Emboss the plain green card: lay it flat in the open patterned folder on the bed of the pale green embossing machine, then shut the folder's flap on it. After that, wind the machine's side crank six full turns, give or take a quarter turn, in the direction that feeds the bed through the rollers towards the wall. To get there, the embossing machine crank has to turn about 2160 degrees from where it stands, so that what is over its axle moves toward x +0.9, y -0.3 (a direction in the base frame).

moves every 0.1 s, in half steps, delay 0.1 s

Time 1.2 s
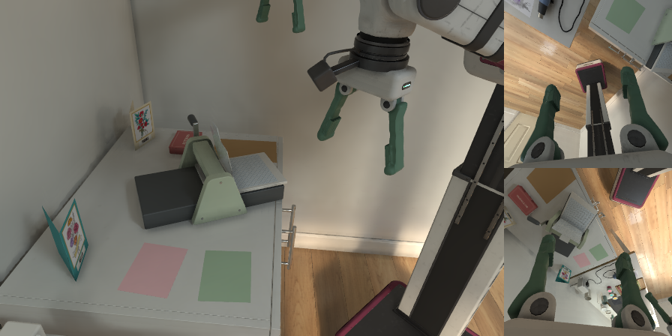C533 R516542461500600500564500423100e558488507 L538563363500600501436500577100e596522359

hold
R500504500 L500504500
R500516500e500518500 L500516500e500518500
R500532500e500536500 L500534500e500534500
R500546500e500540500 L500546500e500546500
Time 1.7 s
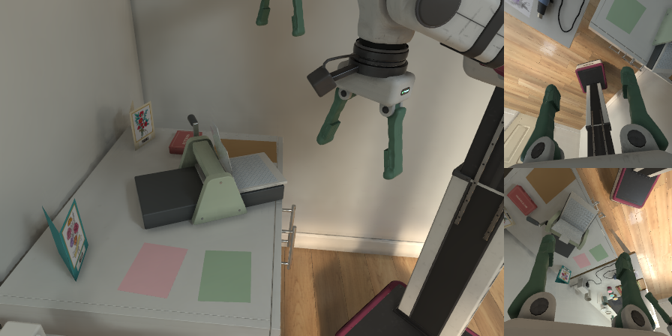C533 R516545461500600500564500423100e558490507 L538566363500600501436500577100e596524359

R500554500e501540498 L500552500e500550500
R500548500e500542500 L500548500e500548500
R503542499e500544500 L500544500e500544500
R503540499e500544500 L503540499e500542500
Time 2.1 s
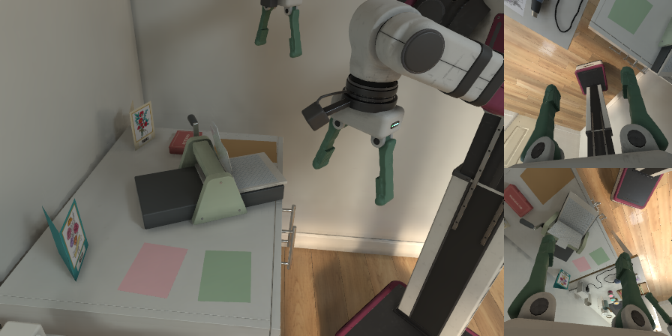C533 R515556461500600500564500423100e558500507 L537577363500600501436500577100e596535359

R502540501e500544500 L503540499e500542500
R500534500e500542500 L500534500e500536500
R500522500e500532500 L500520500e500522500
L500506500
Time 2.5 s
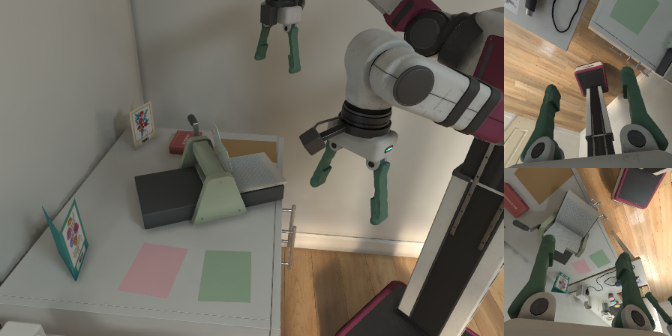C533 R516564461500600500564500423100e558509507 L537586363500600501436500577100e596544359

hold
hold
hold
R500500500
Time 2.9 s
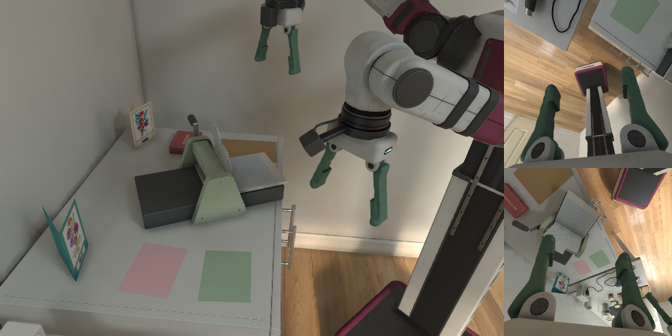C533 R516564461500600500564500423100e558511508 L538586363500600500436500577100e596545359

R495508496499496502460e490522505
R485526488498490506460e473560512
R474546478497482509460e458598511
R463564466495474513500
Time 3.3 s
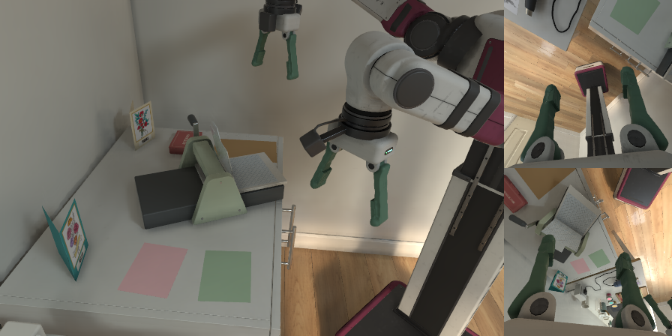C533 R514568460497600499568501427100e555517509 L538586363500600501436500577100e596545359

R456576455494470517500
R455578446494468519460
R458578443495468520460
R459578441497468520460
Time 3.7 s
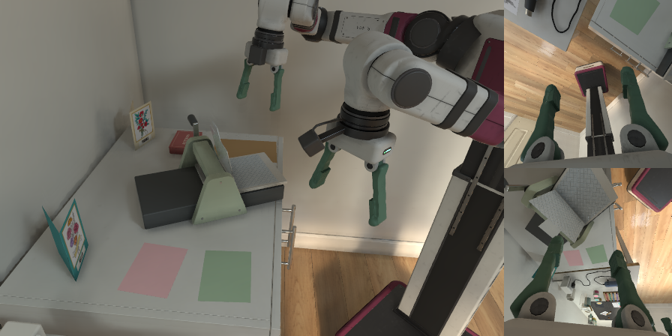C533 R504585449486599492583507445073e544549505 L537586363500600500436500577100e596545359

R462578438497470520460
R465576435497470520460
R468576434501470522460
R469574430504472520460
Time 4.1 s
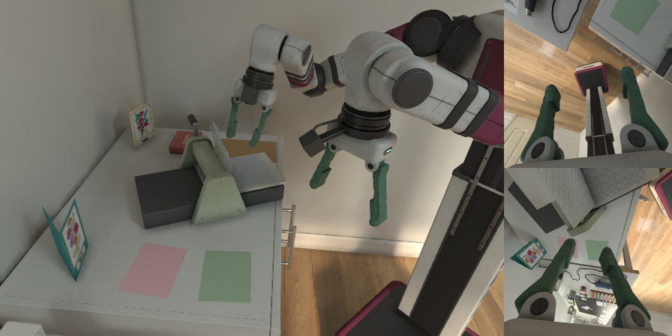C533 R495602435476596485592518466037e543580485 L537586363500600500436500577100e596545359

R475572426506472519467
R478570423508472520500
R480568423509474522500
R480566421511474523500
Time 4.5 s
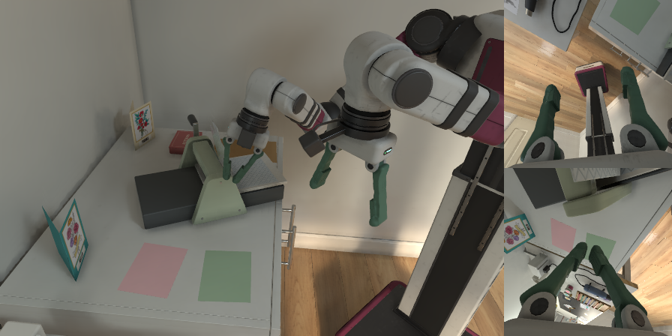C533 R490618418467593482594531487001e551597461 L537586363500600500436500577100e596545359

R483566420512474521500
R484564418512474521500
R486564419511474523500
R487564420511474523500
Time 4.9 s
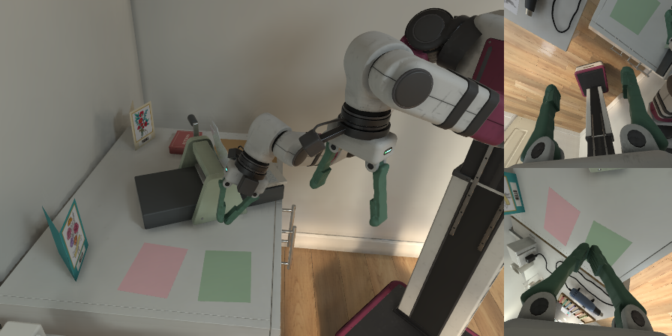C533 R486633400457589483589545509000e559601442 L537586363500600500436500577100e596545359

R489558427512476521500
R492544444509480518500
R495528465504486512500
R498514487
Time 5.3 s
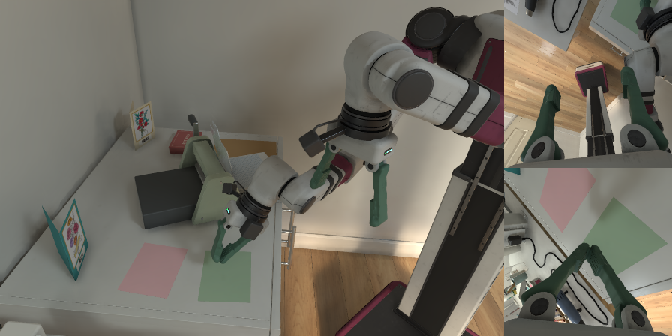C533 R485644385449584482579554527000e563598430 L537586362500600501436500577100e596545359

hold
hold
hold
hold
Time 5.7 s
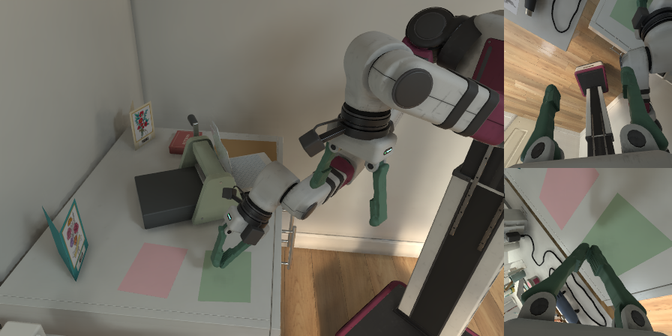C533 R484645384448583481578556528000e564598429 L537586363500600500436500577100e596545359

R493526496499498504500
R486550491498496506500
R488546492499496504500
R491530495
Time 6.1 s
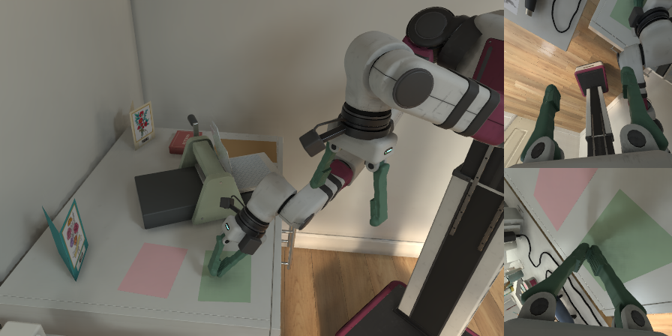C533 R483652383446582480577558529000e563596427 L537586363500600500436500577100e596545359

R494520498499500502500
R500512500
R506510506500494500500
R514510513501488498500
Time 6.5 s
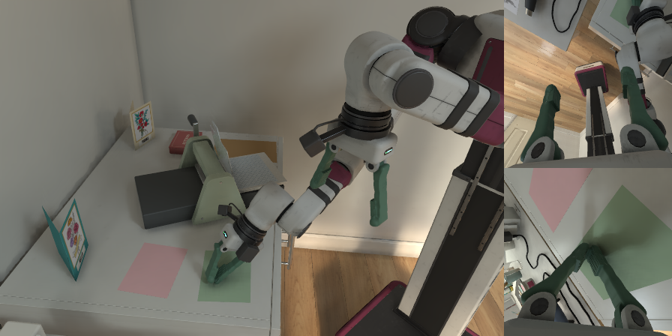C533 R482655382445581478575559529000e561594425 L538586363500600501436500577100e596545359

R525512526501480498500
R533512533501472498500
R540512537501468496500
R541512540503466497500
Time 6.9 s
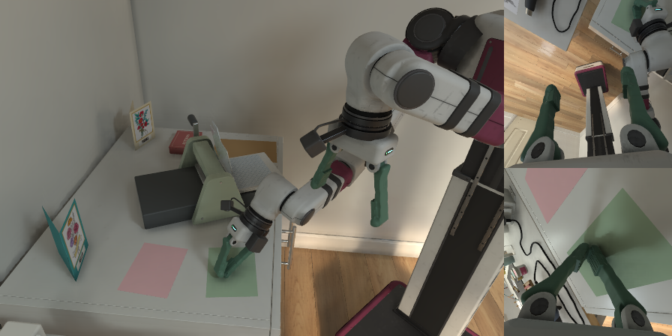C533 R487655387449580469569559542000e566602434 L538586362500600501436500577100e596545359

R540512537503466499500
R540512537501466498500
R540512537501464498500
R540510537501464498500
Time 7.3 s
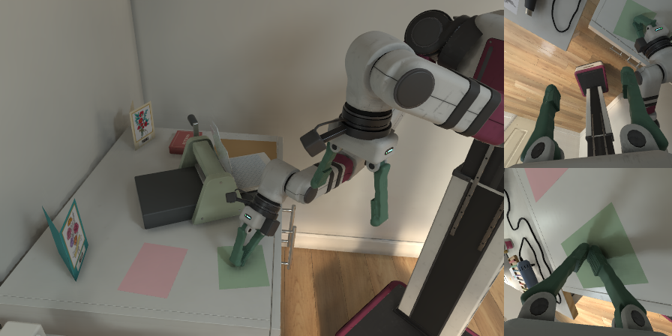C533 R495655394458580458555559558000e571609446 L538586363500600501436500577100e596545359

R540512537501466496500
R540510537501466496500
R542512538503464497500
R542510538501464498500
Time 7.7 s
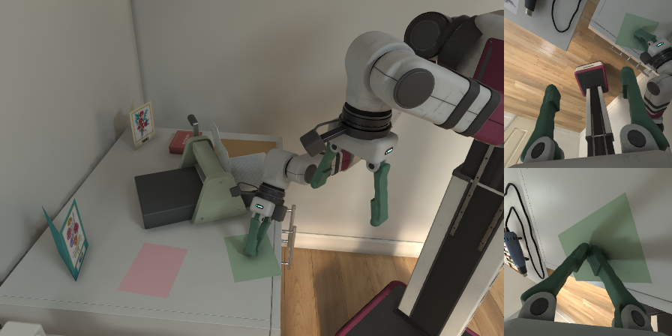C533 R504655402471581449538559571000e574611458 L538586363500600501436500577100e596545359

R542510538501464496500
R542510538501466498500
R536510531503470499500
R529510527501478496500
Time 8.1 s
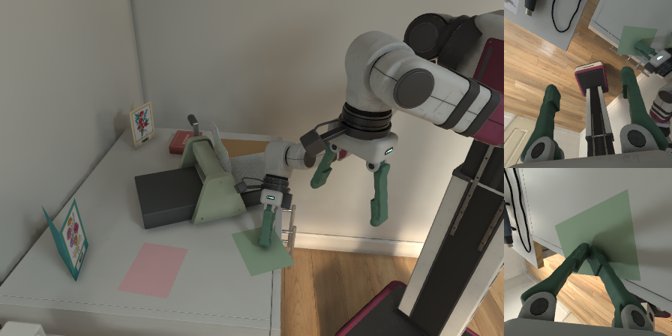C533 R512655409484581443519559579000e575611469 L538586363500600501436500577100e596545359

R518510517501488496500
hold
R505510504501498498500
R503510503
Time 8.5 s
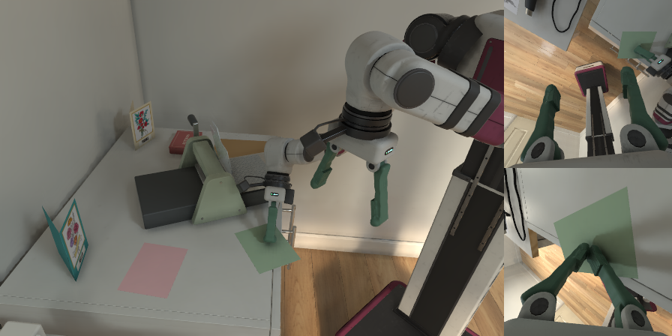C533 R514655411489581442513558580000e575611473 L538586363500600501436500577100e596545359

R505510504
R518510510
R531508515501500498528
R526494511
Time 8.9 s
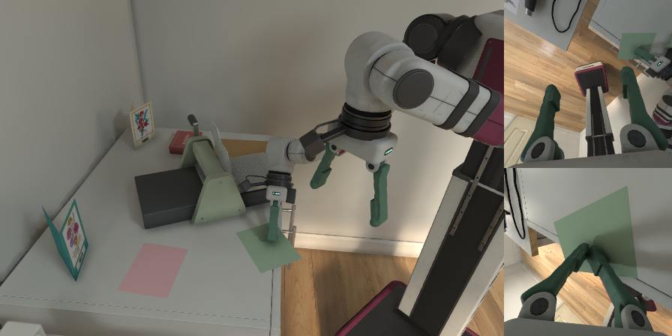C533 R516655412489581442513559580000e576611474 L538586362500600501436500577100e596545359

R516478503496504499500
R513468500489510502500
R521470501484516505500
R527478501479520506500
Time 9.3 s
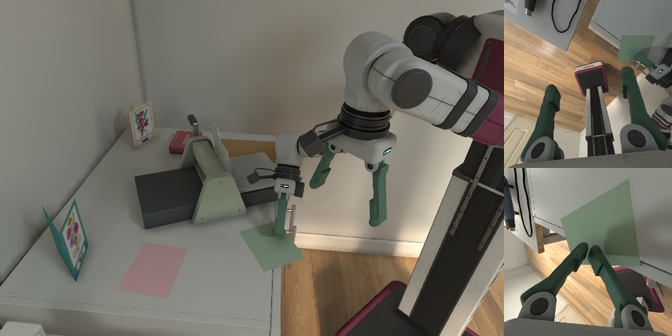C533 R520650413485578439517563576007e581612478 L537586363500600501436500577100e596545359

R529488502477522507500
R527498501477524507500
R525504502475526506500
R523506501475526506500
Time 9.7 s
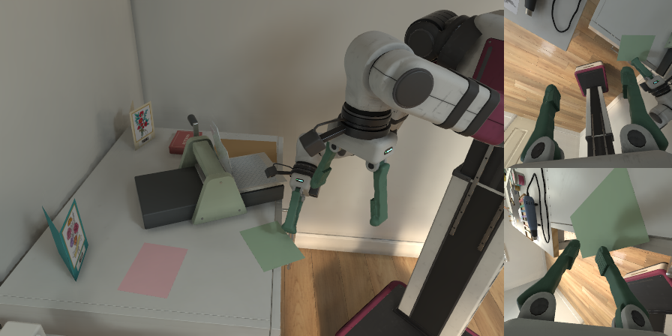C533 R526648413470565430526576560028e595614482 L538586363500600501436500577100e596545359

R523508501477526507500
R521512501477526505500
R517514500477526505500
R513516500479528506500
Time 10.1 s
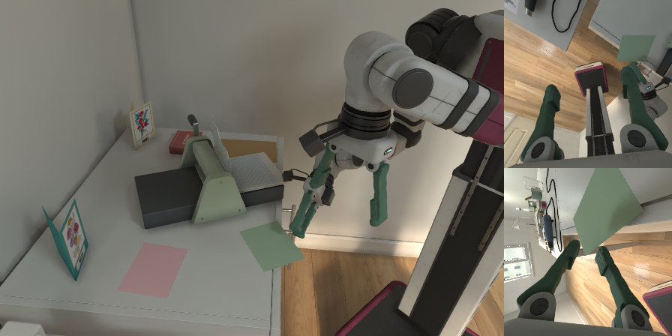C533 R531650414453550427532586539028e612614479 L538586363500600501436500577100e596545359

R508516501479526506500
R505514504482522504500
R502512505487518502500
R501506503494510500500
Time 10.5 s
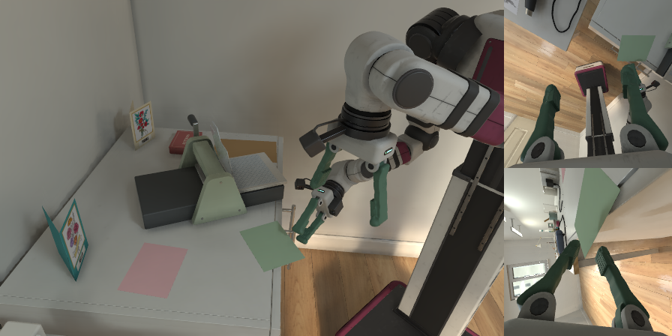C533 R533653414438538431535592519028e621614474 L538586363500600501436500577100e596545359

hold
R500500500
hold
R499500497
R494504485499496497500
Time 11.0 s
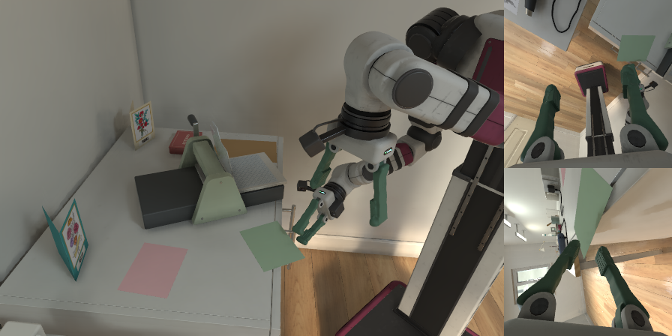C533 R533654414436537432535592517028e623613473 L537586363500600501436500577100e596545359

R491508471497494497500
R487510470499496497500
R485510476501498498500
R486508480
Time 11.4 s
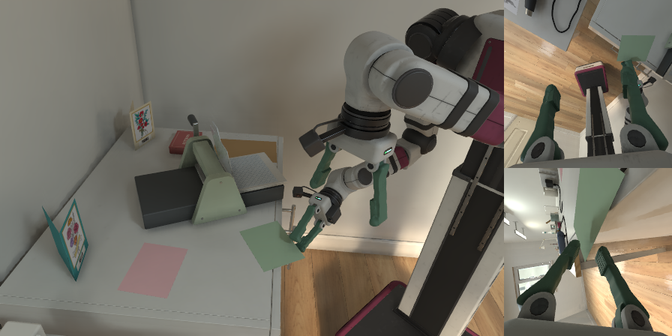C533 R530656409439537430537592516028e619615471 L537586363500600501436500577100e596545359

R488506485
R490494492
R493482496
R494472498
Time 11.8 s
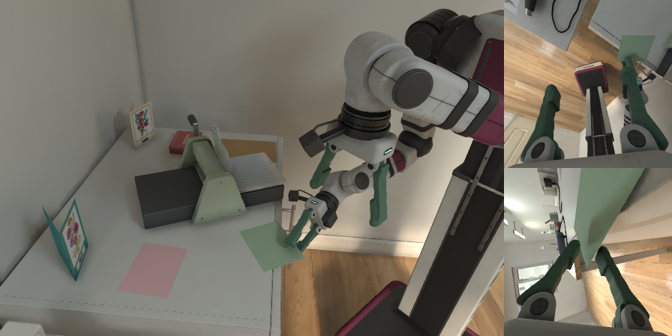C533 R528656406439537430537592517028e615616468 L537586363500600501436500577100e596545359

R496466499
R496466499
R494468498
R494480498
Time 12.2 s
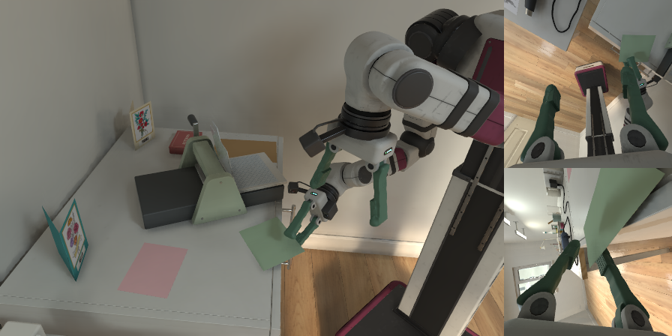C533 R527648406439537430537591517028e616616468 L538586363500600501436500577100e596545359

hold
hold
R500500500498500499472
hold
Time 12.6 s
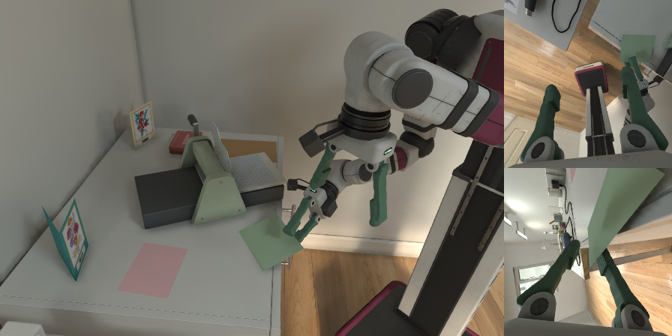C533 R526647406439537430537591517028e616616468 L537586363500600501436500577100e596545359

hold
hold
hold
hold
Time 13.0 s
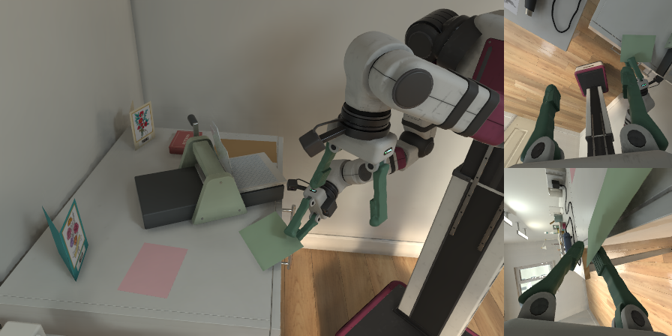C533 R526647406439537430537591516011e616616468 L537586363500600501436500577100e596545359

hold
hold
hold
hold
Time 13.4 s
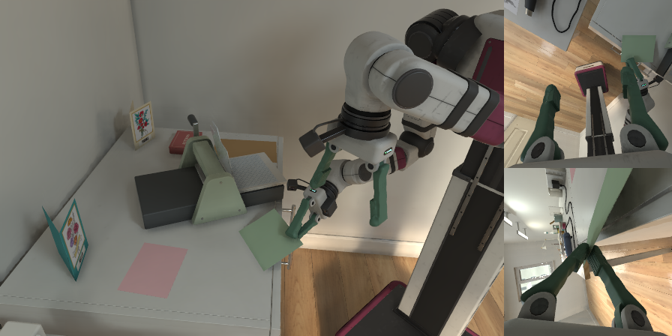C533 R526647406439537430537591516000e616616468 L537586363500600501436500577100e596545359

R503498499
R502486501
R502472505
R512456521500498500500
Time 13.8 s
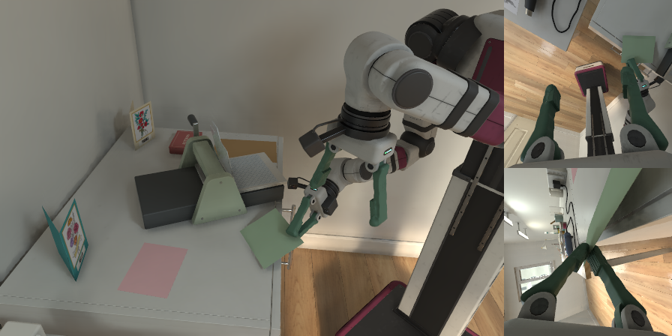C533 R526645406439537430537591516000e616616468 L537586363500600501436500577100e596545359

R521444539
R525440557498498499500
R523442574496498499500
R513448587
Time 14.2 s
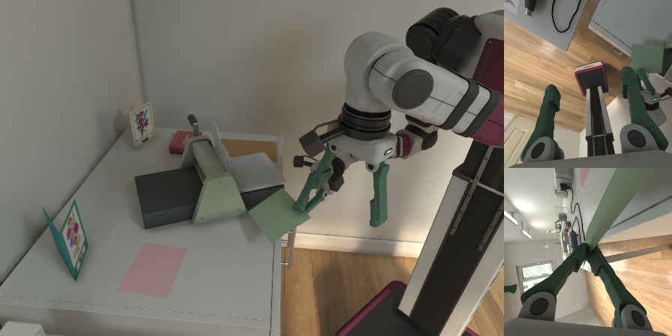C533 R531632416440537429538591516000e621614475 L538586362500600501436500577100e596545359

R496458592499500497500
R478470594502502494500
R463480595503504491500
R456486593506506489500
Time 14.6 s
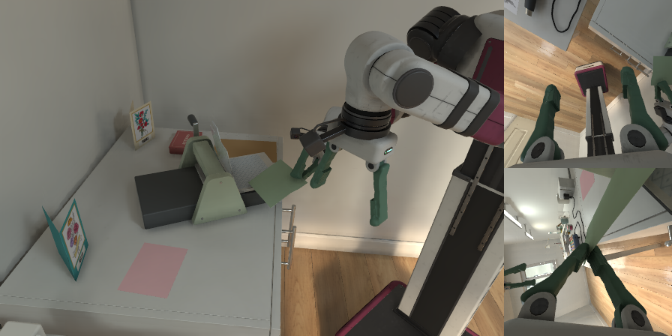C533 R529624437442540429541589517000e615603504 L538586363500600501436500577100e596545359

R451490589508508488500
R449490580509508486500
R450490572509508486500
R458492553506508487500
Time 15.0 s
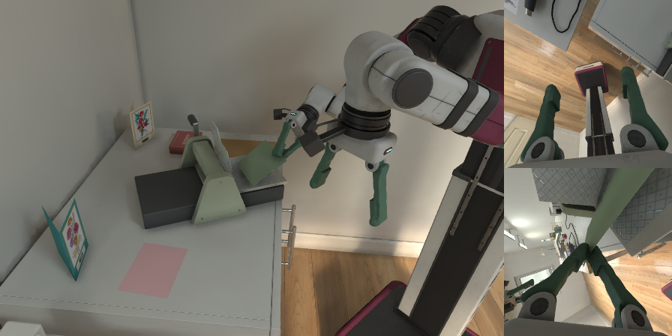C533 R518621455445551434552583521000e597578527 L537586363500600501436500577100e596545359

R471494536505506491500
R485496520
R496498507
hold
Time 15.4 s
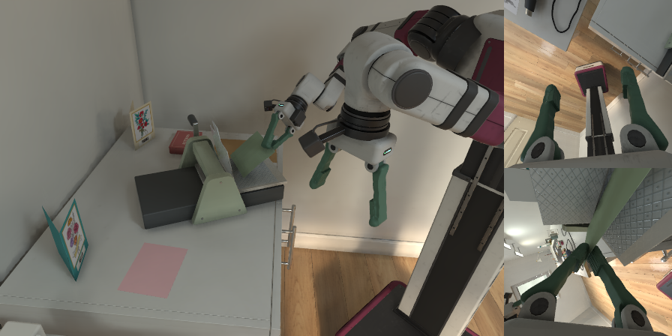C533 R513620462446556437557579521000e588565530 L537586363500600501436500577100e596545359

hold
R494508498505498504500
R491518495509496505500
R492522493509494505500
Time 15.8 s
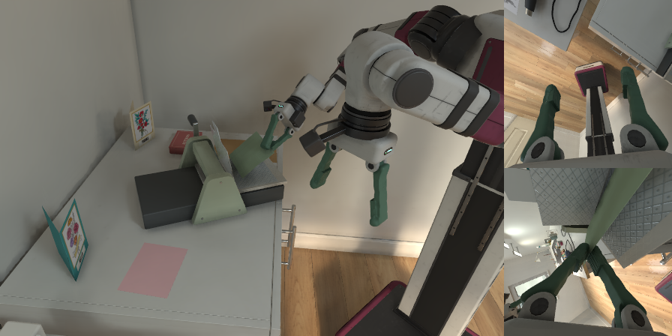C533 R512622462445556438555580524000e588567530 L538586363500600500436500577100e596545359

R492522493508496503500
R494518494506498502500
R495512496502498501534
R496506499
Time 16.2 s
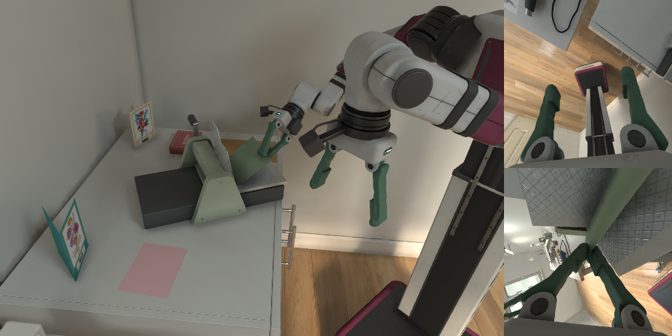C533 R510626460445557439552580529000e588573527 L537586363500600501436500577100e596545359

hold
hold
hold
hold
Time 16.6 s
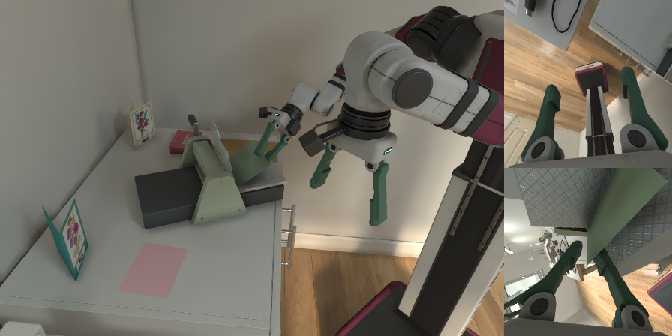C533 R510627460446557439553580529026e588574527 L537586363500600501436500577100e596545359

hold
hold
R502502501501500498500
R506518500503500492500
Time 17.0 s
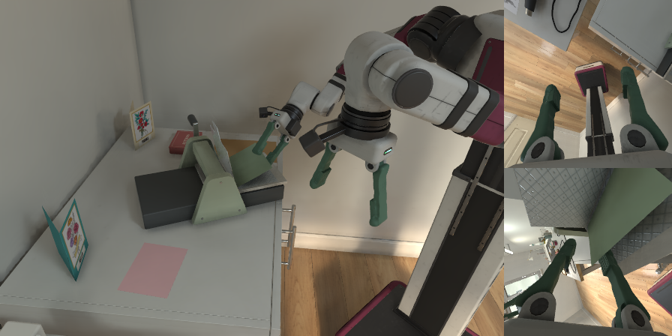C533 R510627460446558439553580529040e588574527 L537586363500600501436500577100e596545359

R510534501506500487500
R510534501506500487500
R508526501504500489500
R515514505503500492500
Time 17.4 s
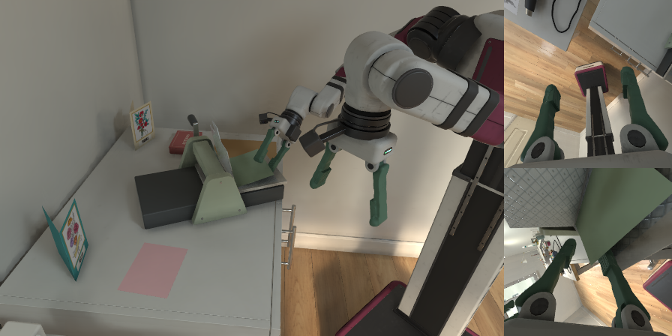C533 R512633460451564441559574531040e588577526 L537586363500600501436500577100e596545359

R525504508
R528498510
R525496508500500500520
R511480504
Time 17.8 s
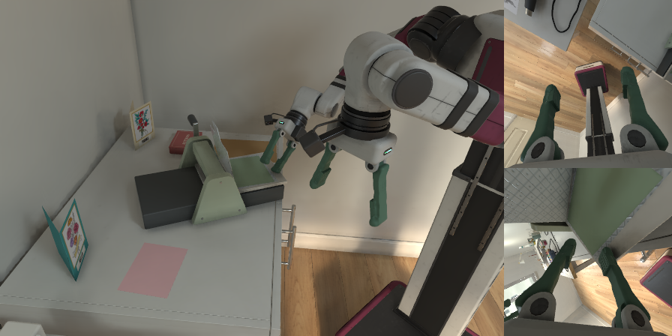C533 R517634462452566442561573532040e591576527 L538586363500600501436500577100e596545359

R499464497502502501500
R477458486504504499500
R458456475507508498500
R441454467511510499500
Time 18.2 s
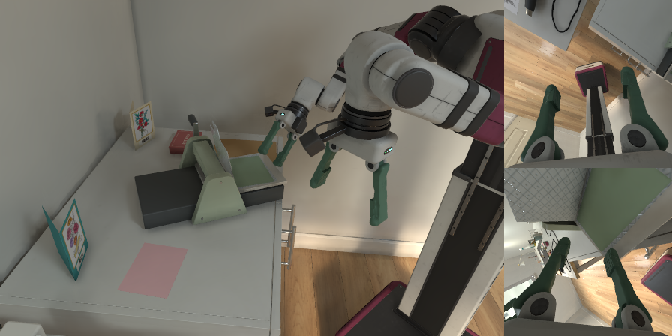C533 R514626461451567444562572532060e587569529 L538586363500600500436500577100e596545359

R432452464513512500500
R432448464513516498500
R434442469515518499500
R435440480515518499500
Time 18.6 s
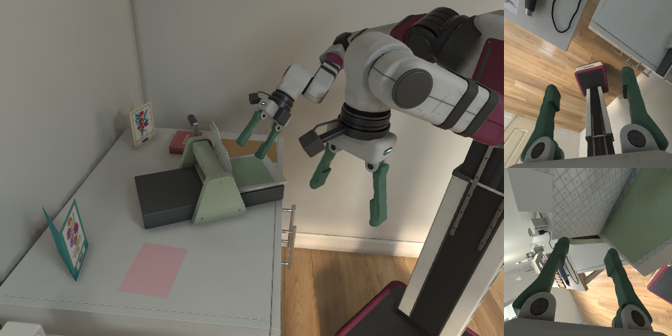C533 R500615453447573457566567532060e573569523 L537586363500600500436500577100e596545359

R435444492515520499500
R437456512518524498500
R441472530518524496500
R454486537514520496500
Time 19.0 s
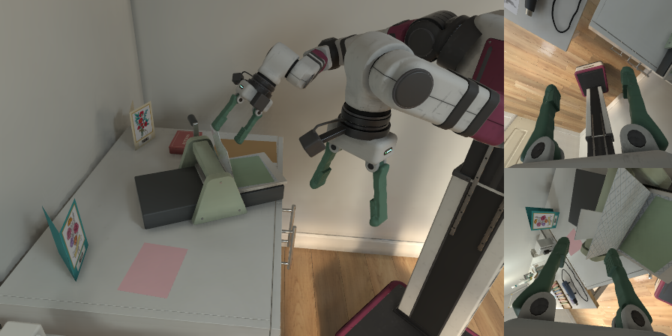C533 R485604453443578475573562529060e559570513 L537586363500600500436500577100e596545359

R469496534510516497500
R487500521
R497500508502502501500
hold
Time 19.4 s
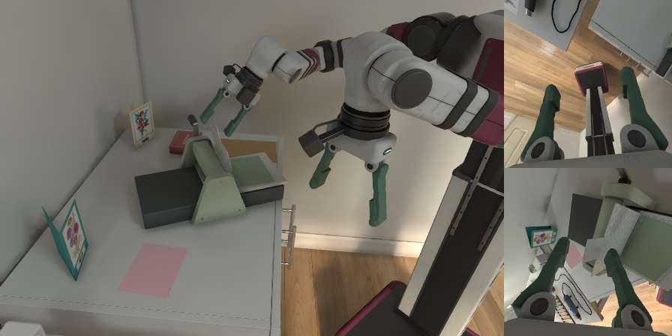C533 R479603459443581485577559526060e555571509 L537586363500600500436500577100e596545359

hold
R501528498504502499500
R504554501506502500480
R513540505
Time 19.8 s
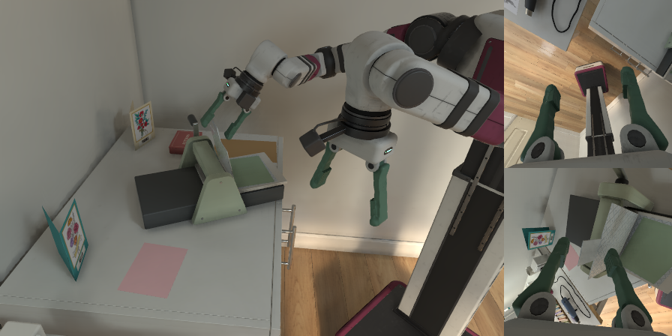C533 R480607459443581487577558526060e555575507 L538586363500600500436500577100e596545359

R526514511501500504500
R547496518497500508500
R565490527497502509500
R574496530496502511500
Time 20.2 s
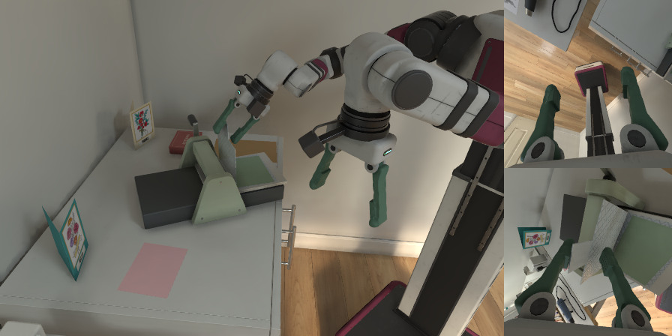C533 R487610462439579488574561526040e561576512 L537586362500600501436500577100e596545359

R578504527494500511500
R578518525494498511500
R574530523496498511500
R564542522495498513500
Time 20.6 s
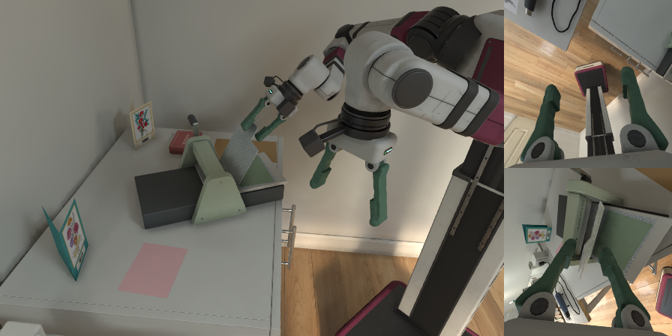C533 R504612468432572485568569524040e574564526 L537586363500600501436500577100e596545359

R554552521495500515500
R545562517492500516500
R536568512493500514500
R526568509496500511500
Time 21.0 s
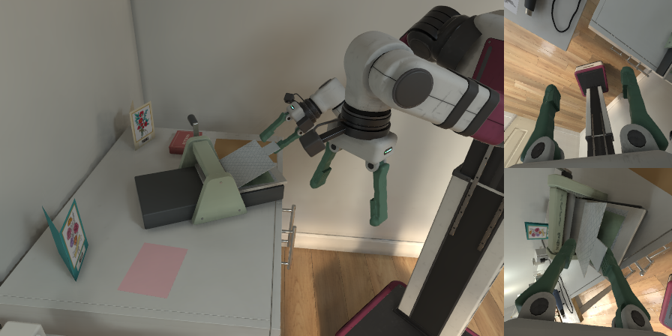C533 R516625473424563482560578521040e600584523 L538586363500600501436500577100e596545359

R517564506497500509500
R511554504497500508500
R509540503498500506482
R518518508
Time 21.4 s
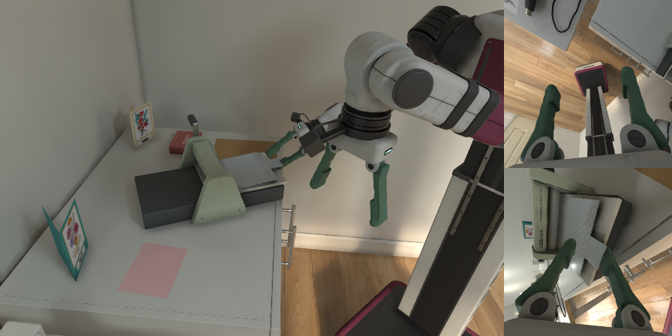C533 R519638474420557481554582519040e616595513 L537586363500600501436500577100e596545359

R528498516
R524480521
R511468525
R488464523501500496500
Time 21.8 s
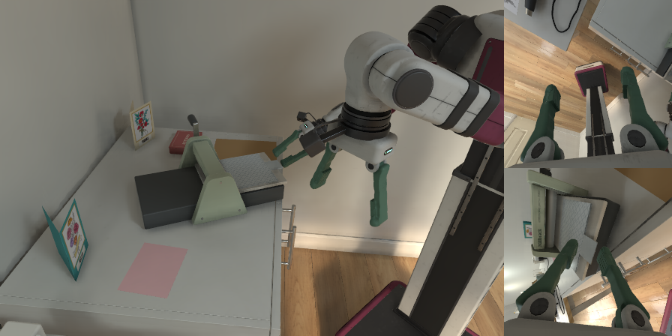C533 R524636478420556481553582519031e620592515 L538586363500600501436500577100e596545359

R465466522503500492500
R440474522506498489500
R420482519508498484500
R410482516508500482500
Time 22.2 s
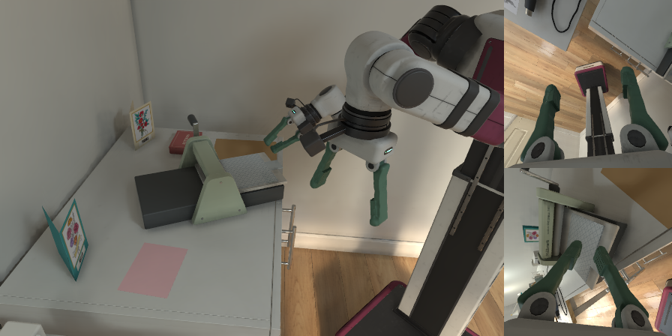C533 R514630483424563481559578522022e606579526 L538586363500600501436500577100e596545359

R408480515509502480500
R412476516511502480500
R416472518510500482500
R423468520508500482500
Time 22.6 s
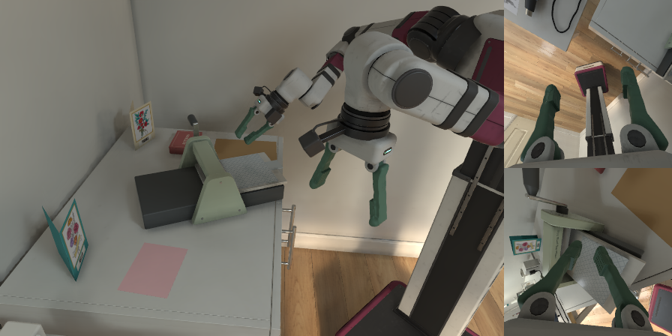C533 R494625486435575486570566527022e580565528 L537586363500600500436500577100e596545359

R429464522506502483500
R430462525506502483500
R431462527506500483500
R433464528503498484500
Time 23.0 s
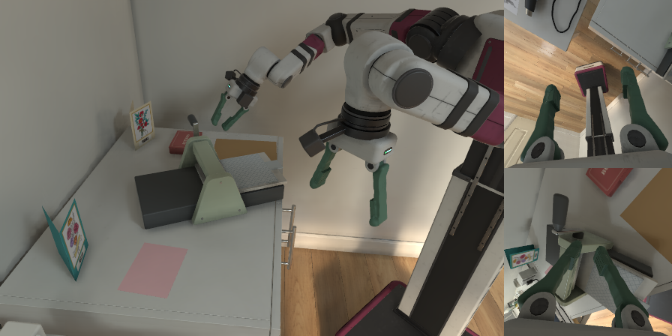C533 R477617492446583490578555529022e564556522 L537586363500600500436500577100e596545359

R435470529501498485500
R446478522500498487500
R461486516501498492500
R480494508499500496500
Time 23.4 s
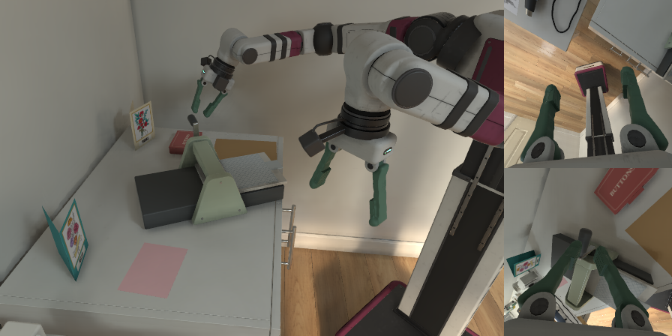C533 R464611497455589489583546531022e552560512 L537586363500600500436500577100e596545359

R495498502501502498500
hold
R502500501
hold
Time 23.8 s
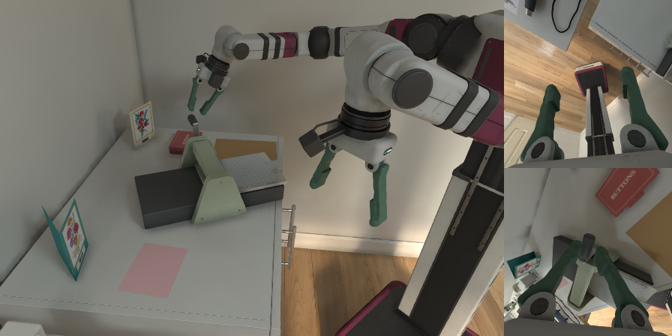C533 R463610498456589489584545531022e549561508 L538586363500600501436500577100e596545359

hold
L500502500
Re499502502 L500506500e500508500
R500498500e499504504 L502512501e500514500
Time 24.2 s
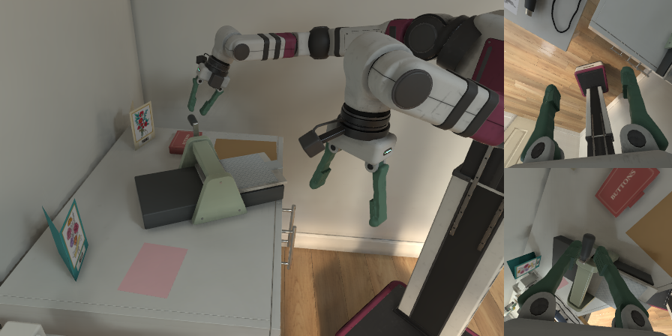C533 R463610498456589490584545531022e549562508 L537586363500600501436500577100e596545359

Re499504504 L503518499e500520500
R500496500e500506506 L501526498e500526500
Re500508506 L500532500e500532500
Re498508506 L500534500e500534500
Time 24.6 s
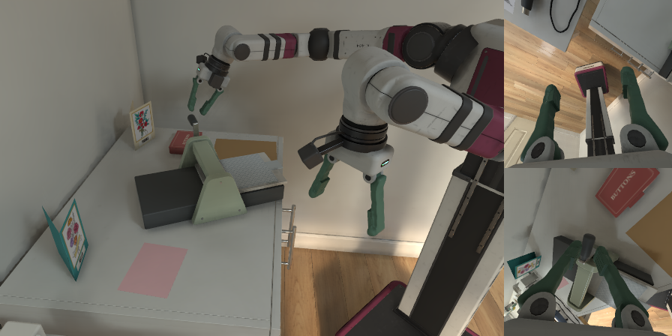C533 R463610498456589490584545531022e549563509 L538592363500600501436500577100e596550359

Re499510504 L500536500e500536500
Re499512504 L500538500e500540500
Re499512502 L500536500e500538500
Re497512501 L500536500e500536500
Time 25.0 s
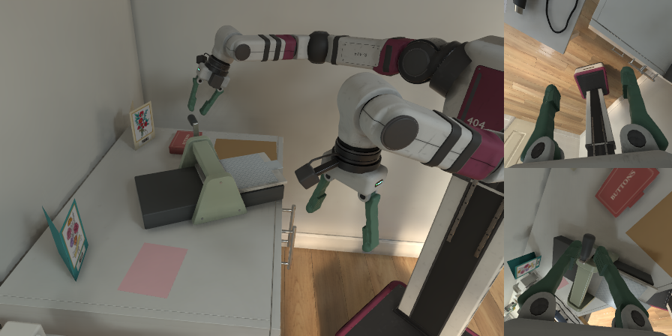C533 R463610498456589490584545531022e549565510 L537600363500600500436500577100e596558359

R501500498e498512499 L500532500e500534500
R500500500e498510499 L503528499e500530500
Re498508499 L503522499e500524500
L500518500
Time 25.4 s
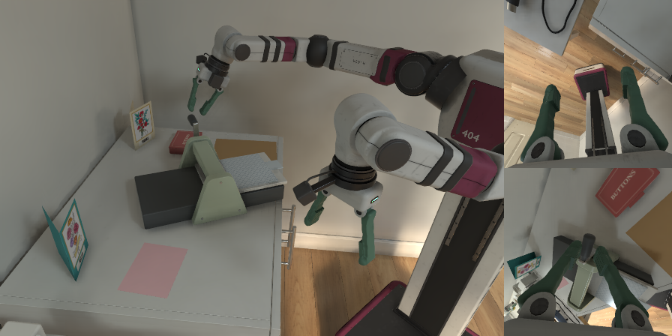C533 R463610498456589490584545531022e549568510 L538607362500600501436500577100e596565359

Re500504500 Le500508500
hold
hold
hold
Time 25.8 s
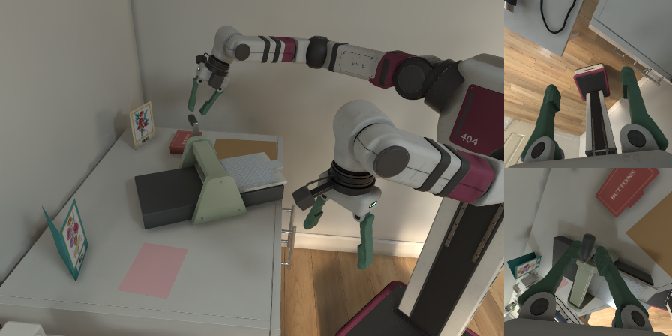C533 R463610498456589490584545531022e549569510 L537608363500600500436500577100e596568359

hold
R492518497494498511500
R479532493488496523500 L500502500
R455526484488498530500
R434518475486500533500
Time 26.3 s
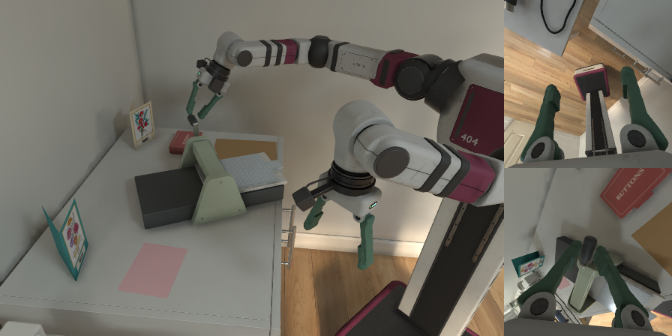C533 R460614497449585485579553530022e551569512 L537608362500600501436500577100e596567359

R435528473488500534500
R448536478489500532500
R465536486490500528500
R483532494493502521500
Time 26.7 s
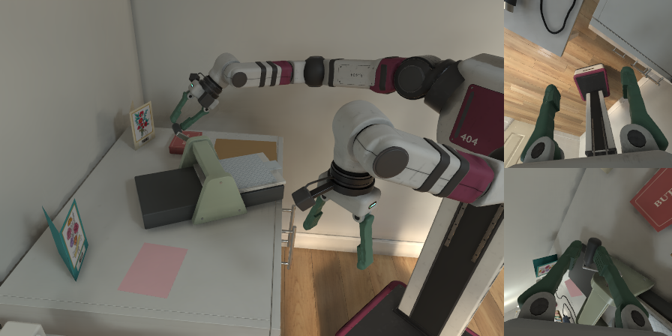C533 R448620492431569477564573524022e549583508 L537609362500600501436500577100e596568359

R509528505501502504500
R522530510506500489500
R501548503505500485500
R479568493505502487500
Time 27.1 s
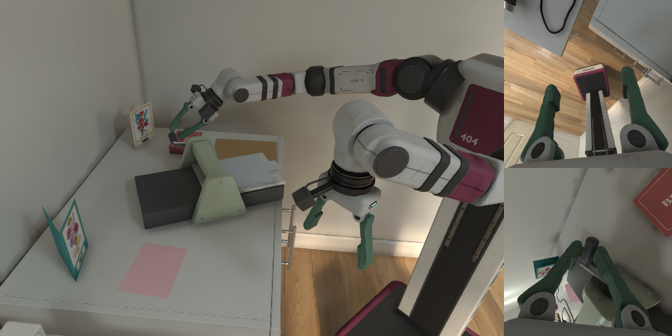C533 R448627492428565477561576523022e550589507 L537608363500600501436500577100e596567359

R487574489507500486500
R507568498508500484500
R527562507507500479500
R542566514509500474500
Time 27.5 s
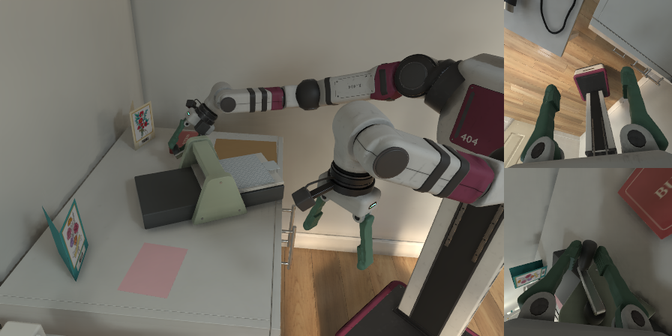C533 R447641492435574481569567526023e544595495 L537609362500600501436500577100e596567359

R555554519510500470500
R564538524512500466500
R576514530514500467500
R588492534511500468500 L502498501
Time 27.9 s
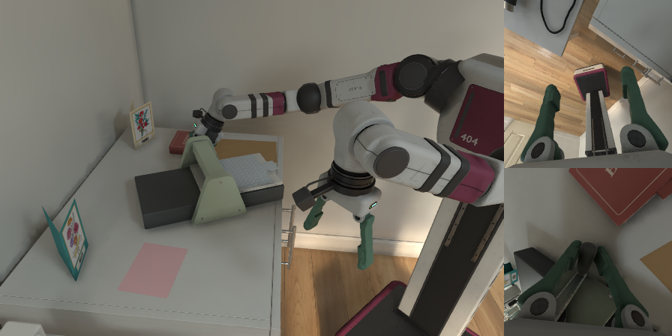C533 R458652496454588487582548531022e545597496 L537609362500600501436500577100e596567359

R578464531508500477500
R556450521502500488500
R519474506497500503500
R489506496490502518500
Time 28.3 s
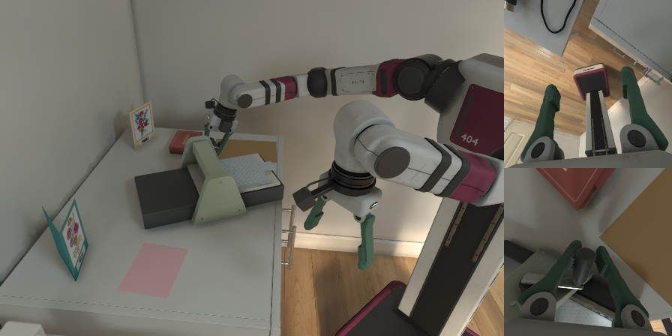C533 R472645501467594493588533534024e553588510 L538608362500600501436500577100e596567359

R479504493486502527500
R480482495488500528500
R500446500495500513500
R518416502502500494500
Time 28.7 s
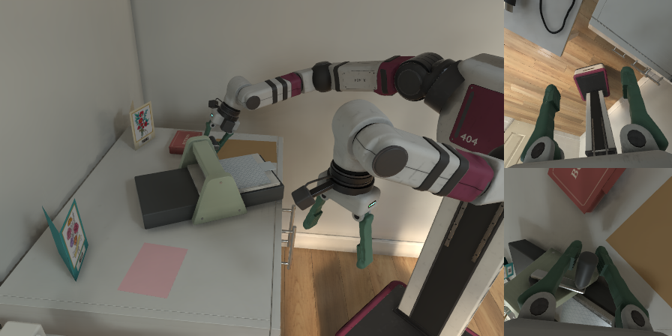C533 R469645501453587486582549530022e557587515 L537608363500600501436500577100e596567359

R515408499505498487500
R498412493505498487500
R475422487
R458432481499500504500
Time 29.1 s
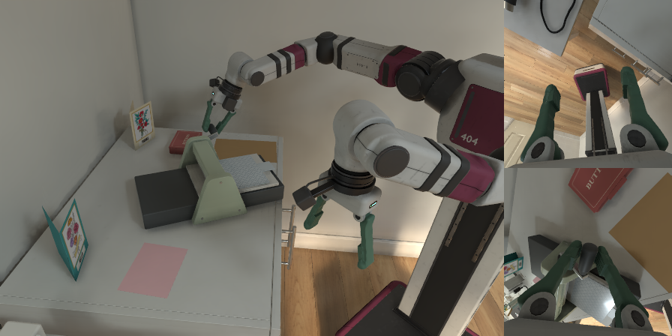C533 R471626501458590489584543532023e555567517 L538608363500600501436500577100e596568359

R446448479494500517500
R439464479491500526500
R438486477489500532500
R436506476488500534500
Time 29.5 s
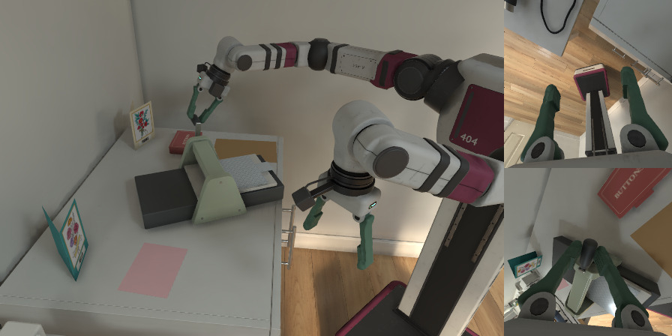C533 R460615497450585485580552530022e550572511 L538608362500600500436500577100e596568359

R442524478486500533500
R451536483488500534500
R468536489490502528500
R485532495493502521500
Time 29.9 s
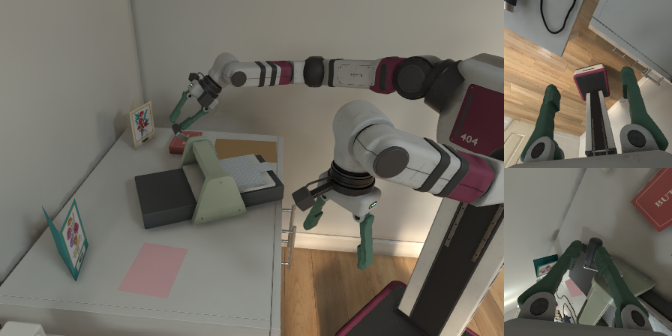C533 R447619492431568478564573524022e548583507 L537609363500600501436500577100e596568359

R508530503501500504500
R524532510506500489500
R503548503505500485500
R479568493505502487500
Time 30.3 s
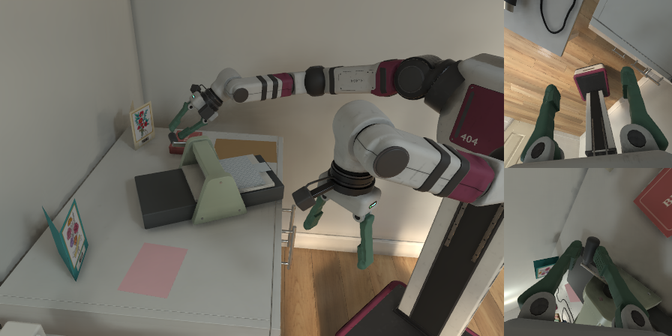C533 R448626492428565477561576523022e550588507 L537608363500600501436500577100e596567359

R485574488505500485500
R507570498508500484500
R529564508509500480500
R544566515509500474500
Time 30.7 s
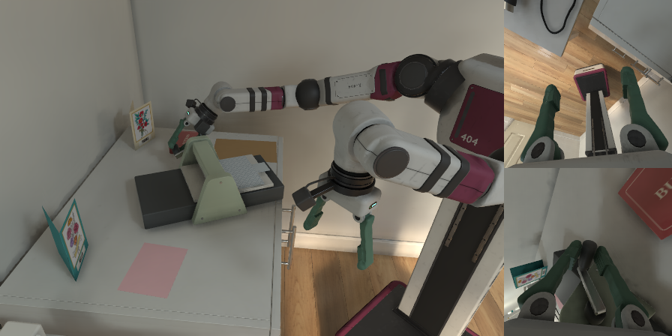C533 R447641492435574481569567526023e544595495 L538609362500600501436500577100e596568359

R555554519510500470500
R564540522512500466500
R574516530512500466500
R586492534511500468500
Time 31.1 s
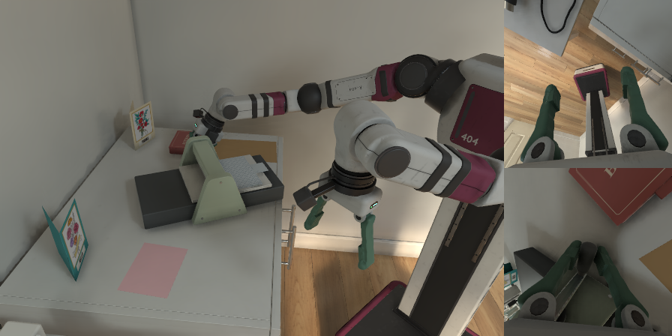C533 R458652496453588487582548531022e546597496 L538609362500600501436500577100e596568359

R578464531508500477500
R556448521502500488500 L504498501
R519474506497500503500 L501500503
R489508496490502516500 L499500502
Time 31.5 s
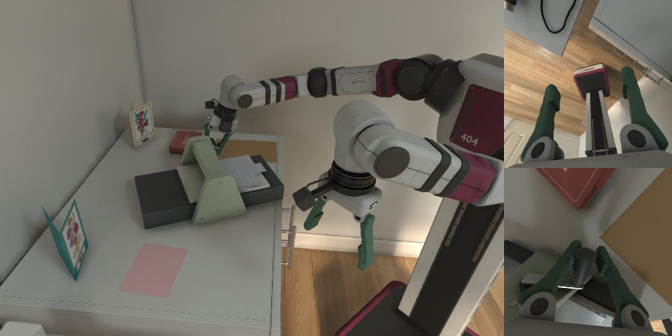C533 R472645501467594493588533534023e553588510 L538608362500600501436500577100e596567359

R479506493487502525500
R482482496488500528500
R502446501495500513500
R518416502502500494500
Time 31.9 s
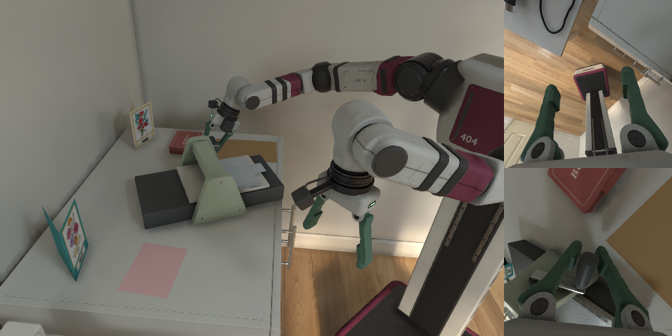C533 R469645501453587486582549530022e557587515 L537608363500600501436500577100e596567359

R513408498505498487500
R496412492505498487500
R475420487502500494500
R459432484499500504500
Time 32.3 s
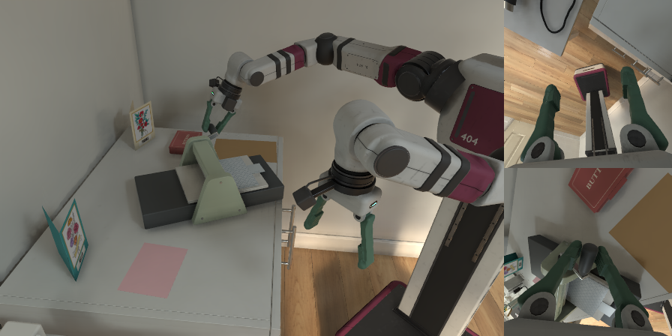C533 R471627501458590489585543532022e555567517 L538608363500600501436500577100e596568359

R448448480494500517500
R440464477491500526500
R433484475488500534500
R432498477488500534500
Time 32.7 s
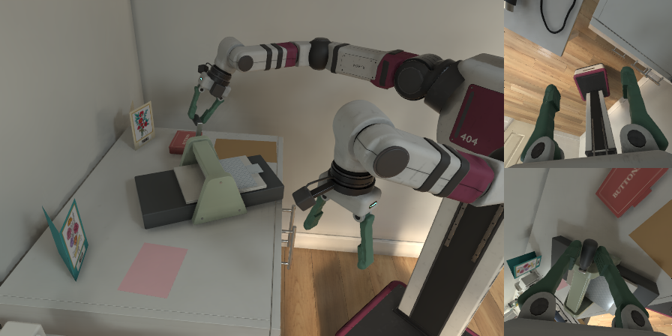C533 R461616497450585485580552529023e550572512 L538608363500600500436500577100e596568359

R456506485493500521500 L496504499
R478506490
L496502499
hold
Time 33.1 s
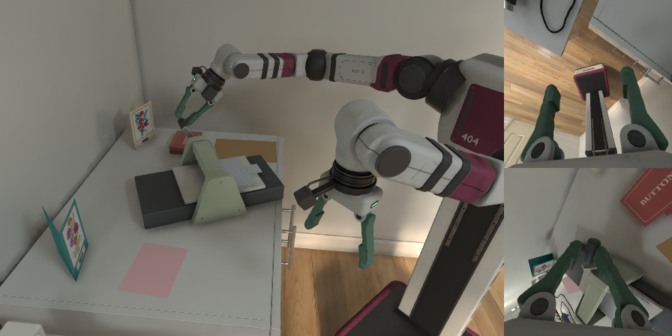C533 R453615494438576481572565526023e549578509 L538608363500600500436500577100e596568359

R489506494499498504500
R472520488494498517500
R457534483490500528500
R461542484489500526500
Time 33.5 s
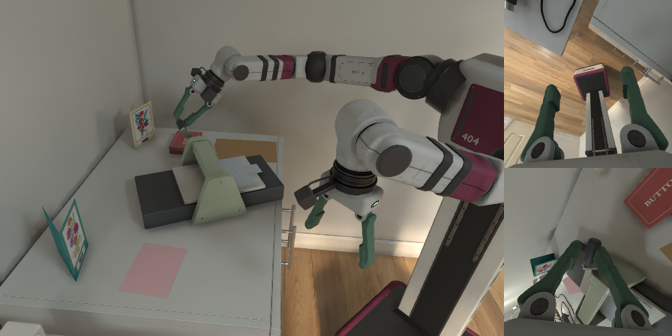C533 R451616493434572479568569526022e549580509 L538608363500600500436500577100e596568359

R474544489491500520500
R500542500499502504500
R518542508505502487500
R501554504505500485500
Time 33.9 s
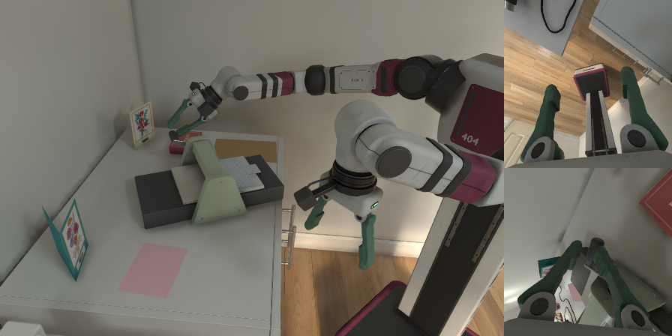C533 R447624492426563477559578522022e550588507 L538608362500600501436500577100e596568359

R481568494505500487500
R489578494505500485500
R506580502506500481500
R528580512508502475500
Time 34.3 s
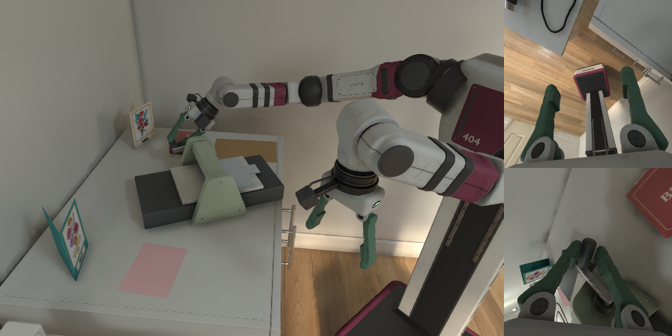C533 R446636491432571479566571525023e544594496 L538608362500600501436499577100e596567359

R547576518510500472500
R560562523511500468500
R571544528512500466500
R585520536512500464500
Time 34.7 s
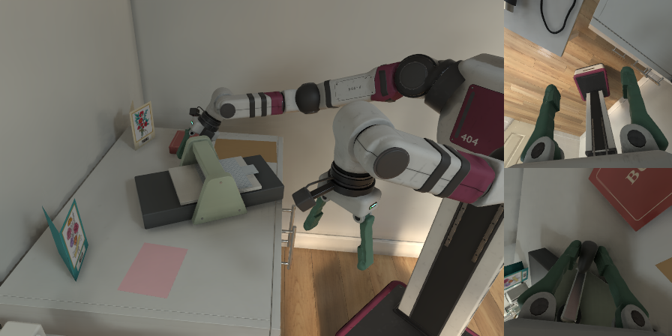C533 R453650494447583485578555530023e544597494 L537609362500600501436500577100e596567359

R595498539512502464500
R585468536509502474500
R566452529
R527472514497502503500
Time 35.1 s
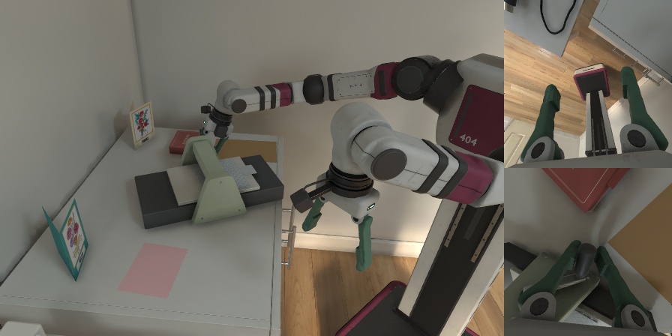C533 R470649500467594492588534534023e551592507 L537609362501600501436500577100e596567359

R495498502492502518500
R482500498489502526500
R480486495491500526500
R497450497496500511500
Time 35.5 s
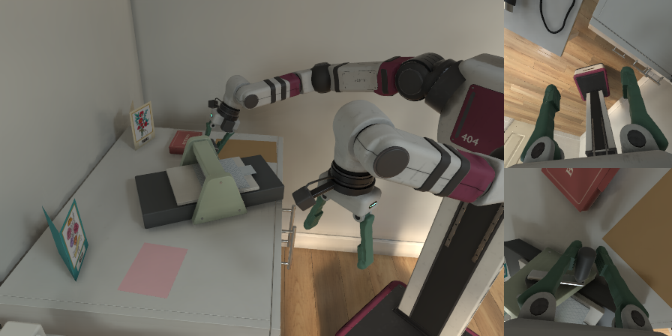C533 R471646502457589488584545531022e556588513 L538608363500600501436500577100e596567359

R518418502502500494500
R512402496504498489500
R495398490506498489500
R471406480503498497500
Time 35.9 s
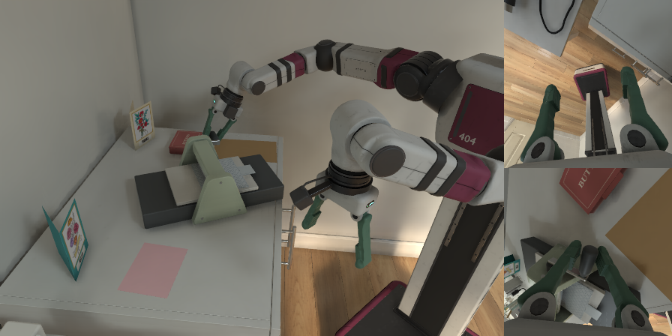C533 R472633503457590488584545530024e557571518 L537609363501600500436500577100e596568359

R453424471498498506500
R437446468494498519500 L497502497
R429470467491498526500
R427492466487500532500
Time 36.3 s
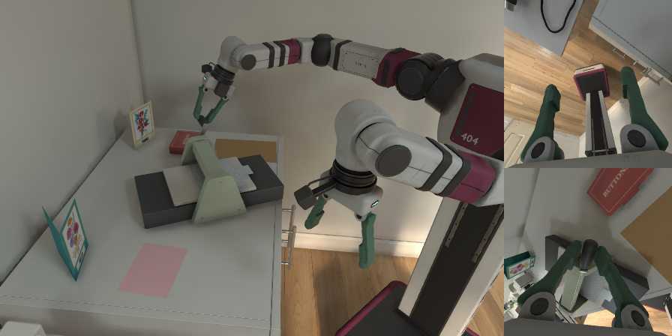C533 R465616499454588487582548531023e552569513 L538608363500600500436500577100e596568359

R426512468486500533500
R433532473486500535500
R446544479486500535500
R462546487488502528500
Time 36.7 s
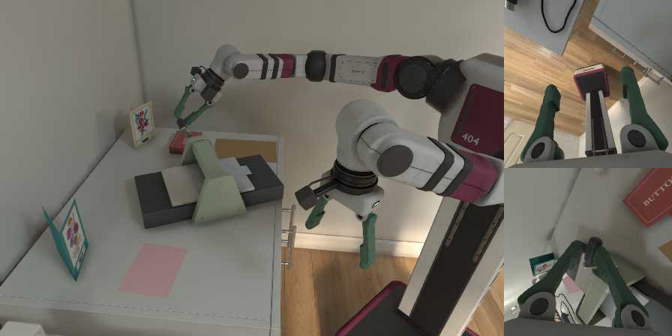C533 R451616493435573479568568526022e548580508 L538608362500600500436500577100e596568359

R477544492494502519500
R501542503499500504500 L496502499
R518546510505500487500
R498554506507502486500 L497502501
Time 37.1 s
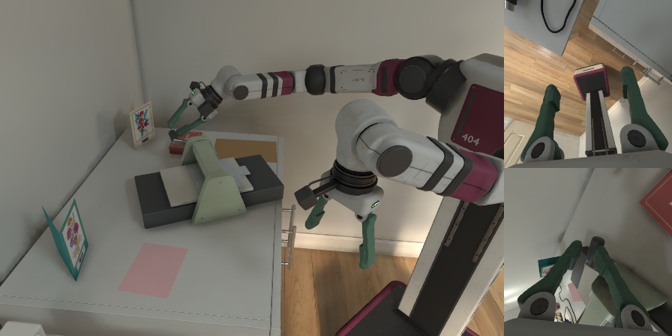C533 R447624492426563476559578522022e550588507 L538608362500600501436500577100e596567359

R480566495506502487500
R489578494505500485500
R506580500505500480500
R526582509507500475500
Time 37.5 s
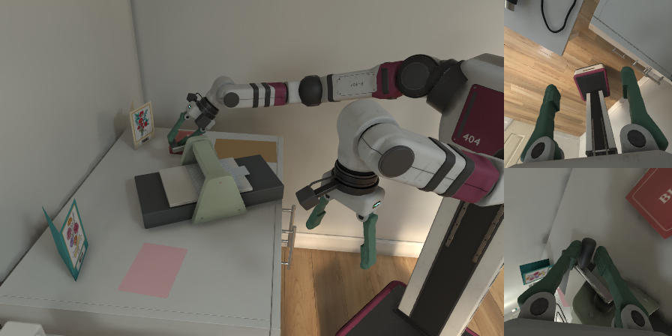C533 R446636492432571480566571526023e544594497 L538608362500600501436499577100e596568359

R545578516510500472500
R560560523511500468500
R571544527512500464500
R586522534513500462500
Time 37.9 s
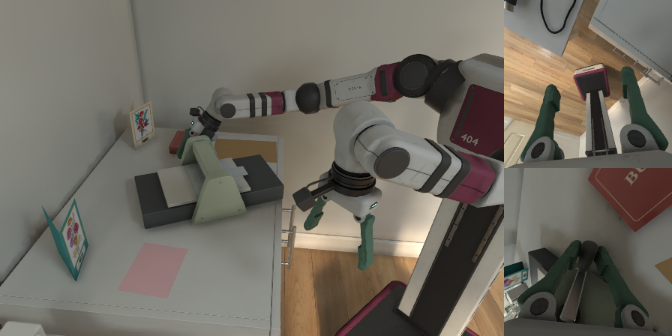C533 R453650494447583485578555530023e544597494 L538609362500600501436500577100e596568359

R595500537512502466500
R586470534509502474500
R567452527
R528472512497502503500
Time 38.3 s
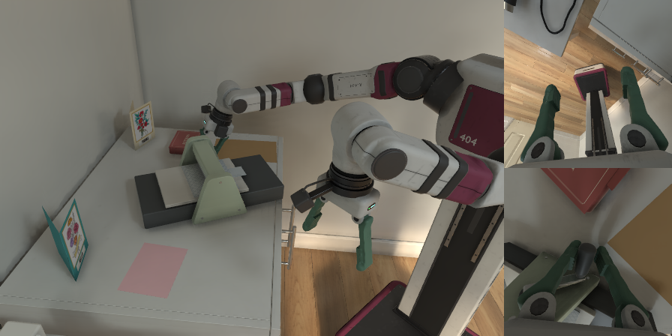C533 R470649500466594492588534534024e551592507 L537609362501600501436500577100e596568359

R494498500492502518500 L506496502
R482500496489502526500
R480486495489500526500
R496450499496500511500
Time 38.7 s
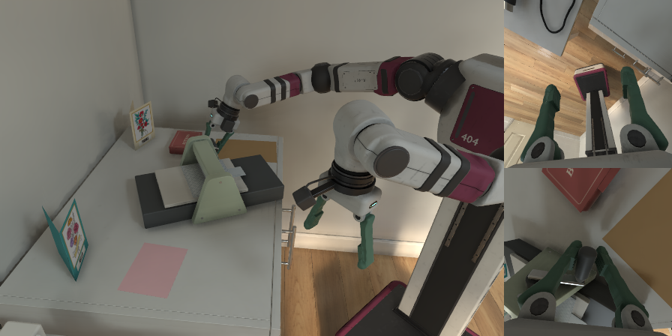C533 R471646502457589488584545531022e556588513 L538608363500600501436500577100e596567359

R516418501502500494500
R512402496504498489500
R496398488506498489500
R473408480503498497500
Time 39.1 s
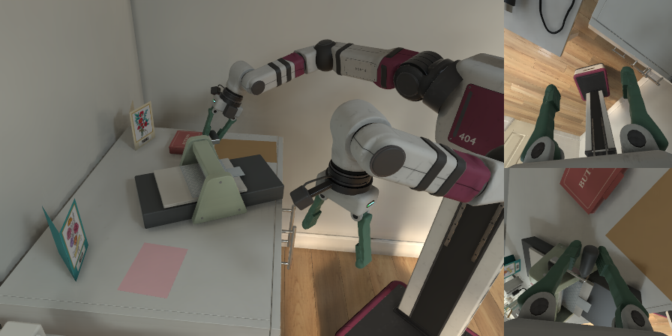C533 R472633503457589487584545530023e557570518 L537608363501600500436500577100e596568359

R456426474498498506500 L499502496
R440446471494498517500
R430466470491498526500
R426488468489500532500
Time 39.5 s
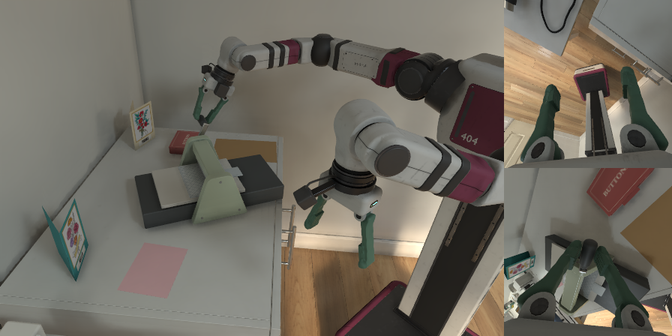C533 R464617499454588487582547531023e551569513 L538608363500600500436500577100e596568359

R430506470487500532500
R455512478491500520500 L494504498
R480510489497500509500
R493506496
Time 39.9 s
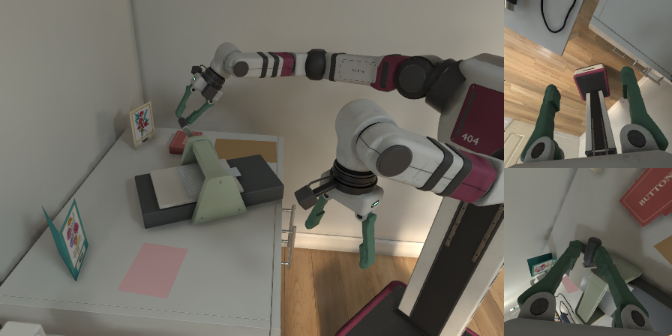C533 R453615494439577481572564527023e548578509 L538608363500600500436500577100e596568359

R495504496
R491506495497500503500
R474520489493500514500
R460536488489500526500
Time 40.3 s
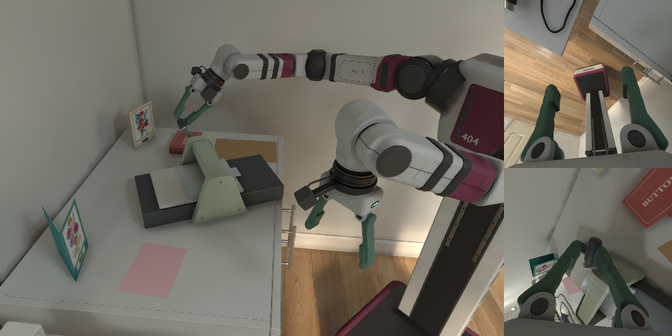C533 R452615494437575481570566527023e549578509 L538608363500600500436500577100e596568359

R462546489489500526500
R473548493494502519500
R499544504499502502500
R518546510505500487500
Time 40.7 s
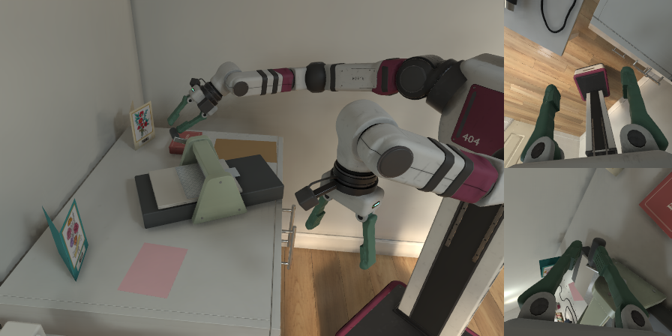C533 R446621492425561477557579522022e549587507 L538608362500600501436499577100e596568359

R499554504505500485500
R479566493504500489500
R488578492505500485500
R503580497506500481500
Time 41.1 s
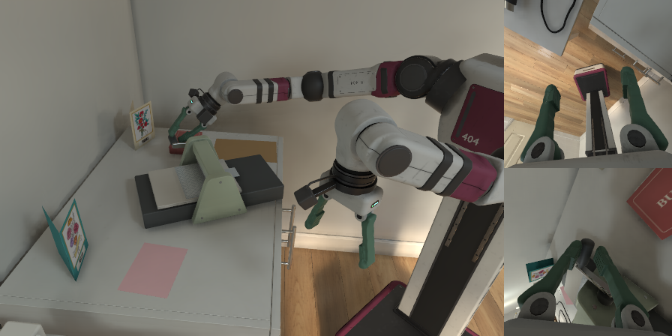C533 R446632493430568479564573524022e546592500 L538608363500600500436499577100e596567359

R525582508508500475500
R544578515510500472500
R559562520511500468500
R572544525512500464500
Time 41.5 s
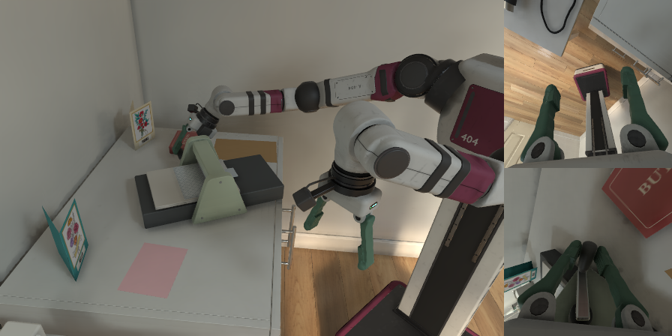C533 R450647494441579483574561529023e544596494 L538609362500600501436500577100e596568359

R586520532513502462500
R595500537512502464500
R585470536509502474500
R566452529503502484500
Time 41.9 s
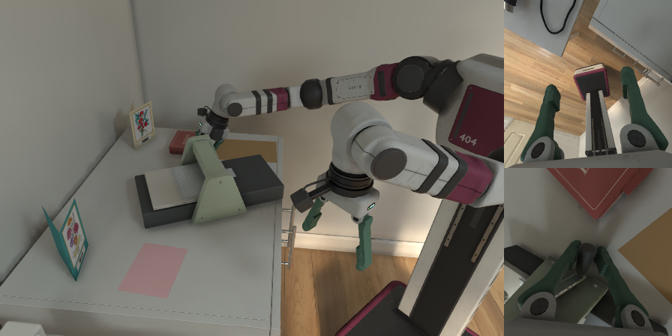C533 R465651499462592491586538533024e549595503 L537609362501600501436500577100e596567359

R527470514497500503500
R496498501491502520500
R482500496489502526500
R482486496490500524500
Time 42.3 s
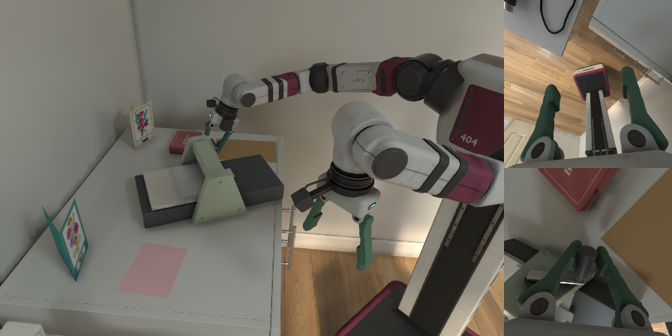C533 R471646502460591490585541532022e555588512 L537609363500600501436500577100e596567359

R498450499496500511500
R518418504502500494500
R512402496504498489500
R496398488506498489500
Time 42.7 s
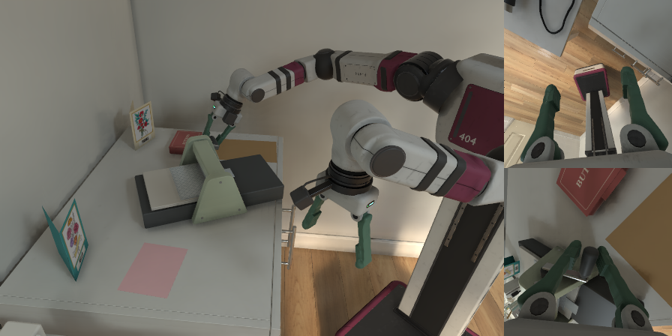C533 R472638503454588487583548530024e558576518 L537609363501600500436500577100e596568359

R471408480
R452424473500498506500
R437446468494498519500
R429468467488498528500
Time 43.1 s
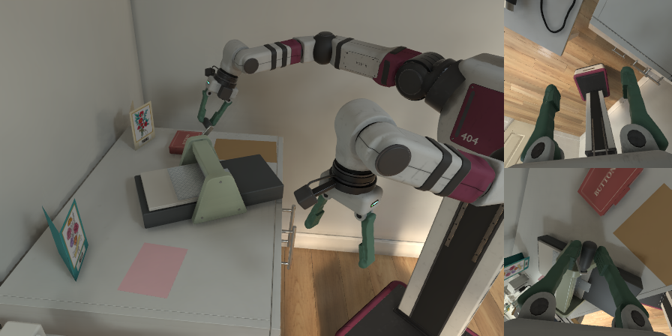C533 R468619501457590489584544531023e553567515 L538608363500600500436500577100e596568359

R425492466487500532500
R425514466486500533500
R434532471486500535500
R444544479486500533500
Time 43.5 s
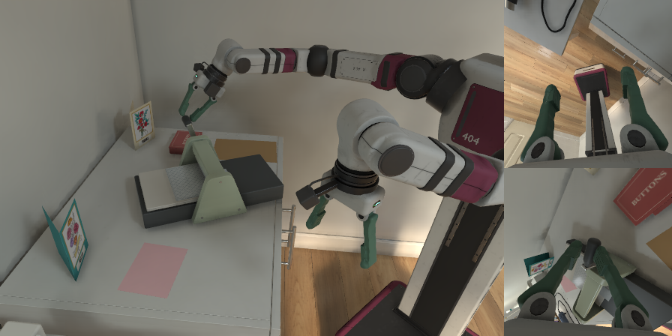C533 R454614495439577482572563528022e549577509 L538608362500600500436500577100e596568359

R462546489488502528500
R479544495493502521500
R501540503499500504500 L496502501
R518546510505502487500
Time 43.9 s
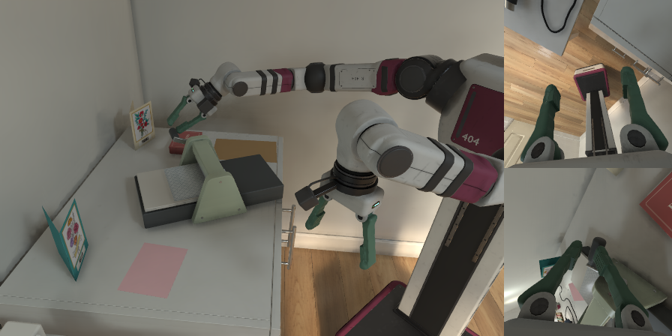C533 R446621492425561476557579522021e549587507 L538608362500600501436500577100e596568359

R498556506507502486500
R478566497506500487500
R489578496505500485500
R506582500506500481500 L493504502
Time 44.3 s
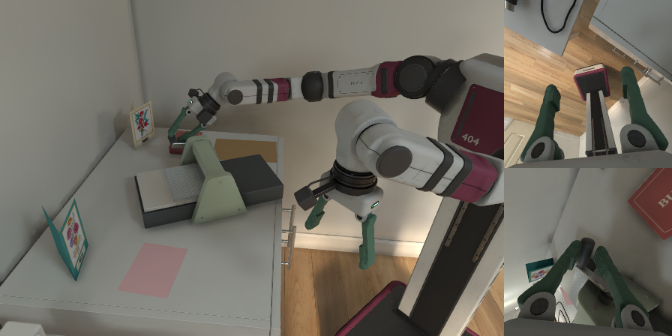C533 R446632493430568479564573525022e546592500 L538608362500600501436499577100e596567359

R526582509508500475500
R545576516510502472500
R561560521511502468500 L502498501
R568540523512500466500
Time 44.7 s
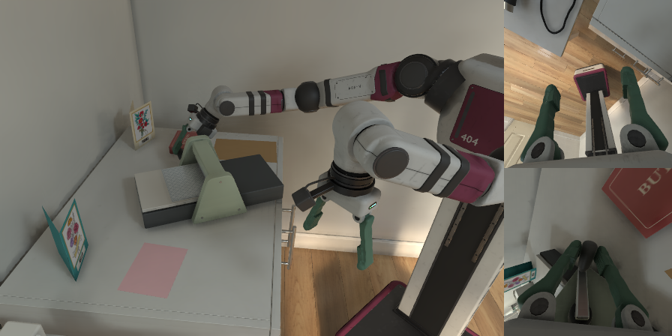C533 R450647494442580484574560528023e544596494 L537609362500600501436500577100e596567359

R575514528512500466500
R584494531509500467500
R577466529507500475500
R556450521505500487500
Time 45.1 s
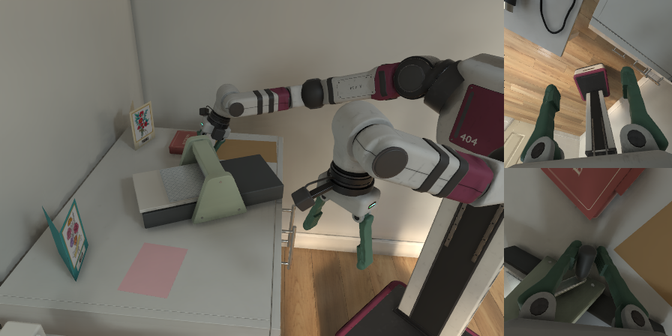C533 R467652500463592491587538532022e550595503 L537609363500600501436500577100e596568359

R519474506497500503500
R489508494490500518500
R480504491488500528500
R483482494489500526500
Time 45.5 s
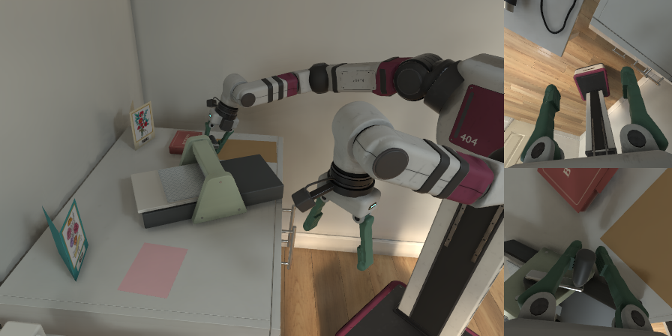C533 R471647502461592490586540532022e555588512 L537609362501600501436500577100e596568359

R502446501494500511500
R519416506502500494500
R515408501505498487500
R498412493505498487500
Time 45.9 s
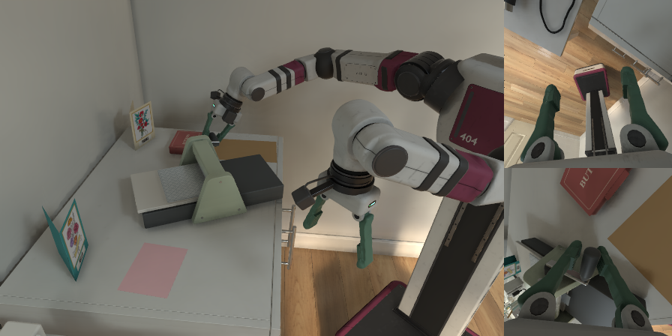C533 R471636503453588487582548530022e558575518 L537609363500600500436500577100e596568359

R475420487
R459432484499500504500
R446448479494500517500
R446462479492500525537
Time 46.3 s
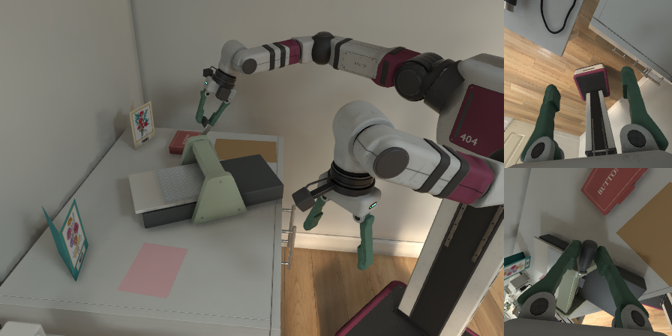C533 R466619500457590488584544531023e553567514 L537609362500600501436500577100e596568359

R474466489494500517500
R502460501
R515446501498500495500
R516430495498500489500
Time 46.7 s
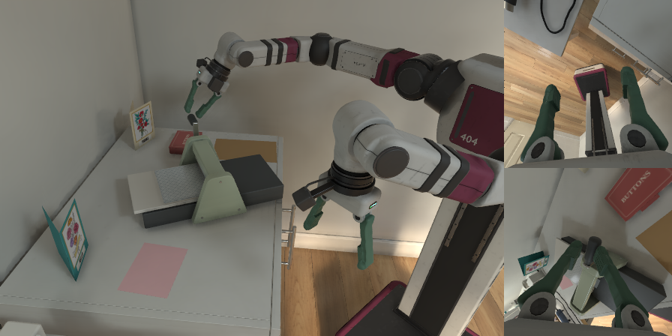C533 R460611498447584485578555530022e552565513 L537609363500600501436500577100e596568359

R515424493498498487500
R515426493499498485500
R512438496498500487500
R510456497497500490500
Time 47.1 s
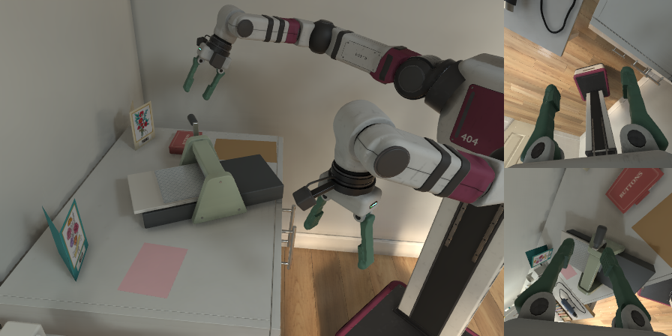C533 R464594496455588483583548529050e549558510 L538608363500600501436500577100e596568359

R505476498
R503492499501500498500
R503500499501500498500
hold
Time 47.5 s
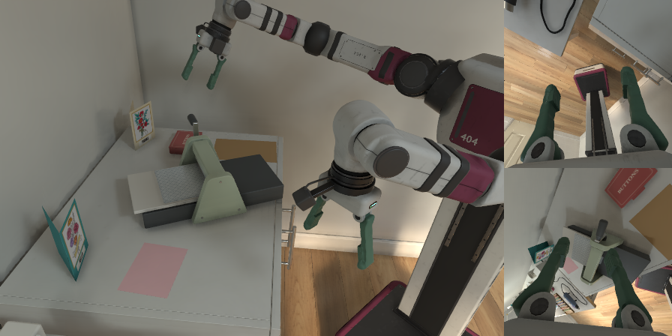C533 R465588496459590482585544529060e546559507 L538609363500600500436500577100e596568359

hold
R500500500
hold
hold
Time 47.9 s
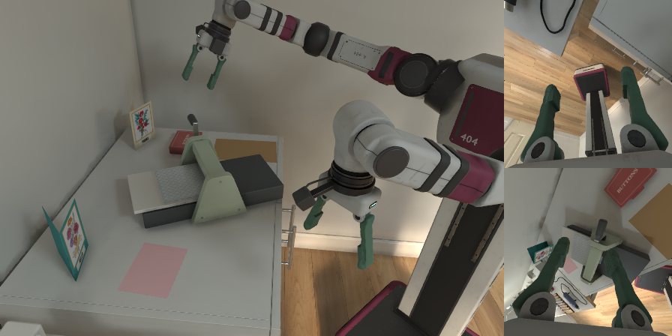C533 R465588496460590482585544529060e546559507 L538609363500600501436500577100e596568359

hold
hold
hold
hold
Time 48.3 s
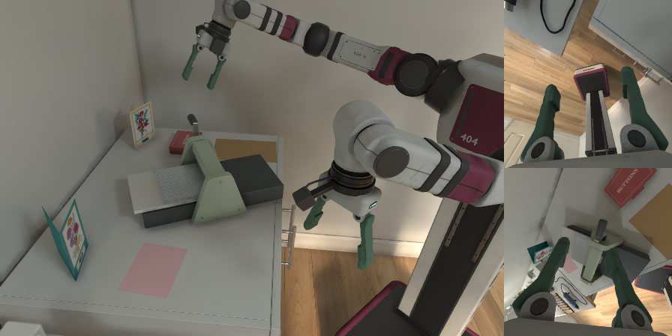C533 R465588496460590482585544529060e546559507 L538609363500600501436500577100e596568359

done
